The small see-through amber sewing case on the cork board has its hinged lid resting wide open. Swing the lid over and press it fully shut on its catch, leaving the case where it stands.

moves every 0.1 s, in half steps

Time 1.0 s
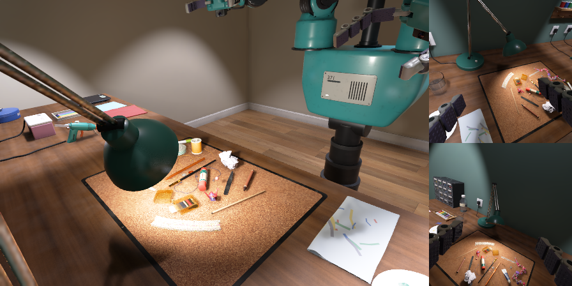C525 R494484452472517406405506530116e568397515 L556512352415547477460471587116e636404412

R502496501 L502496501
R502502501 L502502501
R502514501e496518499 L502514501e498518499
R502532501e498536499 L502532501e498536499
R502550500e494552499 L500550500e497554495
R502564500e483562498 L502564500e493564487
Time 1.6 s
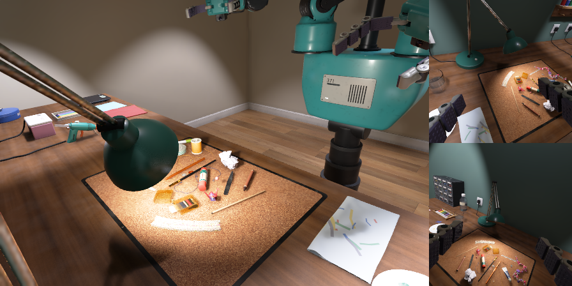C525 R494488452472517406405506530116e567401515 L556516352415547477460471587116e636408412

R502562501e483562498 L502562500e493564487
R502560501e489562498 L502560501e494562491
R500556502e498560499 L502556501e498560499
R502554501e500558500 L503554503e500558500
R502552501e498556499 L502552501e498556499
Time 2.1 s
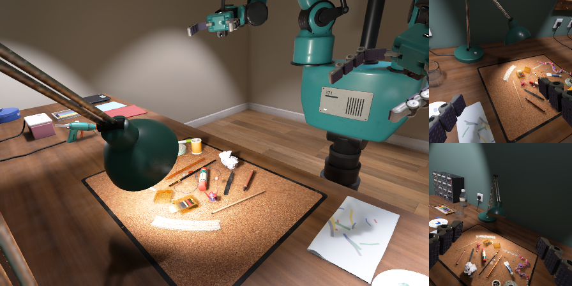C525 R494501452472517406405506530116e566413515 L556529352415547477460471587116e635420411

R502550501e500554500 L500550502e500554500
R502542501e510550500 L502542500e504550507
R502526501e518538500 L502526501e507536513
hold
hold
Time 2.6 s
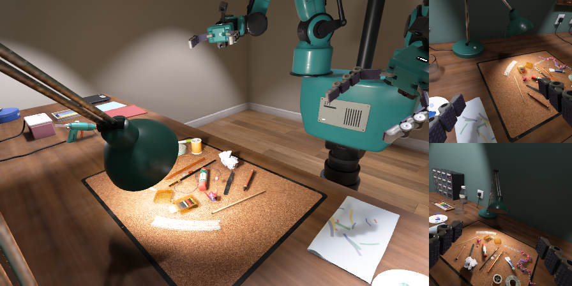C525 R494509452472517406405506530116e568422515 L556536352415547477460471587116e636428412

hold
hold
R494510485510496498460 L484502504499504494460
R488520466519492496460 L467506508497508488460
R476538442531486493460 L443514511498514482460
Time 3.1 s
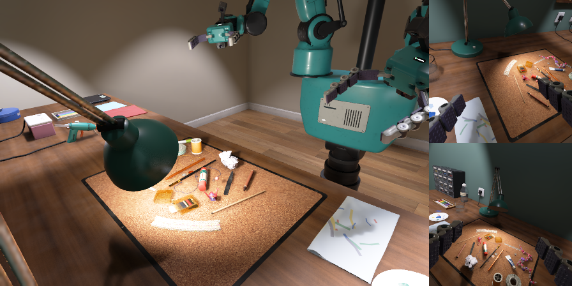C525 R493510451473521406404505528116e569422515 L555537353416549478461472588113e635428413

R468552423541484493500 L423520514497516478460
R462566408545482492460 L408526517496518474460
R460572398547482491460 L398530519496518472460
R459578394547482491460 L392532521496520472460
R459582394547482491460 L390534521496520474464
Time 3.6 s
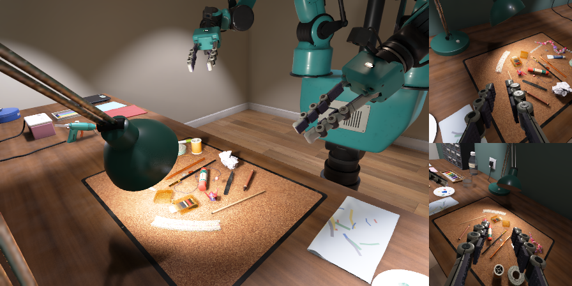C525 R486523433487548413402505518028e563424507 L537543355423563487468480593020e627431414

R459586394547482491471 L390536521496520474500
R462588396547482491500 L392538521496520474500
R464590397547482491500 L394542520496520474500
R466592397547482491500 L395544518496518474500
R466592399541484493500 L397548516495516477500
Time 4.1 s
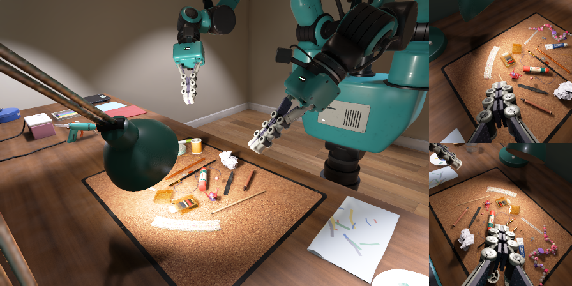C525 R478541412501574432400507506000e550434493 L515551359435576495478487597000e614438413

R468594399536486494500 L397552516496514481500
R471596402524492497500 L399556515
R474598403 L403560514
R479594410 L412560510500502498500
R485588417 L422560508
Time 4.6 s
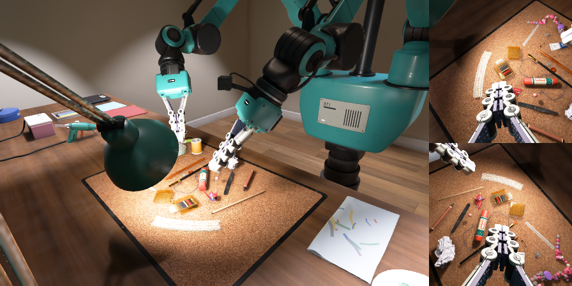C525 R472561392507584446400510502000e539452476 L494563361442581498483491598000e600451410

R493578432 L436554507
R496566446 L449548503
R499550459 L464536502
R502536471 L476526501
R502522483 L488516501
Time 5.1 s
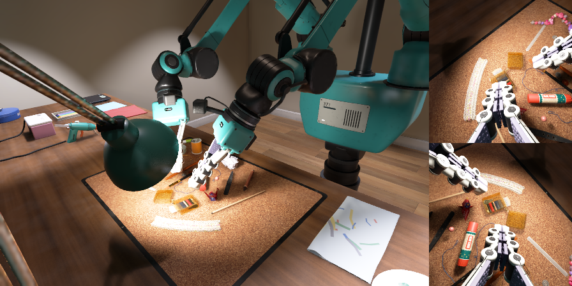C525 R471574381507584446400509502000e535465468 L484573362442581498483491598000e592462409

hold
hold
hold
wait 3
R502492500 L502494500
L502492500
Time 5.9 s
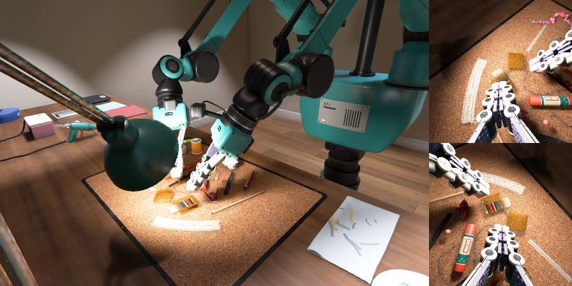C525 R471576380507584446400509502000e534466468 L483574362442581498483491598000e591463409

hold
hold
R502496501 L502496501
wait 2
R505506497 L490506502
R510516491 L481518504
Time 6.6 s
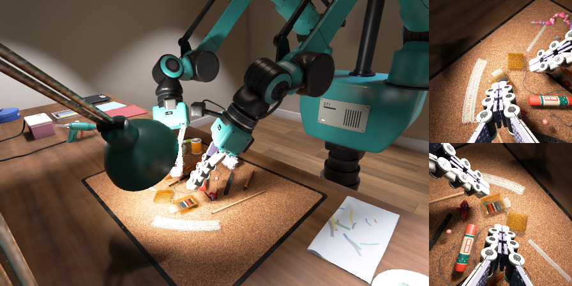C525 R471576380507584446400509502000e534466468 L483574362442581498483491598000e591463409

R510526483 L473530506
R509532477 L473534506
R507532478 L479532505
R506528480 L484526504
R501520487 L492520502
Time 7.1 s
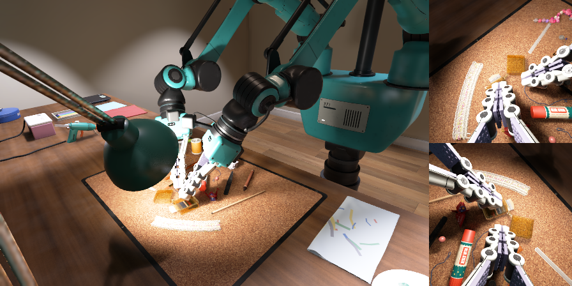C525 R472582376507584446400509502000e534471465 L478580363442581498483491598000e587470408

R498512490 L498514500
R488504494 L500510500
R481500498 L502508500
R473498498500500502500
R468498495
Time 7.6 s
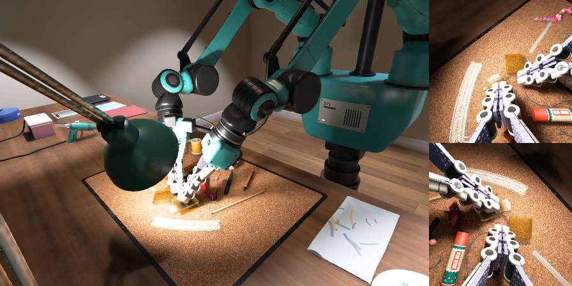C525 R470584375507584446400509502000e532475464 L477582363441581497483491598000e587472408

R467498489501500504500
R467498483
R471498474
R476498469501500504500
R486496466
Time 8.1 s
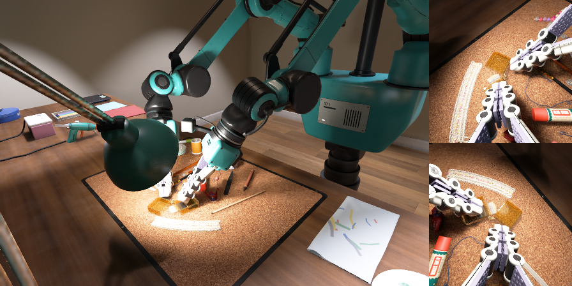C525 R464584371506584446400508502000e531481463 L477582363441581497483491598000e587472408

R493496469
R498496474500500502500
R501498479500500502500
R502498483
R505498487500500502500
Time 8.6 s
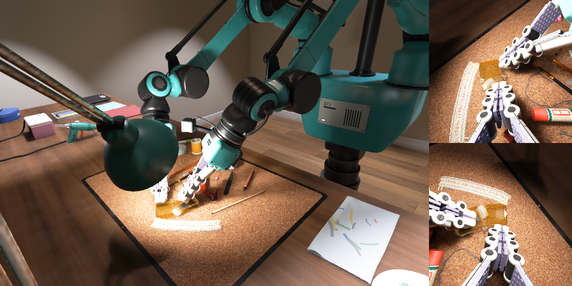C525 R463584366504584447400506501000e531484461 L478582363441581497483491598000e587472408

R506498488
R506498490 L500508500
hold
hold
hold
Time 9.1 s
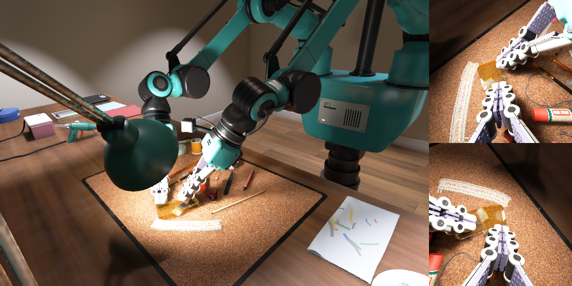C525 R463584365504585447400505502000e532484460 L478582363441581497483491598000e587472408

hold
R497488505494498501500 L500504500
R494478512491494504500 L500500500
R494470512483492506500 L502494501500498502500
R502468501478488509500 L505488503499496506500
R516478480474488510500 L512486506500492518500
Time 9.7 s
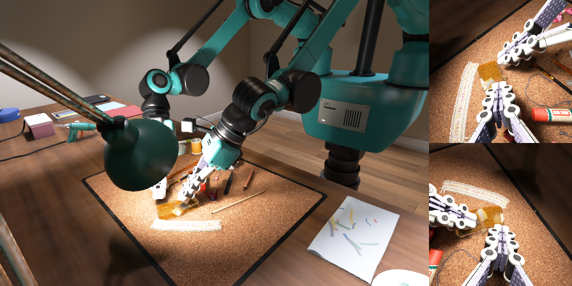C525 R462581366504581441400503498000e531481462 L478581363441580497482491598000e587471408

R529486458474486510500 L518488508502488526500
R540494442479490509500 L521494510502486528500
R544498432485492506500 L518502508501488524500
R541504437 L512508506
R533506447 L507510503
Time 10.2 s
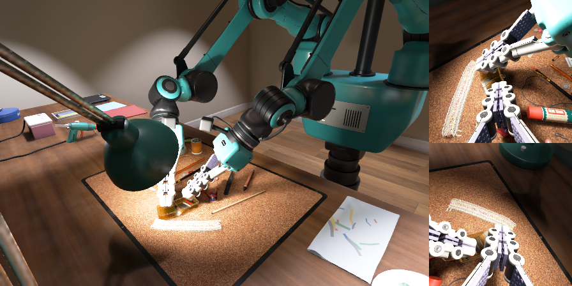C525 R469580356504572431400497491000e533482460 L480581364429570493477487596000e588469408

R521512468 L502510501
R511516487 L502508501
R502514500
R497508505
R489502505500502500500
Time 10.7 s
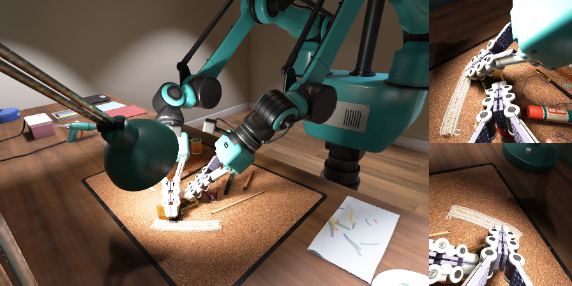C525 R471583352504572431401497490000e534485458 L481582364428569492476486596000e588470408

R481500504500504500500
R473498506501508498500
R469498507501508498500
R467498508501510498500
R467498508501510498500
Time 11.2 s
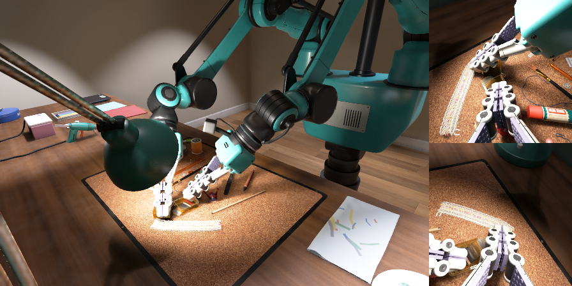C525 R466583353502572431400498495000e533487458 L481582364428569492476486596000e588470408

R468498512501510498500
R468498513501510498500
R471498515501510498500
R476496514501508498500
R500494502502504500500
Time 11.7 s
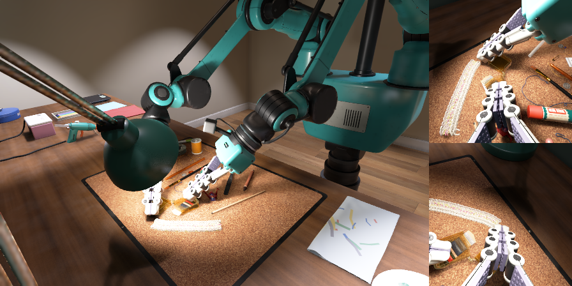C525 R460583355499573432400500501000e531489460 L481582365428569492476486596000e588470408

R528494489502496501500
R553494482507484504500
R566496483510474508500
R562498486512468509500
R553500490512468509500
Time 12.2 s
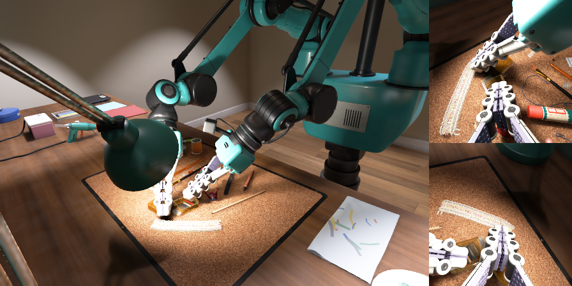C525 R468582353503576435400497491000e534486458 L481582365428569492476486596000e588470408

R534500494510476506500
hold
R508500498
hold
R502498500
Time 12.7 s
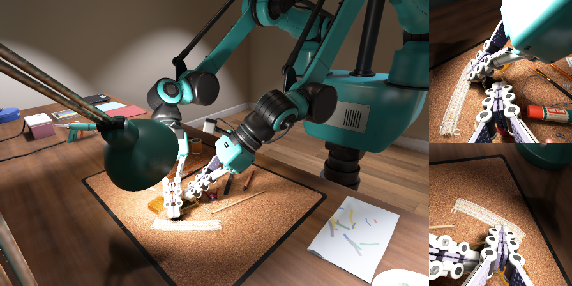C525 R472583352508579439402495480000e535486456 L481582365428569492476486596000e588470408

hold
hold
R502500501505494503500
R502504501510488506500
R503506503510488506500
R499508506507492504500
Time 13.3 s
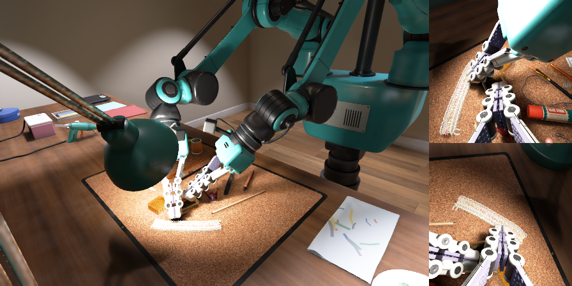C525 R473584352509581442403493476000e535488456 L481582365428569492476486596000e588470408

R496504509
R493502512
R491498514
R491498516
R493498514
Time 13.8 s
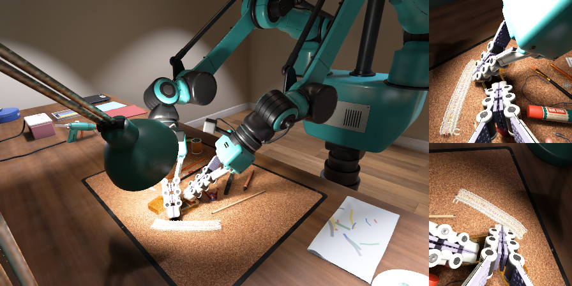C525 R471584355509582443404493474000e534488456 L481582365428569492476486596000e588470408

R496496509
R497488503494502499500
R498478500489504498500
R497470505482508494500
R495468515482512492500
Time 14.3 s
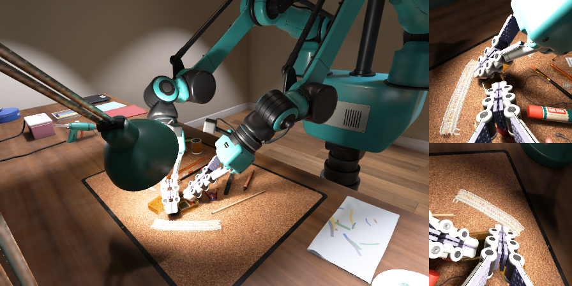C525 R471582356509579439403493476000e534485458 L481582365428569492476486596000e588470408

R490476537491518488500
R485484559503522485500
R481490576515524484500
R479494585522524487500
R481498576522524487500
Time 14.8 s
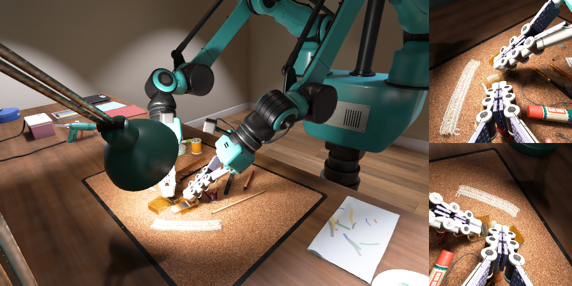C525 R467579366507579439400501490000e532478463 L481582365428569492476486596000e588470408

R485502561520522487500
R491504539514518491500
hold
R500500508504504499500
hold
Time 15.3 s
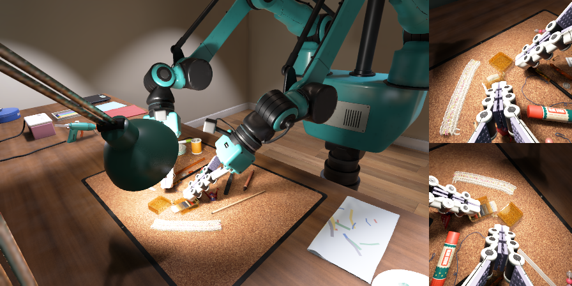C525 R465580375505584446400508502000e532475465 L481582365428569492476486596000e588470408

hold
hold
R501508498
R501520494
R500522492
R497518488
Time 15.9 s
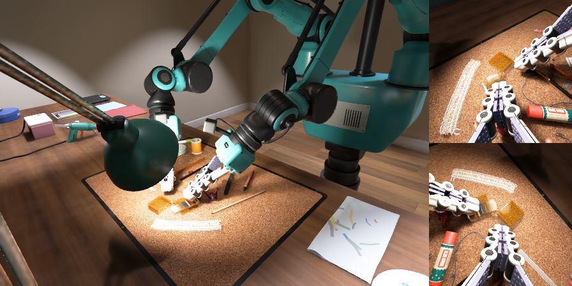C525 R465582374505584446400507502000e531477464 L481582365428569492476486596000e588470408

R494510485
R490504482
R488500474500500502500
R488498468
R492498467
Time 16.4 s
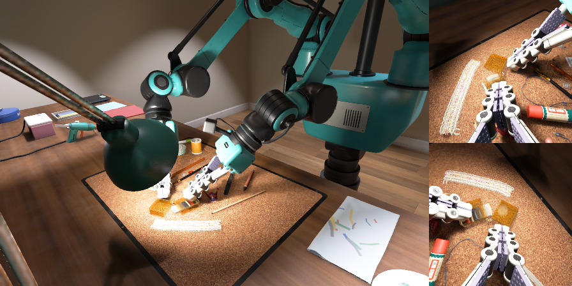C525 R463584370505584446400507501000e531481462 L481582365428569492476486596000e588470408

R498498472500500502500
R501498479
R503496485500500502500
R503496487500500502500
R504498489
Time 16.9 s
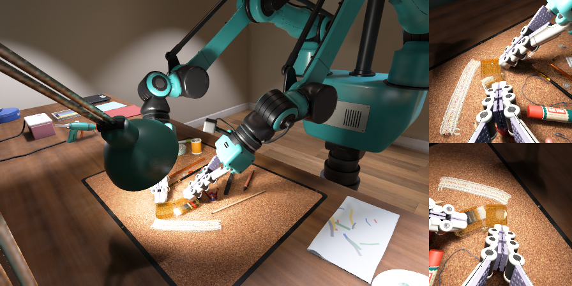C525 R463584366504585447400506501000e531484461 L481582365428569492476486596000e588470408

R506500488
R506500490
hold
hold
R505500495
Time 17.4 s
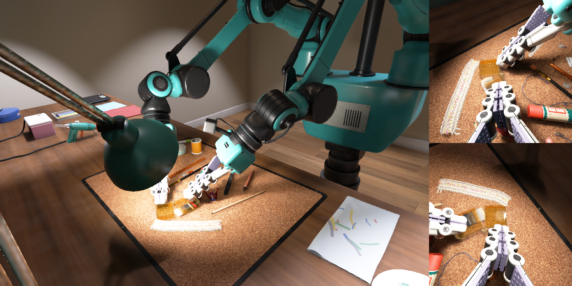C525 R463584365504585447400505502000e532484460 L481582364428569492476487596000e588470408

hold
hold
hold
R498488509496498501500
R494478520491494504500
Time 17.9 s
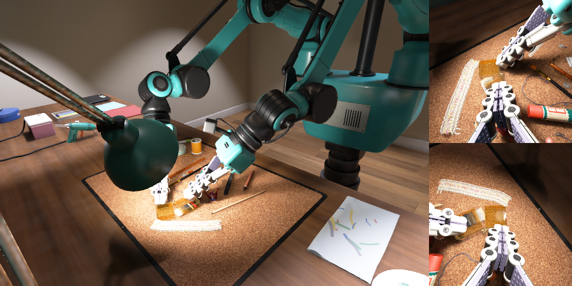C525 R463584365504584447400505501000e532484460 L481582364428569492476486596000e588470408

R494470518483492506500
R501468504478488509500
R513478476474486510500
R526488453474486510500
R534496435479490509500
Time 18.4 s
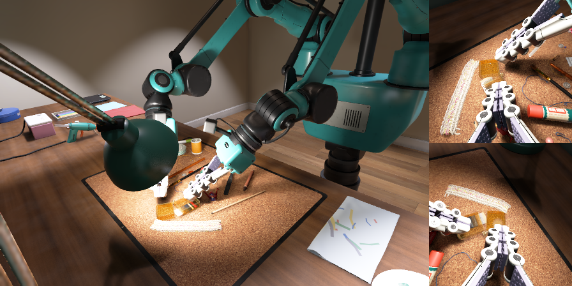C525 R464579364504576435400499493000e531480463 L481582364428569492476486596000e588470408

R540500425485492506500
R538504432
R530508444
R519514467
R507516484
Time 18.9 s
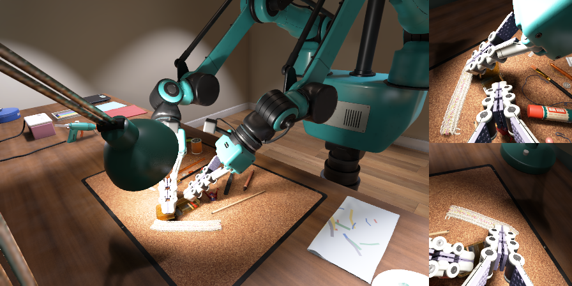C525 R470581352504572431401497490000e534485458 L481582364428569492476486596000e588470408

R492514500500504500500
R477508507500506498500
R470502511501510498500
R467498510501510496500
R469498509501510498500
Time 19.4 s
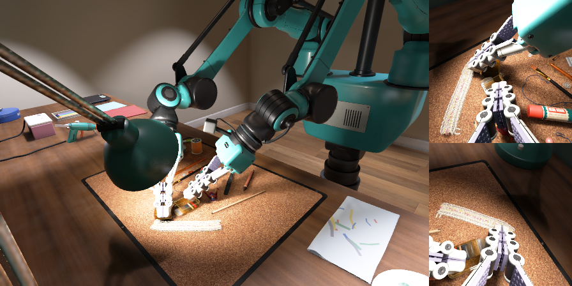C525 R467583352502572431400498494000e533488458 L481582364428569492476486596000e588470408

R469498509501510498500
R472498511501510498500
R478498509501510498500
R502496501502504500500
R529494493504498501500
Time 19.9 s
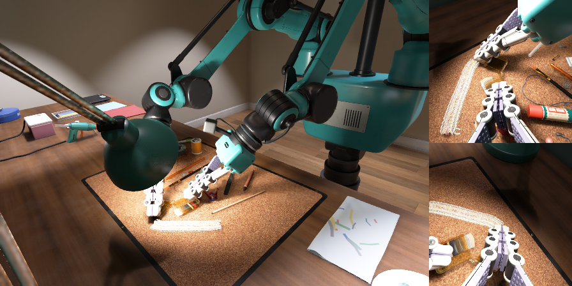C525 R462583354500573431400500500000e532489459 L481582364428569492476486596000e588470408

R553494488507486504500
R561496488512476507500
R557500491512470507500
R546502496512468509500
R531506499514470509500
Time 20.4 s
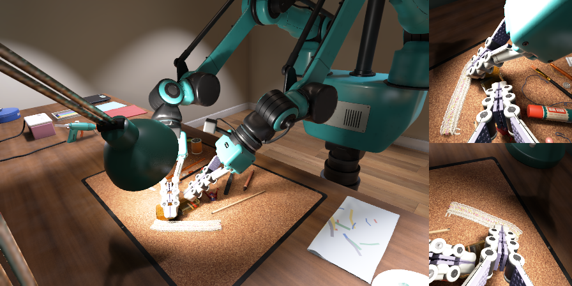C525 R472583352505577437401496486000e535486457 L481582364428569492476486596000e588470408

R517508502514474509500
R505508505
R498506509
R494502512
R491502514
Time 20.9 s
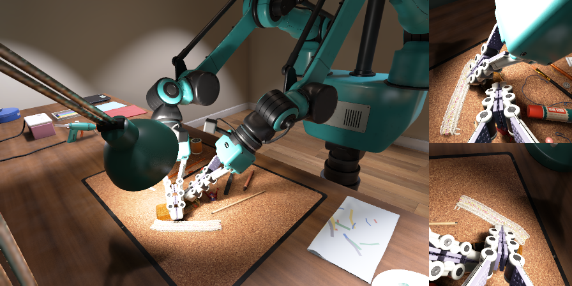C525 R474584352509581442404493474000e535488456 L481582364428569492476486596000e588470408

R490502517
R488502517
R491502514502500500500
R493500512
R494492508498502499500
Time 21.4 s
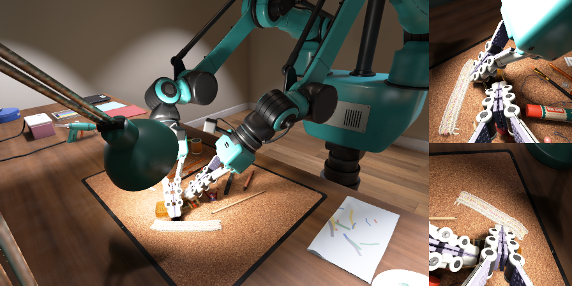C525 R472584354509581442404493474000e534488456 L481582365428569493477486596000e588470408

R493482506491504498500
R494472508485508495500
R493468516482514492500
R487474534491520488500 L498498499
R478484554503524485500 L497492497499500496500
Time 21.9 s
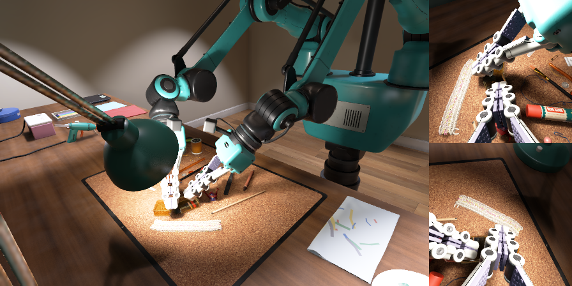C525 R471580356508576435402494481000e533483459 L481582365428569493477486596000e588470408

R470492575515526486500 L492488494500502490500
R466494584522524489500 L490486490500506484500
R469498581524524490500 L488490491500508482500
R473504572522522491500 L488496491500508482500
R481514552 L492506494
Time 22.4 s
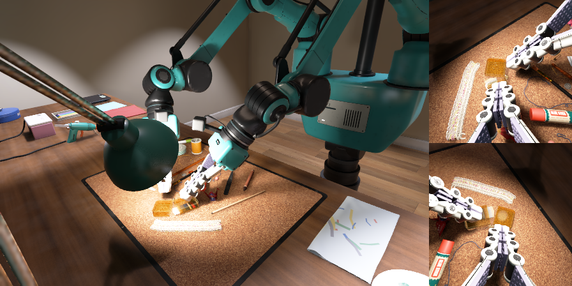C525 R464580371505583444400504497000e532476464 L479581363435576495479488597000e588470408

R487518534 L497512497
R496516517 L500514500
R500508508502502500500 L502512500
hold
hold
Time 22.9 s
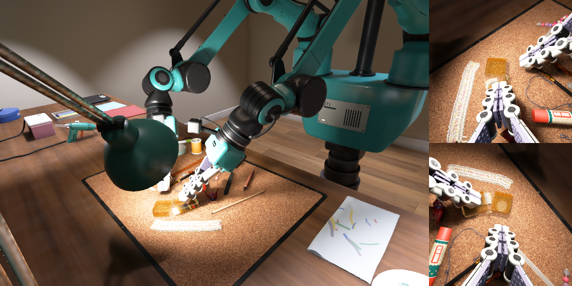C525 R463582375504585447400506501000e531477465 L478582363436577495479489597000e587471408

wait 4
R500498498
hold
hold
hold
R501490496495500503500 L500504500
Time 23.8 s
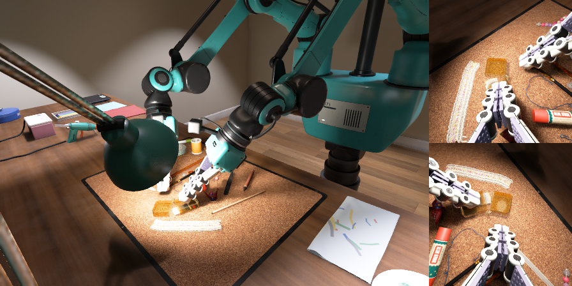C525 R462583375504585447400506501000e531478465 L478582363436577495479489597000e587471408

R504482489487500505500 L502496501
R504476474479498509500 L505490503501498504500
R507476457474498510500 L510486506500496510500
R508482439472498511500 L515488511500492516500
R509490424474500510500 L517492512500492518500
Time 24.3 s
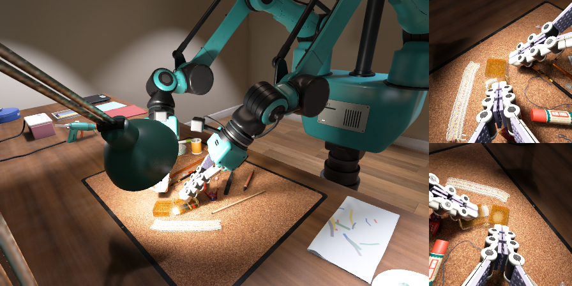C525 R463580369500577437400501500000e532476465 L479581363434575494478488597000e588469408

R510498418481500508500 L512500509500494516500
R508502418 L509506504
R507504431 L504510501
R506508447 L502512501
R503512470 L502510501
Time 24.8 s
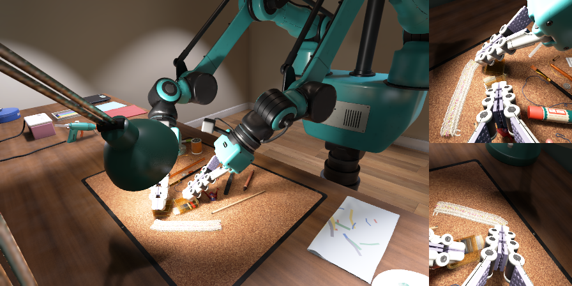C525 R464580355498572431400497500000e533483459 L480582364428569492476486596000e588470408

R499520488
R494516499
R489510505
R485502507
R481500506
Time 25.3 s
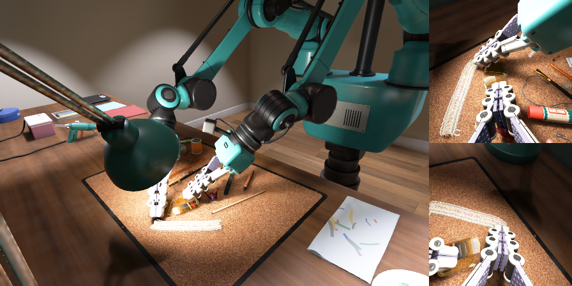C525 R463583354498572430400497500000e532488459 L480582364428569492476486596000e588470408

R476498510 L502508501501500498500
R468498513
R464496521
R465496525
R467498528
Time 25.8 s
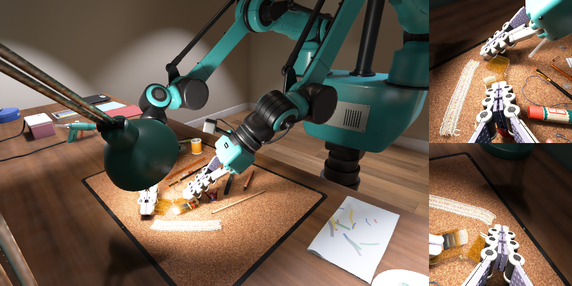C525 R457583356498572431400497500000e530491461 L481582364427568492476486596000e588470408

R475498526
R496492507500498500500
R519486485502496500500
R547486471506492501500
R567490470509488504500
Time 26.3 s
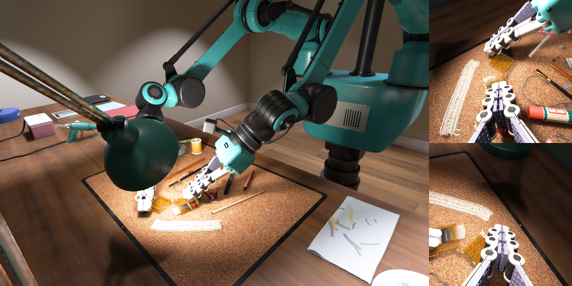C525 R457582357499573431400497498000e530490461 L481582364428568492476486596000e588470408

R576496474512482506500
R575502479513478505500
R562504484513480503500
R546504487511484504500
R527502494
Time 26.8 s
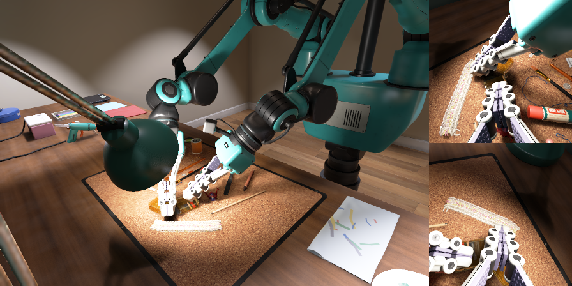C525 R470583353505578437401495486000e534486457 L481582364428568492476486596000e588470408

R516500496
hold
L500508502
hold
hold
R500502502505492503500
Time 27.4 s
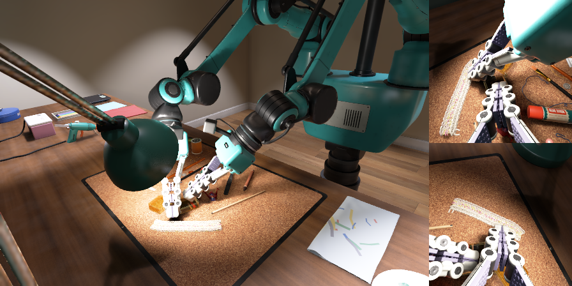C525 R472583352506579439401494484000e535486456 L481582364428568492476486596000e588470408

R503506505509486504500
R502508508
R500506510505492503500
R496502511
R495500513
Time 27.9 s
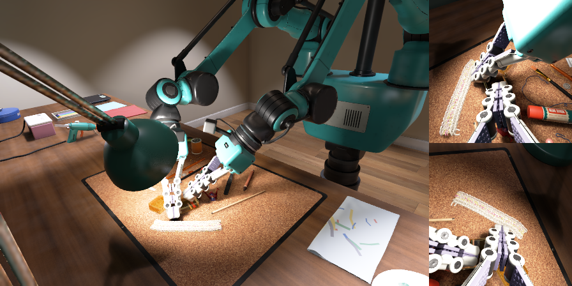C525 R472584354508581442403493477000e535487456 L481582364428569492476486596000e588470408

R493500514
R493500514
R494500512
R496498509
R497490503496500499500
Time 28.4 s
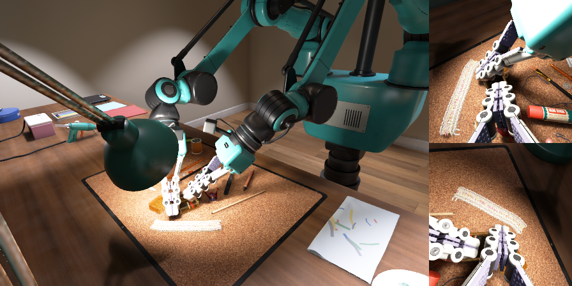C525 R471584356508581442403493477000e534487457 L481582364428568492476486596000e588470408

R496480499491502498500
R495470503485506495500
R495468513482510494500
R490476537491516490500 L500500500
R486484557503520485500 L498492500501502496500
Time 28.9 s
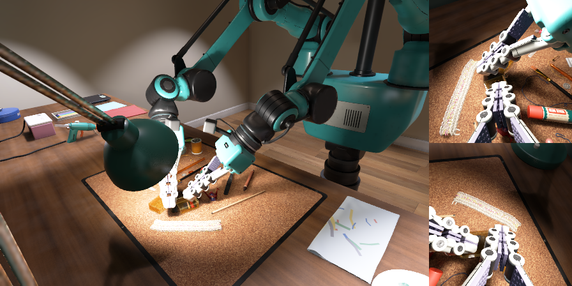C525 R469580358507576435402494482000e533482460 L481582364428569492476486596000e588470408

R481490576515522484500 L493488497500504490500
R478494589522522487500 L488486494500506484500
R479498587522522491500 L484490493499508480500
R483506576521522491500 L487496495500506482500
R488512554515516494500 L491506496499504488500
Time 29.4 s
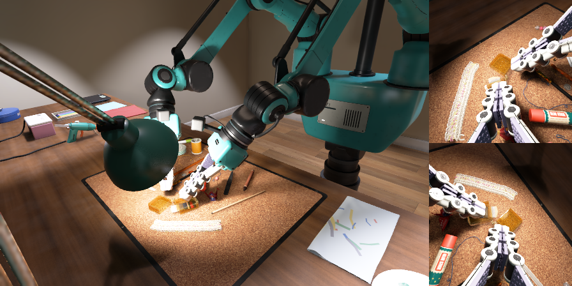C525 R465580373505582443400504497000e532475465 L478581363435576495478488597000e588470408

R494518534 L498512499
R498514519 L500512498
L502512500
hold
hold
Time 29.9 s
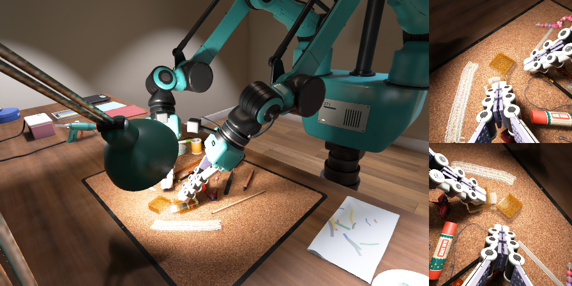C525 R464583378504584447400505501000e531475466 L478582363436577495479489597000e587471408

hold
hold
R501502498497514497500
R504504489494530493500
R501506451492540492500
R498504412492540492500
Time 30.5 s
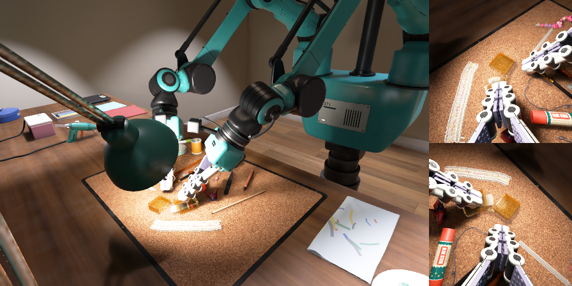C525 R464583376500583445401508513000e532475465 L478582363436577495479489597000e587471408

R499502414495528495500
R500500445
hold
L500512500
R500502492498502500500 L500512502501502496500
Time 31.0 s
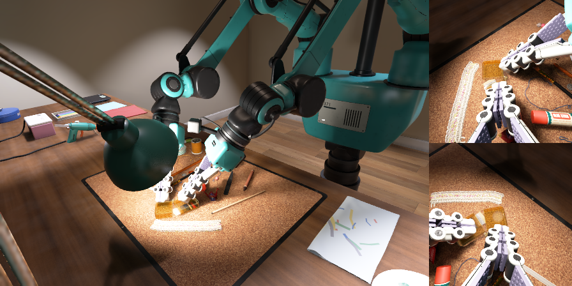C525 R464584366495582443404511525000e534479461 L478582363436577494479489597000e587471408

hold
hold
hold
R501500504
R500496516 L500510502
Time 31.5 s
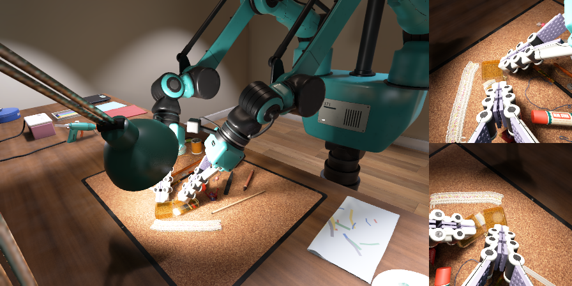C525 R464584366494582443404511525000e534478461 L478582363437577495479489597000e587472408

R500490527 L500500502
R501482533 L504488501
R500476529 L519470502
R503476520 L538456504
R505480513 L557452505
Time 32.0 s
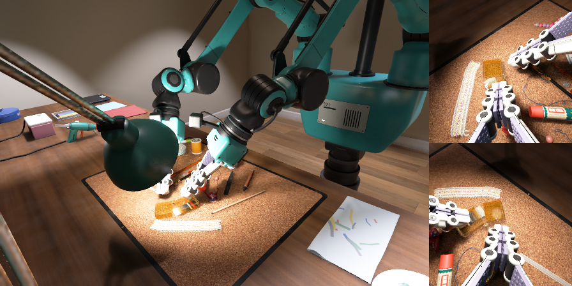C525 R463581371494582443404511526000e534473463 L481578363438578495479489597000e589468409

L561462506
L546478504
hold
R500498500
hold
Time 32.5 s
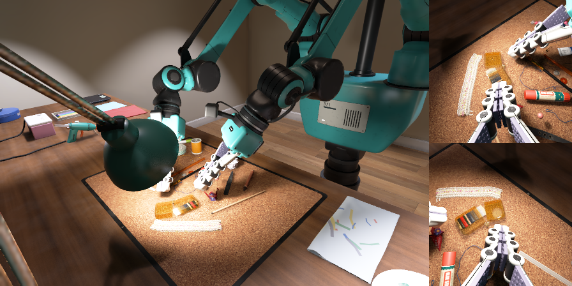C525 R464580371494582443404511525000e534472464 L487575364437578496479489597000e593461409

L504496501
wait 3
R502496501
hold
hold
L502496500484520500500
L502496500467540499500
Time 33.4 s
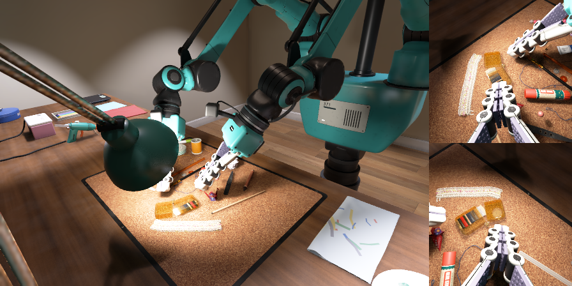C525 R464580372494582443404511525000e534472464 L488574364437578496484493598000e593461409

L502496500444568497500
R502496501500498500500 L500496500429590496500
R502494500499496502500 L500498502417604495500
R501494498497490505500 L500498500410612494500
R501492496490478510500 L500498500408614492500
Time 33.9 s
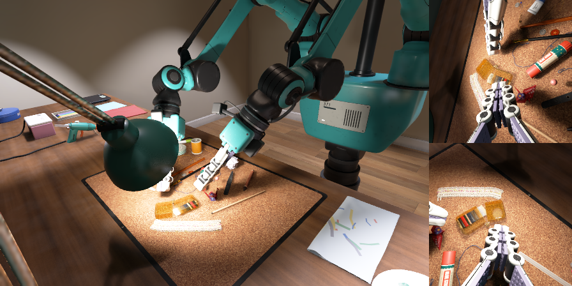C525 R464580371495581442403510522000e534472464 L487575364437578496544540580000e593461409

R502492491487466513500 L498498500406616493500
R502492483481458517500 L494502501406618493500
R504494472482454519500 L488504501406618493500
R509496459481458517500 L484508500406618493500
R512498446485464516500 L477510499406618493500
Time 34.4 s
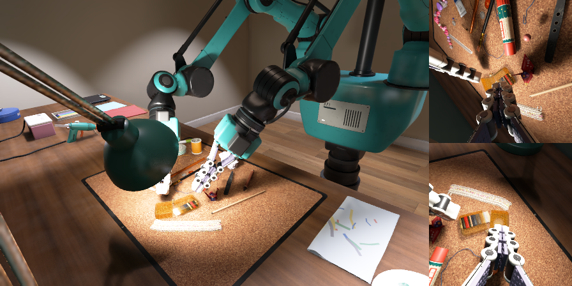C525 R464579366504574433400500494000e531477464 L485576364438578495579561491000e592462409

R514498435 L475512500406618493500
R515498431495488505500 L475512500408618492500
R514500435 L477512499408618492500
R514502443 L482510500410616494500
R511502458 L486506501419604494500
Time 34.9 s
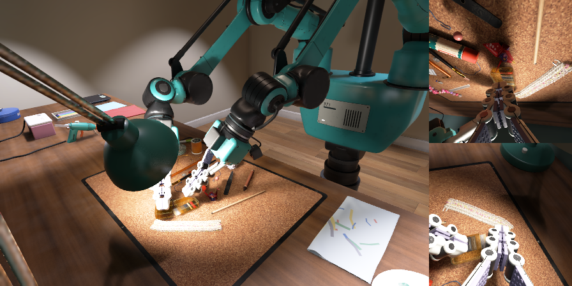C525 R467580354507572431401497487000e532485460 L480579363439579496538525411000e589467409

R508502473 L492502502431586495500
R505500487 L496498501454558498500
hold
hold
hold
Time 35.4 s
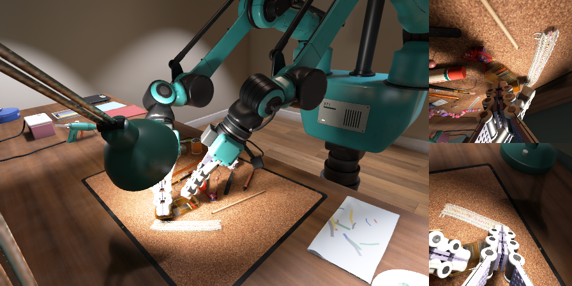C525 R467581351507572431401497487000e533488458 L479579363439579496507500400000e588468409

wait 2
R501500504 L502504500
R499506506 L502512500
R499510506 L502518500
R499510506 L502518501
R495506505 L502514501
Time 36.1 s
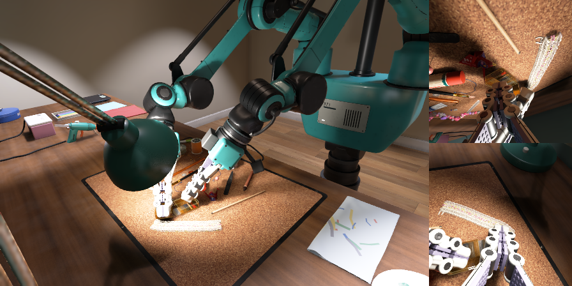C525 R467582352507572431401496487000e532489458 L480581363438579496508500400000e588470408

R487502505 L502512501
R479500505 L502512501500500498500
R475500506500502500500
R475500506500506500500
R475500506500508500500
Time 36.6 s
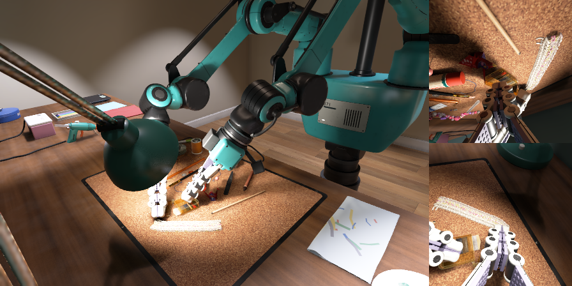C525 R463583353506572431401496488000e531492459 L480582363438578495508500400000e588470408

R473500508500512500500
R472498513500514498500
R471498517500516498500
R472498521500516498500
R474498522500512500500
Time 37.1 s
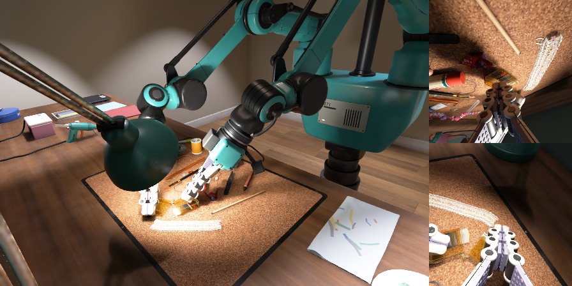C525 R458583356500572430400498497000e530492460 L480582363438578495508500400000e588470408

R475498526
R478498528
R480498529
R486498530
R490496527
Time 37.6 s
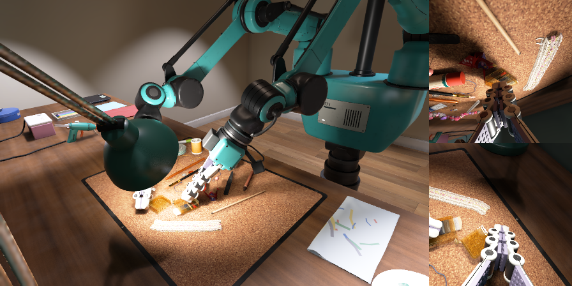C525 R453583361498572430400497500000e528491463 L480582363438578495508500400000e588470408

R492486520
R493474514
R507470521
R523472536501502498500
R539482555
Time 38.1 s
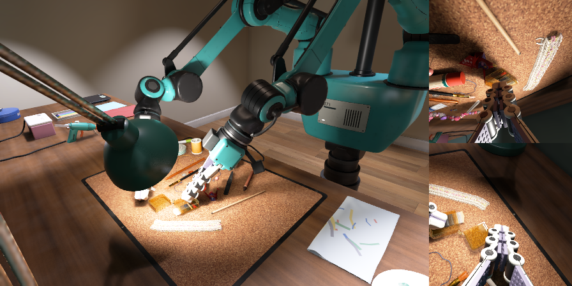C525 R453580366498572430400498500000e528485465 L480582363438578495508500400000e588470408

R549490569501504498500
R554496572
R551500570499502496500
R542502556
R530504540
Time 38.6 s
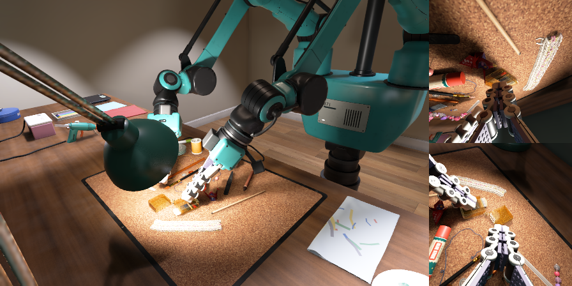C525 R462579379497571430400499503000e530472470 L480582363438578495508500400000e588470408

R517502521501500498500
R509500510
hold
hold
hold
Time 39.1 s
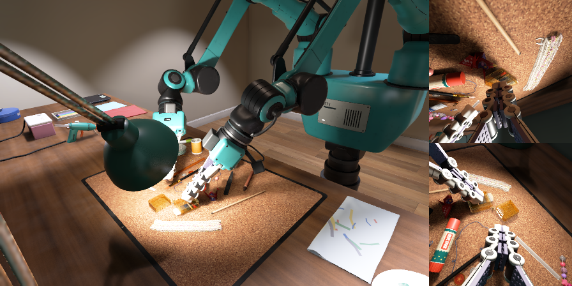C525 R464579382498572431400500503000e530470470 L480582363438578495508500400000e588470408

hold
hold
hold
R500500498
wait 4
L498502499501496496500
L495494495503492493500
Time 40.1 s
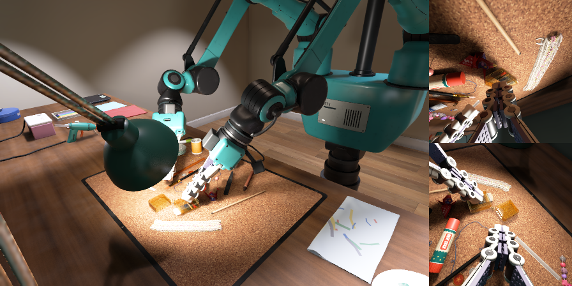C525 R464580382498572431400500503000e530471470 L480582363438578495508500400000e588470408

L488488491504480489500
R502496500 L482484484505468487500
L477484481504458483500
L477488479504454481500
L474496477506454480500
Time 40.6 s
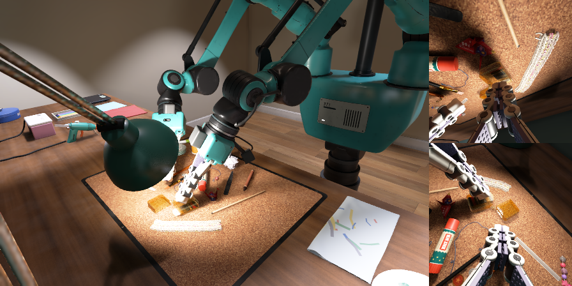C525 R464580381498572431400500503000e530470470 L476580360449585486528501404000e585471411

L476502477506454482500
L481510480505462485500
L486512485502470489500
L494508491501482494500
hold
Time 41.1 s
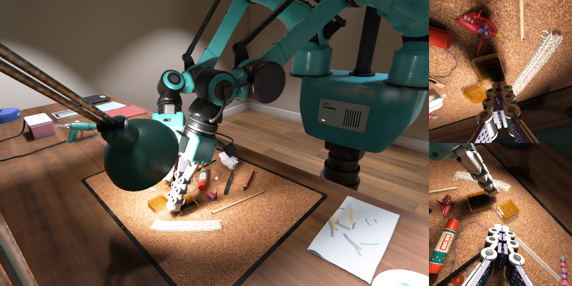C525 R464580381498572431400500503000e530470470 L472582357462590478551500414000e581479413

hold
hold
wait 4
R504496501
hold
hold
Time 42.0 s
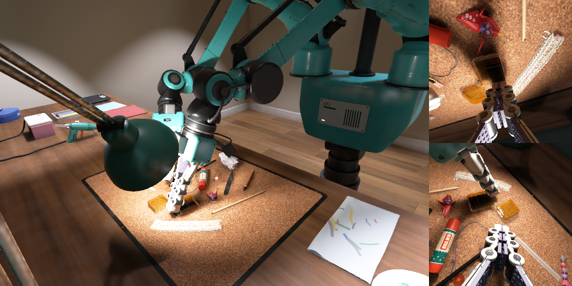C525 R464580382498572431400500503000e530470471 L472582356463590477552500414000e581480413

hold
R502496500
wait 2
L500500500500498500500
L500502500500496500500
L500504502
L500504502
L502502501500498500500
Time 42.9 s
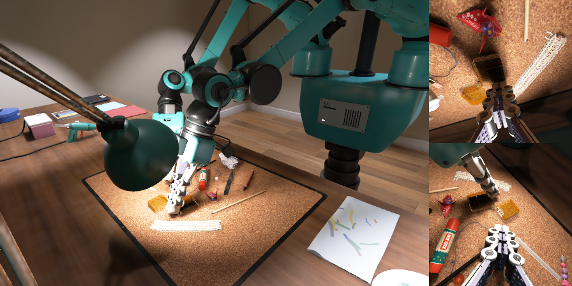C525 R464580382498572431400500503000e530470470 L472583357463590477553500415000e580481413

hold
hold
L502498500
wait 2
L499498502
L497498503
L494498508
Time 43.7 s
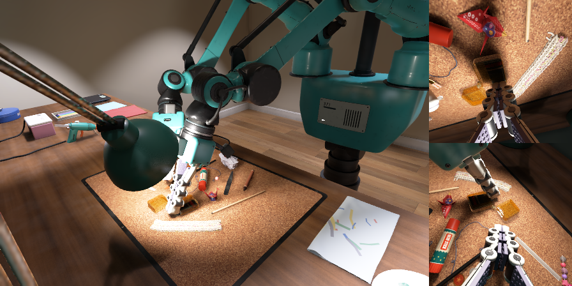C525 R464580382498572431400500503000e530470470 L471584357463590476554500416000e580481413

L490498510
L491498514
L491498514
hold
hold
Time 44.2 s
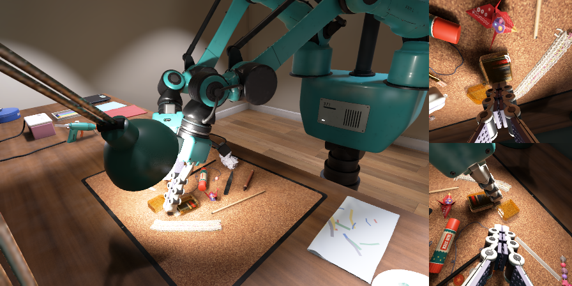C525 R464580382498572431400500503000e530470470 L470584359463590476554500416000e579482414

hold
L500498502
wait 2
L502494500
L505490495
L510486490
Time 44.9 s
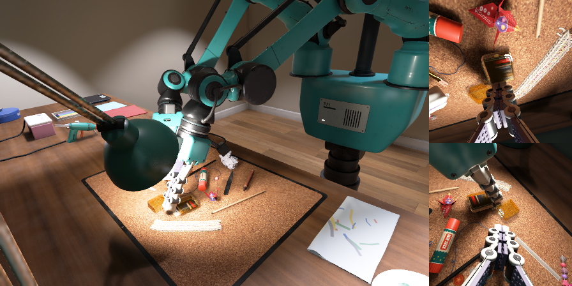C525 R464580382498572431400500503000e530470471 L469583359463590477554500416000e579482415

L513486485
L513490485
L510494490500500500530
hold
L503496497
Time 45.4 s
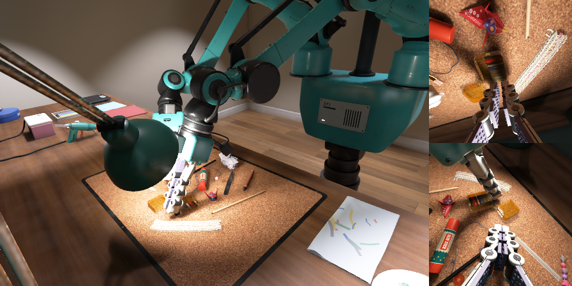C525 R464580382498572431400500503000e530470471 L471582357463590477554500416016e580481413

hold
hold
hold
L504500501
L507506503
L507508503
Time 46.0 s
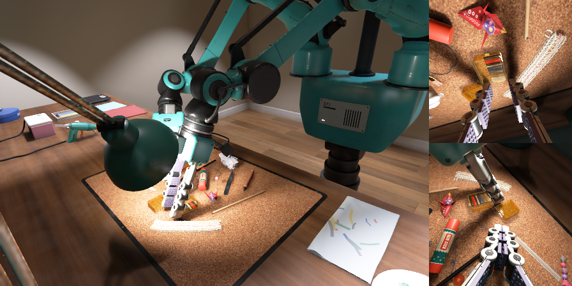C525 R464580382498572431400500503000e530470470 L471583357464590477554500416030e580481413

hold
L502502501
hold
L502498501500500500491
hold
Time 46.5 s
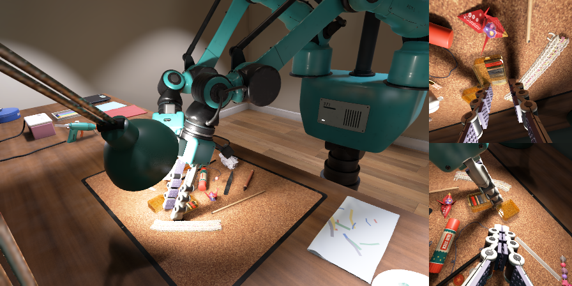C525 R464580382498572431400500503000e530470471 L472584357463590477554500416030e580481413

hold
hold
hold
hold
L502496500500498500497
L500494500500494500500
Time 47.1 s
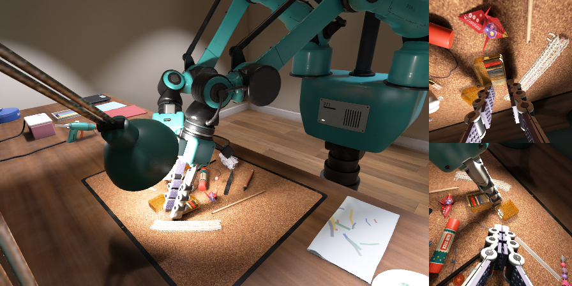C525 R464580382498572431400500503000e530470471 L472584357464590476554500416023e580481413

L498494500500490500500
L497494503500482502500
L495494503500478502500
L495496505498476500500
L497496505498480500500
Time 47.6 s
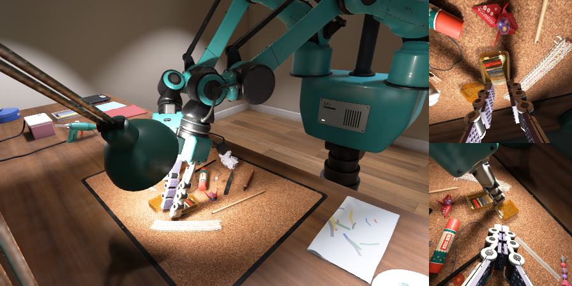C525 R464580382498572431400500503000e530470471 L470584357467590472564500423023e579482415

hold
hold
hold
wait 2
L502498500
L503498497500500500505
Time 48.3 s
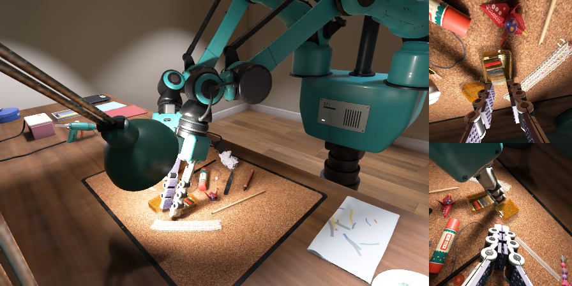C525 R464580382498572431400500503000e530470471 L470584358468590470567500426023e579483416

hold
hold
hold
hold
L500490498500498502500
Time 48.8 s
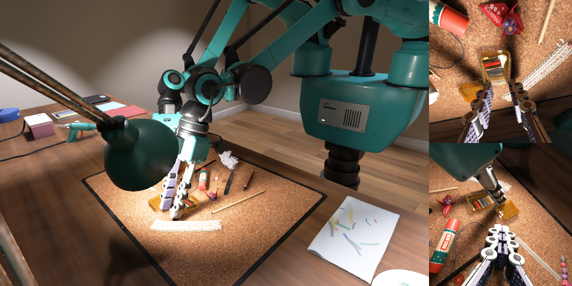C525 R464580382498572431400500503000e530470471 L470584357468590470567500426029e579483416

L499484494499494502472
L501486487495492505500
L504490483494490508500
L506498480
L506502480
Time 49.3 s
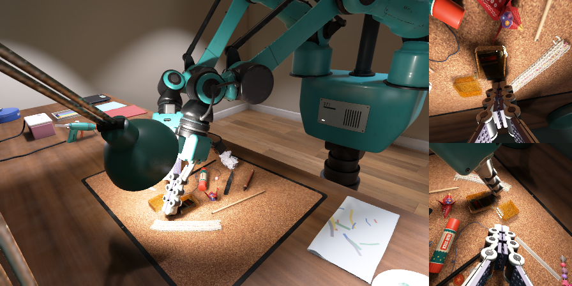C525 R464580382498572431400500503000e530470471 L470583355466588466571500429000e579482416

L505508487
L506510492
L508508500
L510502506
L509498510
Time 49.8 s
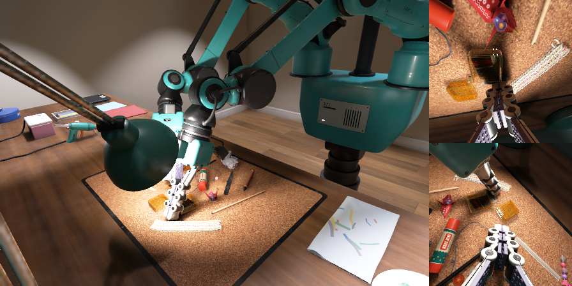C525 R464580382498572431400500503000e530470471 L471585354466588466571500430000e579483415

L505496513
L503496514
L501496514
hold
hold
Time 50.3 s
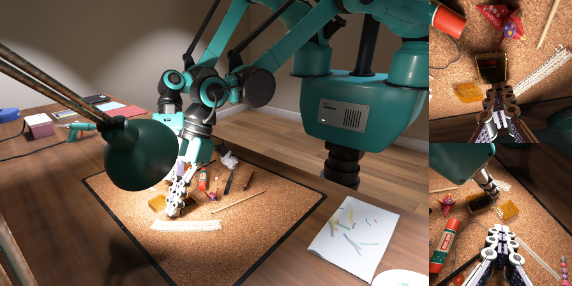C525 R464580382498572431400500503000e530470471 L471585356466588466571500430000e579482416

hold
hold
hold
L501488498
R504496499502500500500 L501480498498502500500
R506496499504500499500 L504470501499512502500
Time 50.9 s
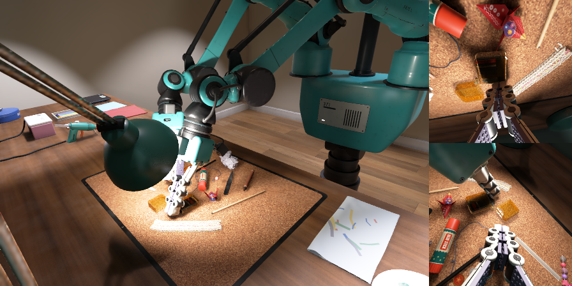C525 R464580382498572431400500503000e530470470 L471584356466588466571500429000e579481416

R510496498506500499500 L510464508497524505500
R511496495508500498500 L517466512496536509500
R515496494511500495500 L520470516496544511500
R517498494513500495500 L521478518496548511500
R517500494515500494500 L521484518496550511500
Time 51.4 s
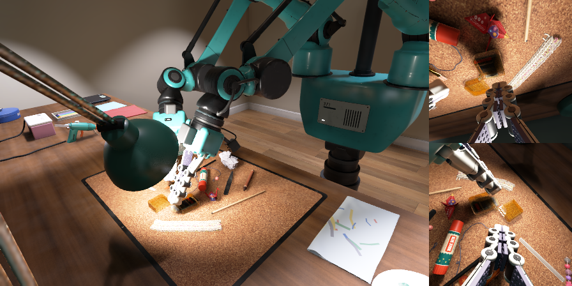C525 R466580381500576435400502503000e531469469 L474578358455585473553501415000e583472415

R517502494515500494500 L520490516496550511500
R517504492515500494500 L520492516496550509500
R517504492513498495500 L520496516496548509500
R515504493513498495500 L518498516496546509500
R511502495 L516500515496540509500
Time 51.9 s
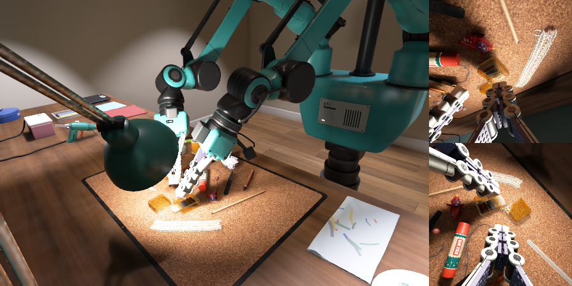C525 R469581379503582443400506502000e533469467 L477578362443581487522501403000e587468411

R510500498508500498500 L513500511497532507500
L510498508499522504500
hold
hold
hold
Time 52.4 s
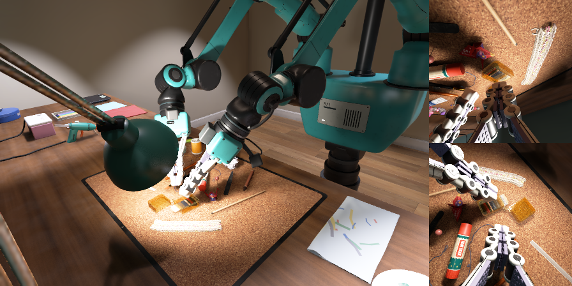C525 R470581379504584446400507503000e533470466 L479578363439579495507500400000e588468409

hold
hold
R508502506 L500508500
R513508511 L499520502
R516512515 L499526502
R510512508 L499524502
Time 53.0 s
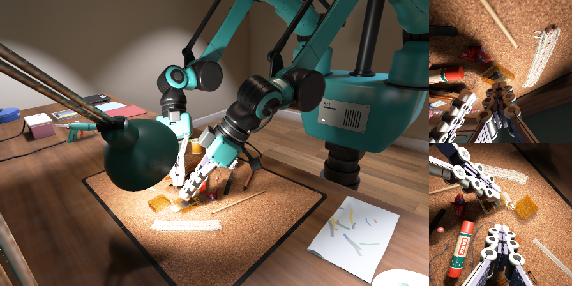C525 R472583380504584445400506503000e534469466 L478581363439579496507500400000e588470409

R484506485 L500516502
R459502454 L500510502
R445500422 L500512502
R449500405
R467498421
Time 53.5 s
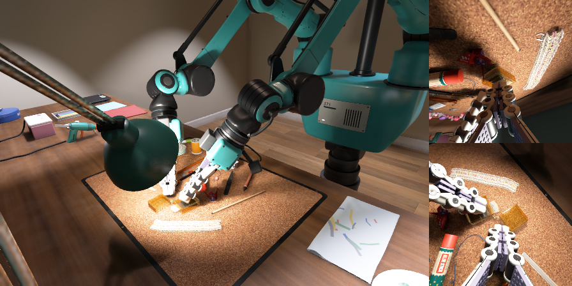C525 R465584371505584446400507502000e532479463 L478582363438578495508500400000e587471408

R484498450
R497500476 L500510502
R501500487
R503500487
R505500487
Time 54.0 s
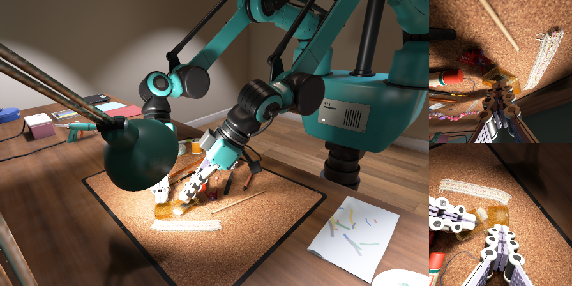C525 R463584366504584446400507502000e531484461 L478582363438578495508499400000e587471408

hold
R506502490
hold
hold
R499494506496498501500
R495488515493494504500
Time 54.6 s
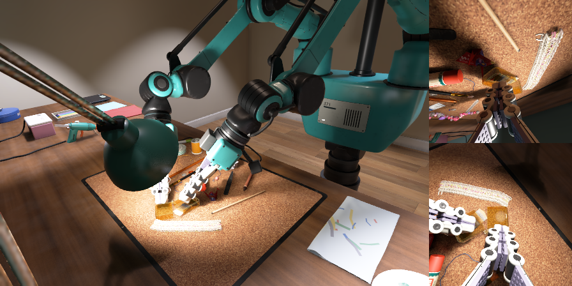C525 R463583365504584445400506503000e532484461 L478582363438578495508500400000e587471408

R495480515485490507500
R499472504478484513500
R508476480473482515500
R513484458473480516500 L500510502
R517492441476484514500
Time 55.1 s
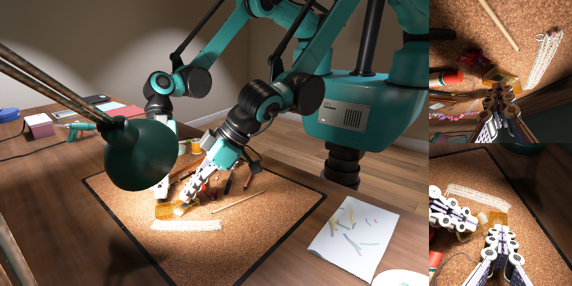C525 R464580364504576435400498492000e531481463 L478582363438578495508500400000e587471408

R519498432482486510500
R519502438487492507500
R515504449
R511502469
hold
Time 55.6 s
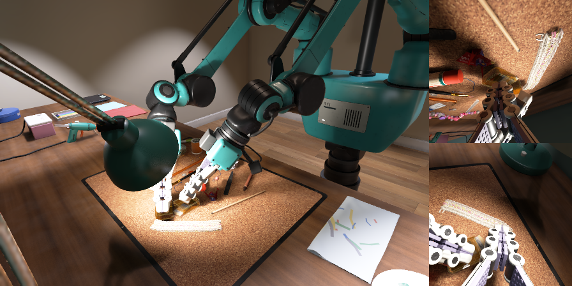C525 R467581353504570429401492487000e532486459 L478582363438578495508500400000e587471408

hold
hold
hold
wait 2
R498500499
hold
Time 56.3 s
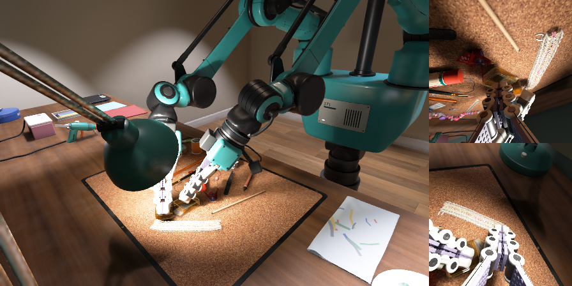C525 R467581352504570429401492487000e532487459 L478582363438578495507500400000e587471408

hold
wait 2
R502506500
R500514500
R492514500
R482508502
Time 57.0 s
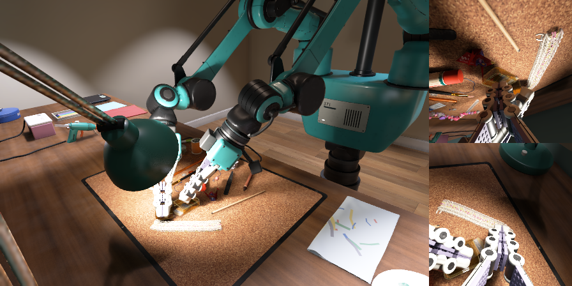C525 R467583352504570429401492487000e532489458 L478582363438578495507500400000e587471408

R470502505500506498500
R463500509501512498500 L500510502
R460500513501518496500
R461500517501520496500
R464500523501520496500
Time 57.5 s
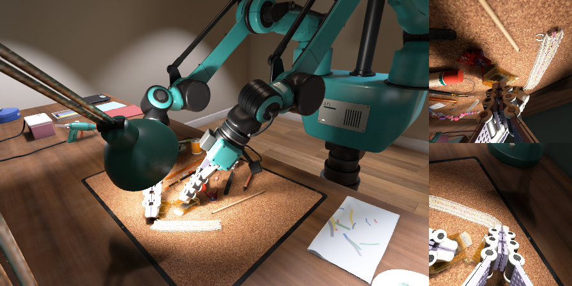C525 R460583353500570429400494494000e530491460 L478582363438578495507500400000e587471408

R467500526501520496500
R468498532501516498500
R473498535
R478498536
R484496537
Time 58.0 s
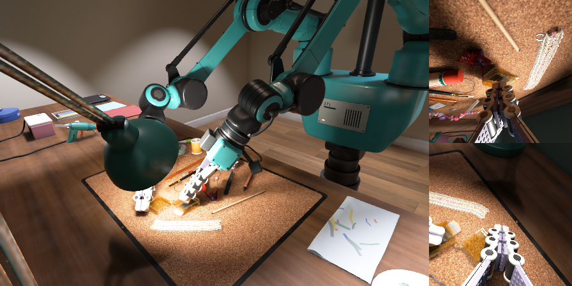C525 R454583360494571429400496504000e529490462 L478582363438578495507500400000e587471408

R486486528 L500502502
R490476521 L500494502501498498500
R499472521 L498488499503486495500
R513474528500498498500 L494484493503472493500
R528480541499496496500 L491482490504460491500
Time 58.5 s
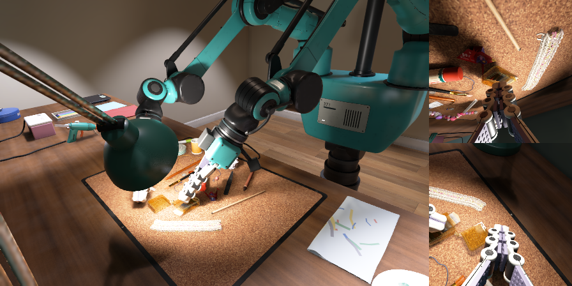C525 R452580364495571430400496504000e528485465 L478581363440580493513501401000e587470409

R538486551499494496500 L491484488504454489500
R543494552499494496500 L491488488506450488500
R540498548501494496500 L491492486506450488500
R531500538501494496500 L491496486506450488500
R523500528 L488498484506450488531
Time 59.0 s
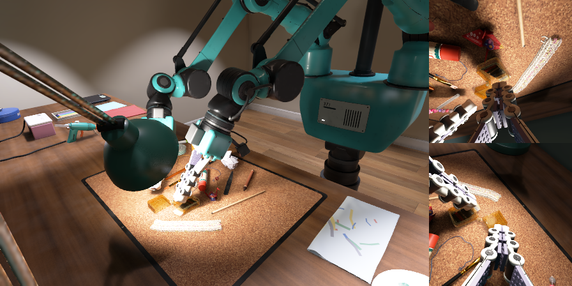C525 R459579374499570429400499501000e529476468 L476579360452585479544502410000e584470414

R514500517 L490500484506450488500
L488502484504450489500
R505496503 L490502484504450489500
L491502486504454489500
L494500491503466493500
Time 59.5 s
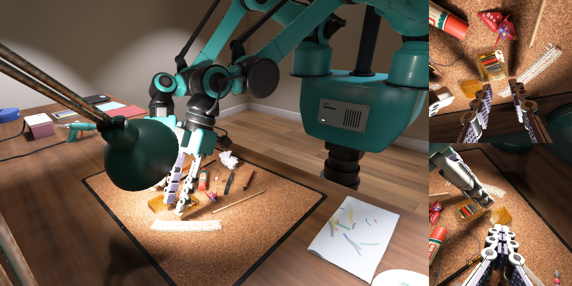C525 R460580376500571429400500499000e529475469 L473580357468589468572501430031e580478416

hold
L501498498
L504498499500498500500
hold
L502496500
L502496500
hold
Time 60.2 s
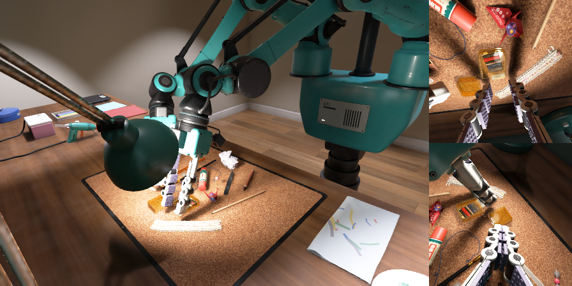C525 R461580376500571429400500499000e529475469 L473581356472590466577500436031e579481417

hold
R504496501
hold
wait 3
L500506500500496500500
L500514502500492500500
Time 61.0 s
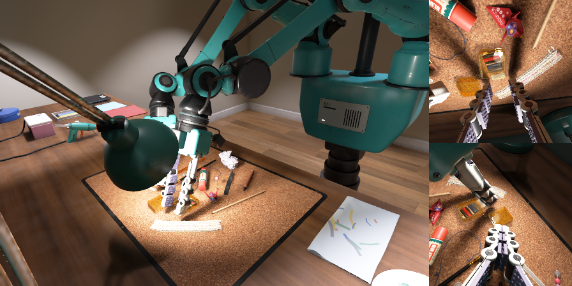C525 R461579376500571429400500499000e529475469 L473581356473590466578500437031e579481417

R502496500 L500518502
L500514502
hold
L502502500
hold
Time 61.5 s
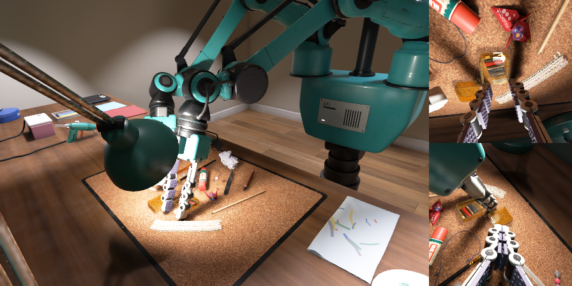C525 R461579376500571429400500499000e529475469 L472584356474590465579500439031e578484417

L502498500500500500489
hold
hold
hold
hold
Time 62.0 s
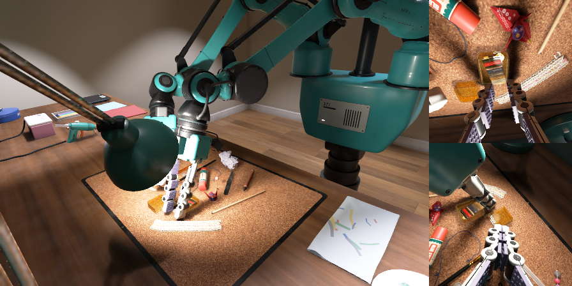C525 R461579376500571429400500499000e529475469 L472584356474590465579500439023e578484417

L502496500497500503496
L502494500495500505500
L495494497495500505500
L490496494
L486496491
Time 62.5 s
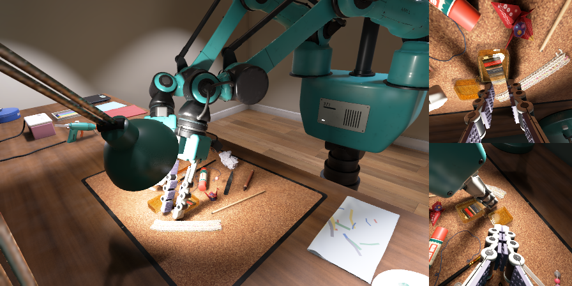C525 R461579376500571429400500499000e529475469 L471584356472589463579500439023e578484417

L483496490
L485496489
L488496491
L492494494500500500500
L495492497503500497500
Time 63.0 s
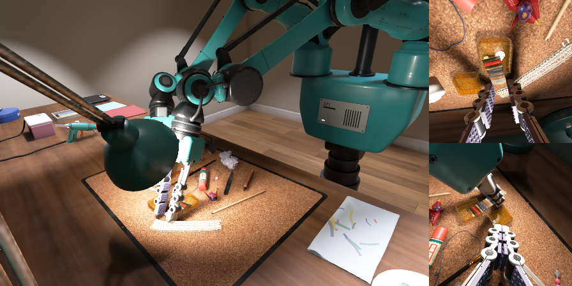C525 R461579376500571429400500499000e529475469 L468584354472589463579500439023e577489416

L500492498
hold
hold
hold
L504496501499510502500
L505498503499520502500
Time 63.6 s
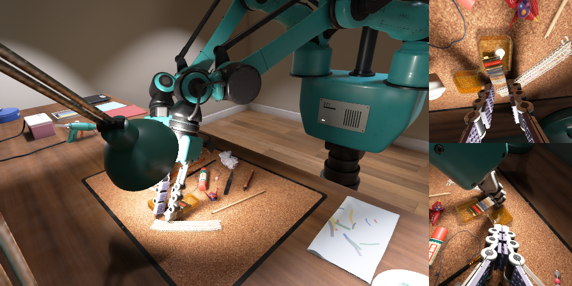C525 R461579376500571429400500499000e529475469 L468583354473589465579500438023e577490416

L505500505497520503500
L505500503497514503500
hold
hold
L501496498500496502500
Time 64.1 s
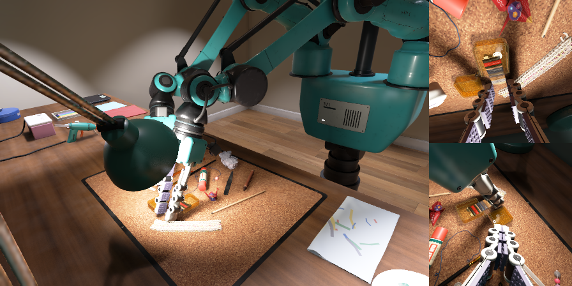C525 R461579376500571429400500499000e529475469 L468584354468588466573500431023e578486416

L499496496500490502500
L497496495500484500500
L495496495500482500500
L495494495
L499494496502492500500
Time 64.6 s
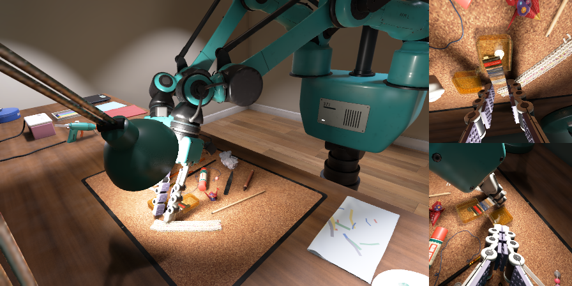C525 R461579376500571429400500499000e529475469 L467584353471588463579500438023e577490416

L500494498
L502494500
hold
hold
hold
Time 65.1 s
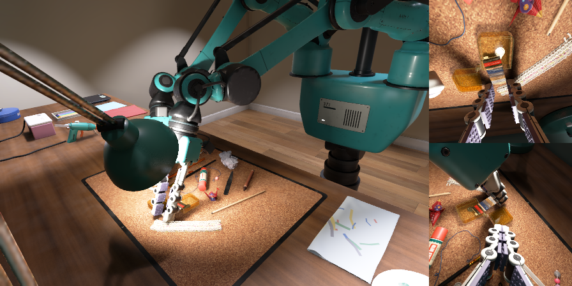C525 R461579376500571429400500499000e529475469 L467583353472589464579500439023e577490416

L507496504500508500500
L512496509500518500500
L518496516500526500500
L523496519500530500500
L523496519500530500500
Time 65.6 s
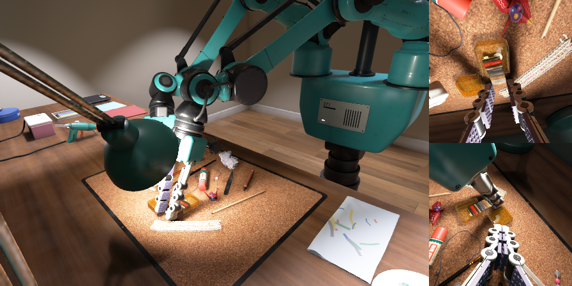C525 R461579376500571429400500499000e529475469 L469583355468589467572500431023e578485416

L522498517500528500500
L517498512500520500500
L512500509
hold
L505500503500502500510
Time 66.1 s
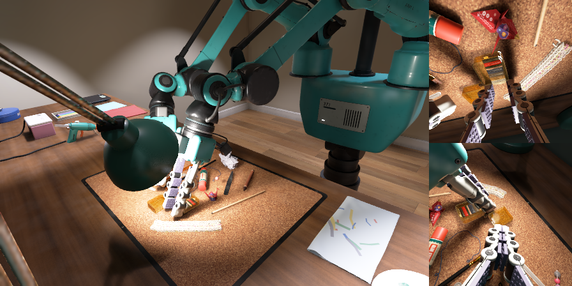C525 R461579376500571429400500499000e529475469 L472584358464589471562500422023e580480415

L502498501500500500505
hold
hold
L502494500
L502488500
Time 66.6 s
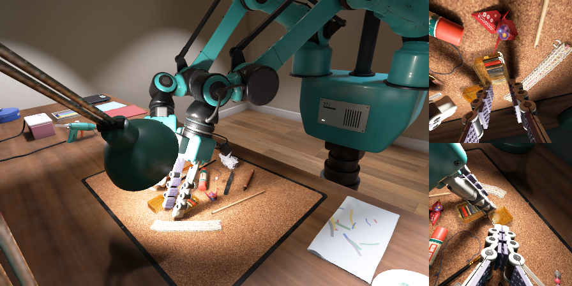C525 R461579376500571429400500499000e529475469 L472584358464589471562500422028e580480415

L504478499500502500500
R504496501502500500500 L506472501500508502500
R509496502504500499500 L511468504499518504472
R515496503508502498500 L514468509498528509500
R521498503514502497500 L519472512494538512500
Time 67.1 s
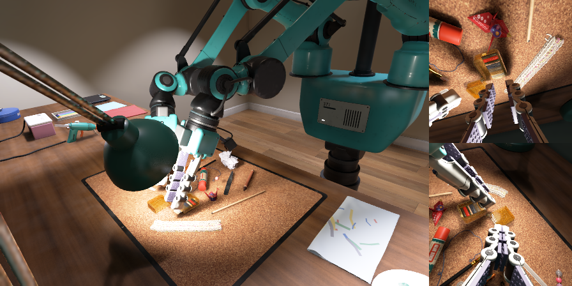C525 R462580376501572431400501500000e529474469 L473579359459588474554501416010e582475415

R528500504517502494500 L522478513495544513500
R532502505521502493500 L524486515495546513500
R534504506521502493500 L522492515495548513500
R534504506521502493500 L520496516495548515500
R528504504517502494500 L522500515495548515500
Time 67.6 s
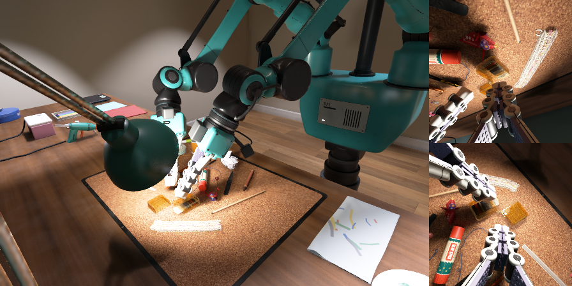C525 R468581377503581441400505501000e532471467 L477577362445582486525501403000e586468412

R521502503515502494500 L520500514495546513500
L517500510496532511500
hold
L505498503500508502500
hold
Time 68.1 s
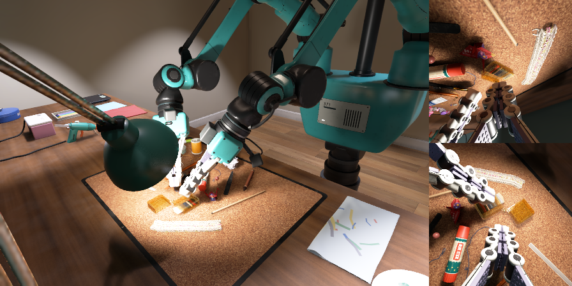C525 R470581378505584446400507503000e533471466 L479578363439579495508500400000e588467409

hold
L502496500500500500500
R502498500 L502498501
R497504497 L499508502
R490510490 L495520503
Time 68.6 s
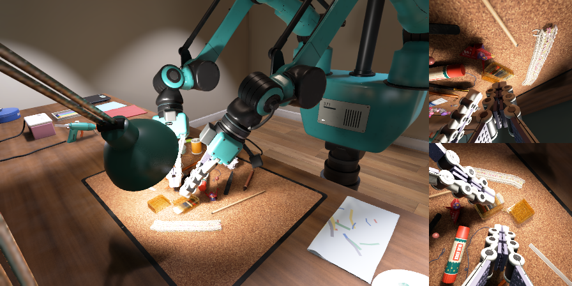C525 R469582377505584446400507503000e533471466 L479579363439579495508500400000e588468409

R482512484 L495524503
R479510478 L497522503
R476504477 L500516502
R476500477
R477500472 L500512502
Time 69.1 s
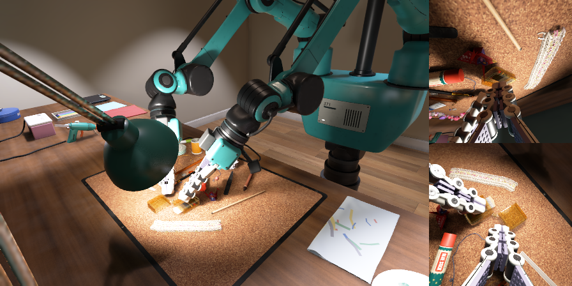C525 R465584373505584446400507502000e531477464 L478582364438578495508500400000e587471409

R480500468
R486498464
R491498463
R497500468
R502500475
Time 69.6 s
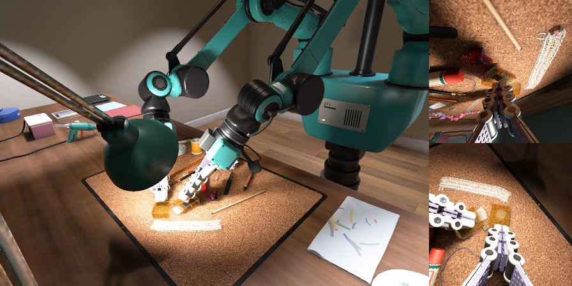C525 R463584367505584446400507502000e531483462 L478582364438578495508500400000e587471409

R506500480
R506500482 L500510502
R507498484
hold
R506500490
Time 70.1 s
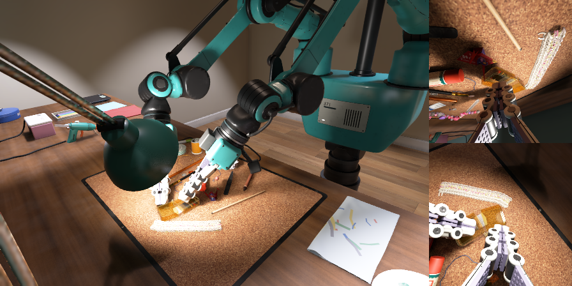C525 R464584364505584446400507502000e532485460 L478582364438578495508500400000e587471409

R506500490
hold
hold
hold
hold
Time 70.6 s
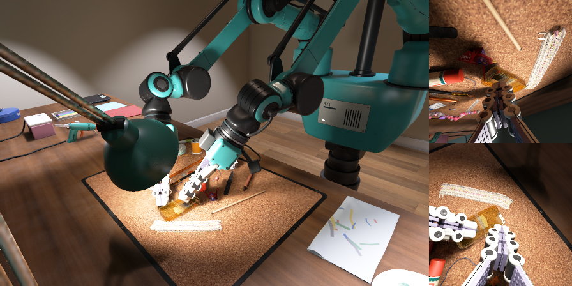C525 R464584363505584446400507502000e532485460 L478582364438578495508500400000e587471409

hold
hold
R503500495
R506500492
hold
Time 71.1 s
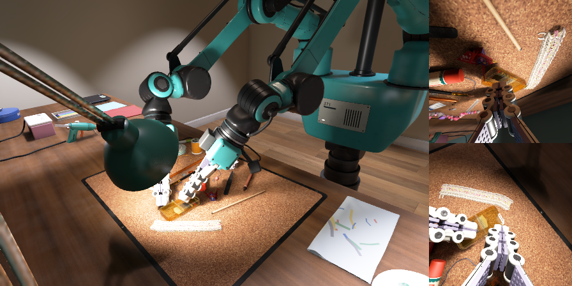C525 R464584363504584446400507502000e532485460 L478582364438578495508500400000e587471409

hold
hold
R496486509 L505490503
R487468525500500500540 L511470504501502498540
R481442552500500500540 L530440503501502498540
R480420574500500500540 L552412504500500500540
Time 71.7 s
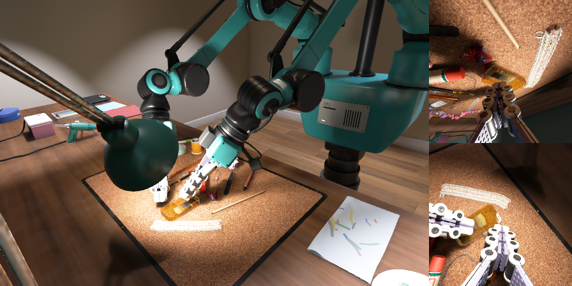C525 R463581365504584446400507503002e532481461 L479579364439579496507500400003e588468409

R487410587498500500540 L574406508500500500540
R490410589500500500540 L584414507500500500540
R494422581500500500540 L579430506500500500540
R496434571500500500535 L571444504500500500540
R498450556 L558458503500500500540
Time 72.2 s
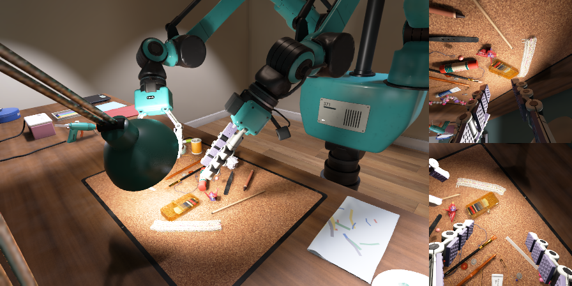C525 R460565382504584445400507503089e533464471 L493563365439579495508500400040e599451412

R500464543 L544470504500500500540
R502478526 L530482503500500500540
R501488514 L515490503500500500540
L506494501
hold
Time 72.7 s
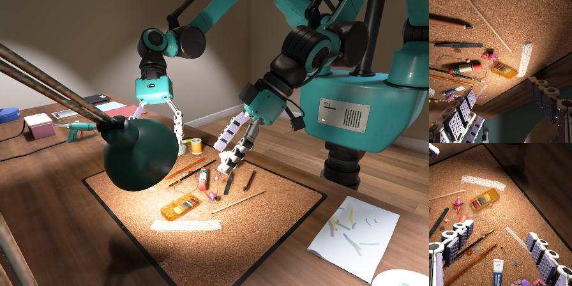C525 R460560387504584445400507502089e534459474 L499560365439579495508500400089e603446413

hold
hold
hold
R502496500
hold
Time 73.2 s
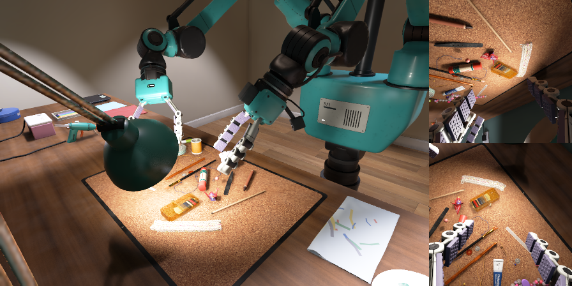C525 R460560387504584445400507502089e534459474 L499560365439579495508500400089e603446413

hold
hold
hold
hold
hold
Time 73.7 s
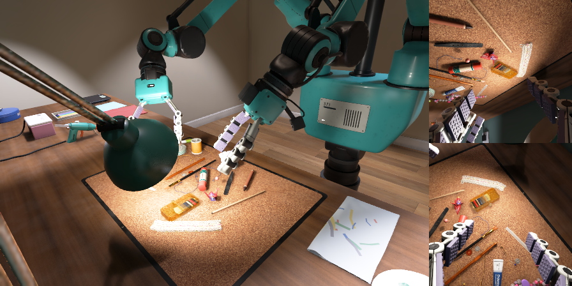C525 R460560387504584445400507502089e534459474 L499560365439579495508500400089e603446413

done
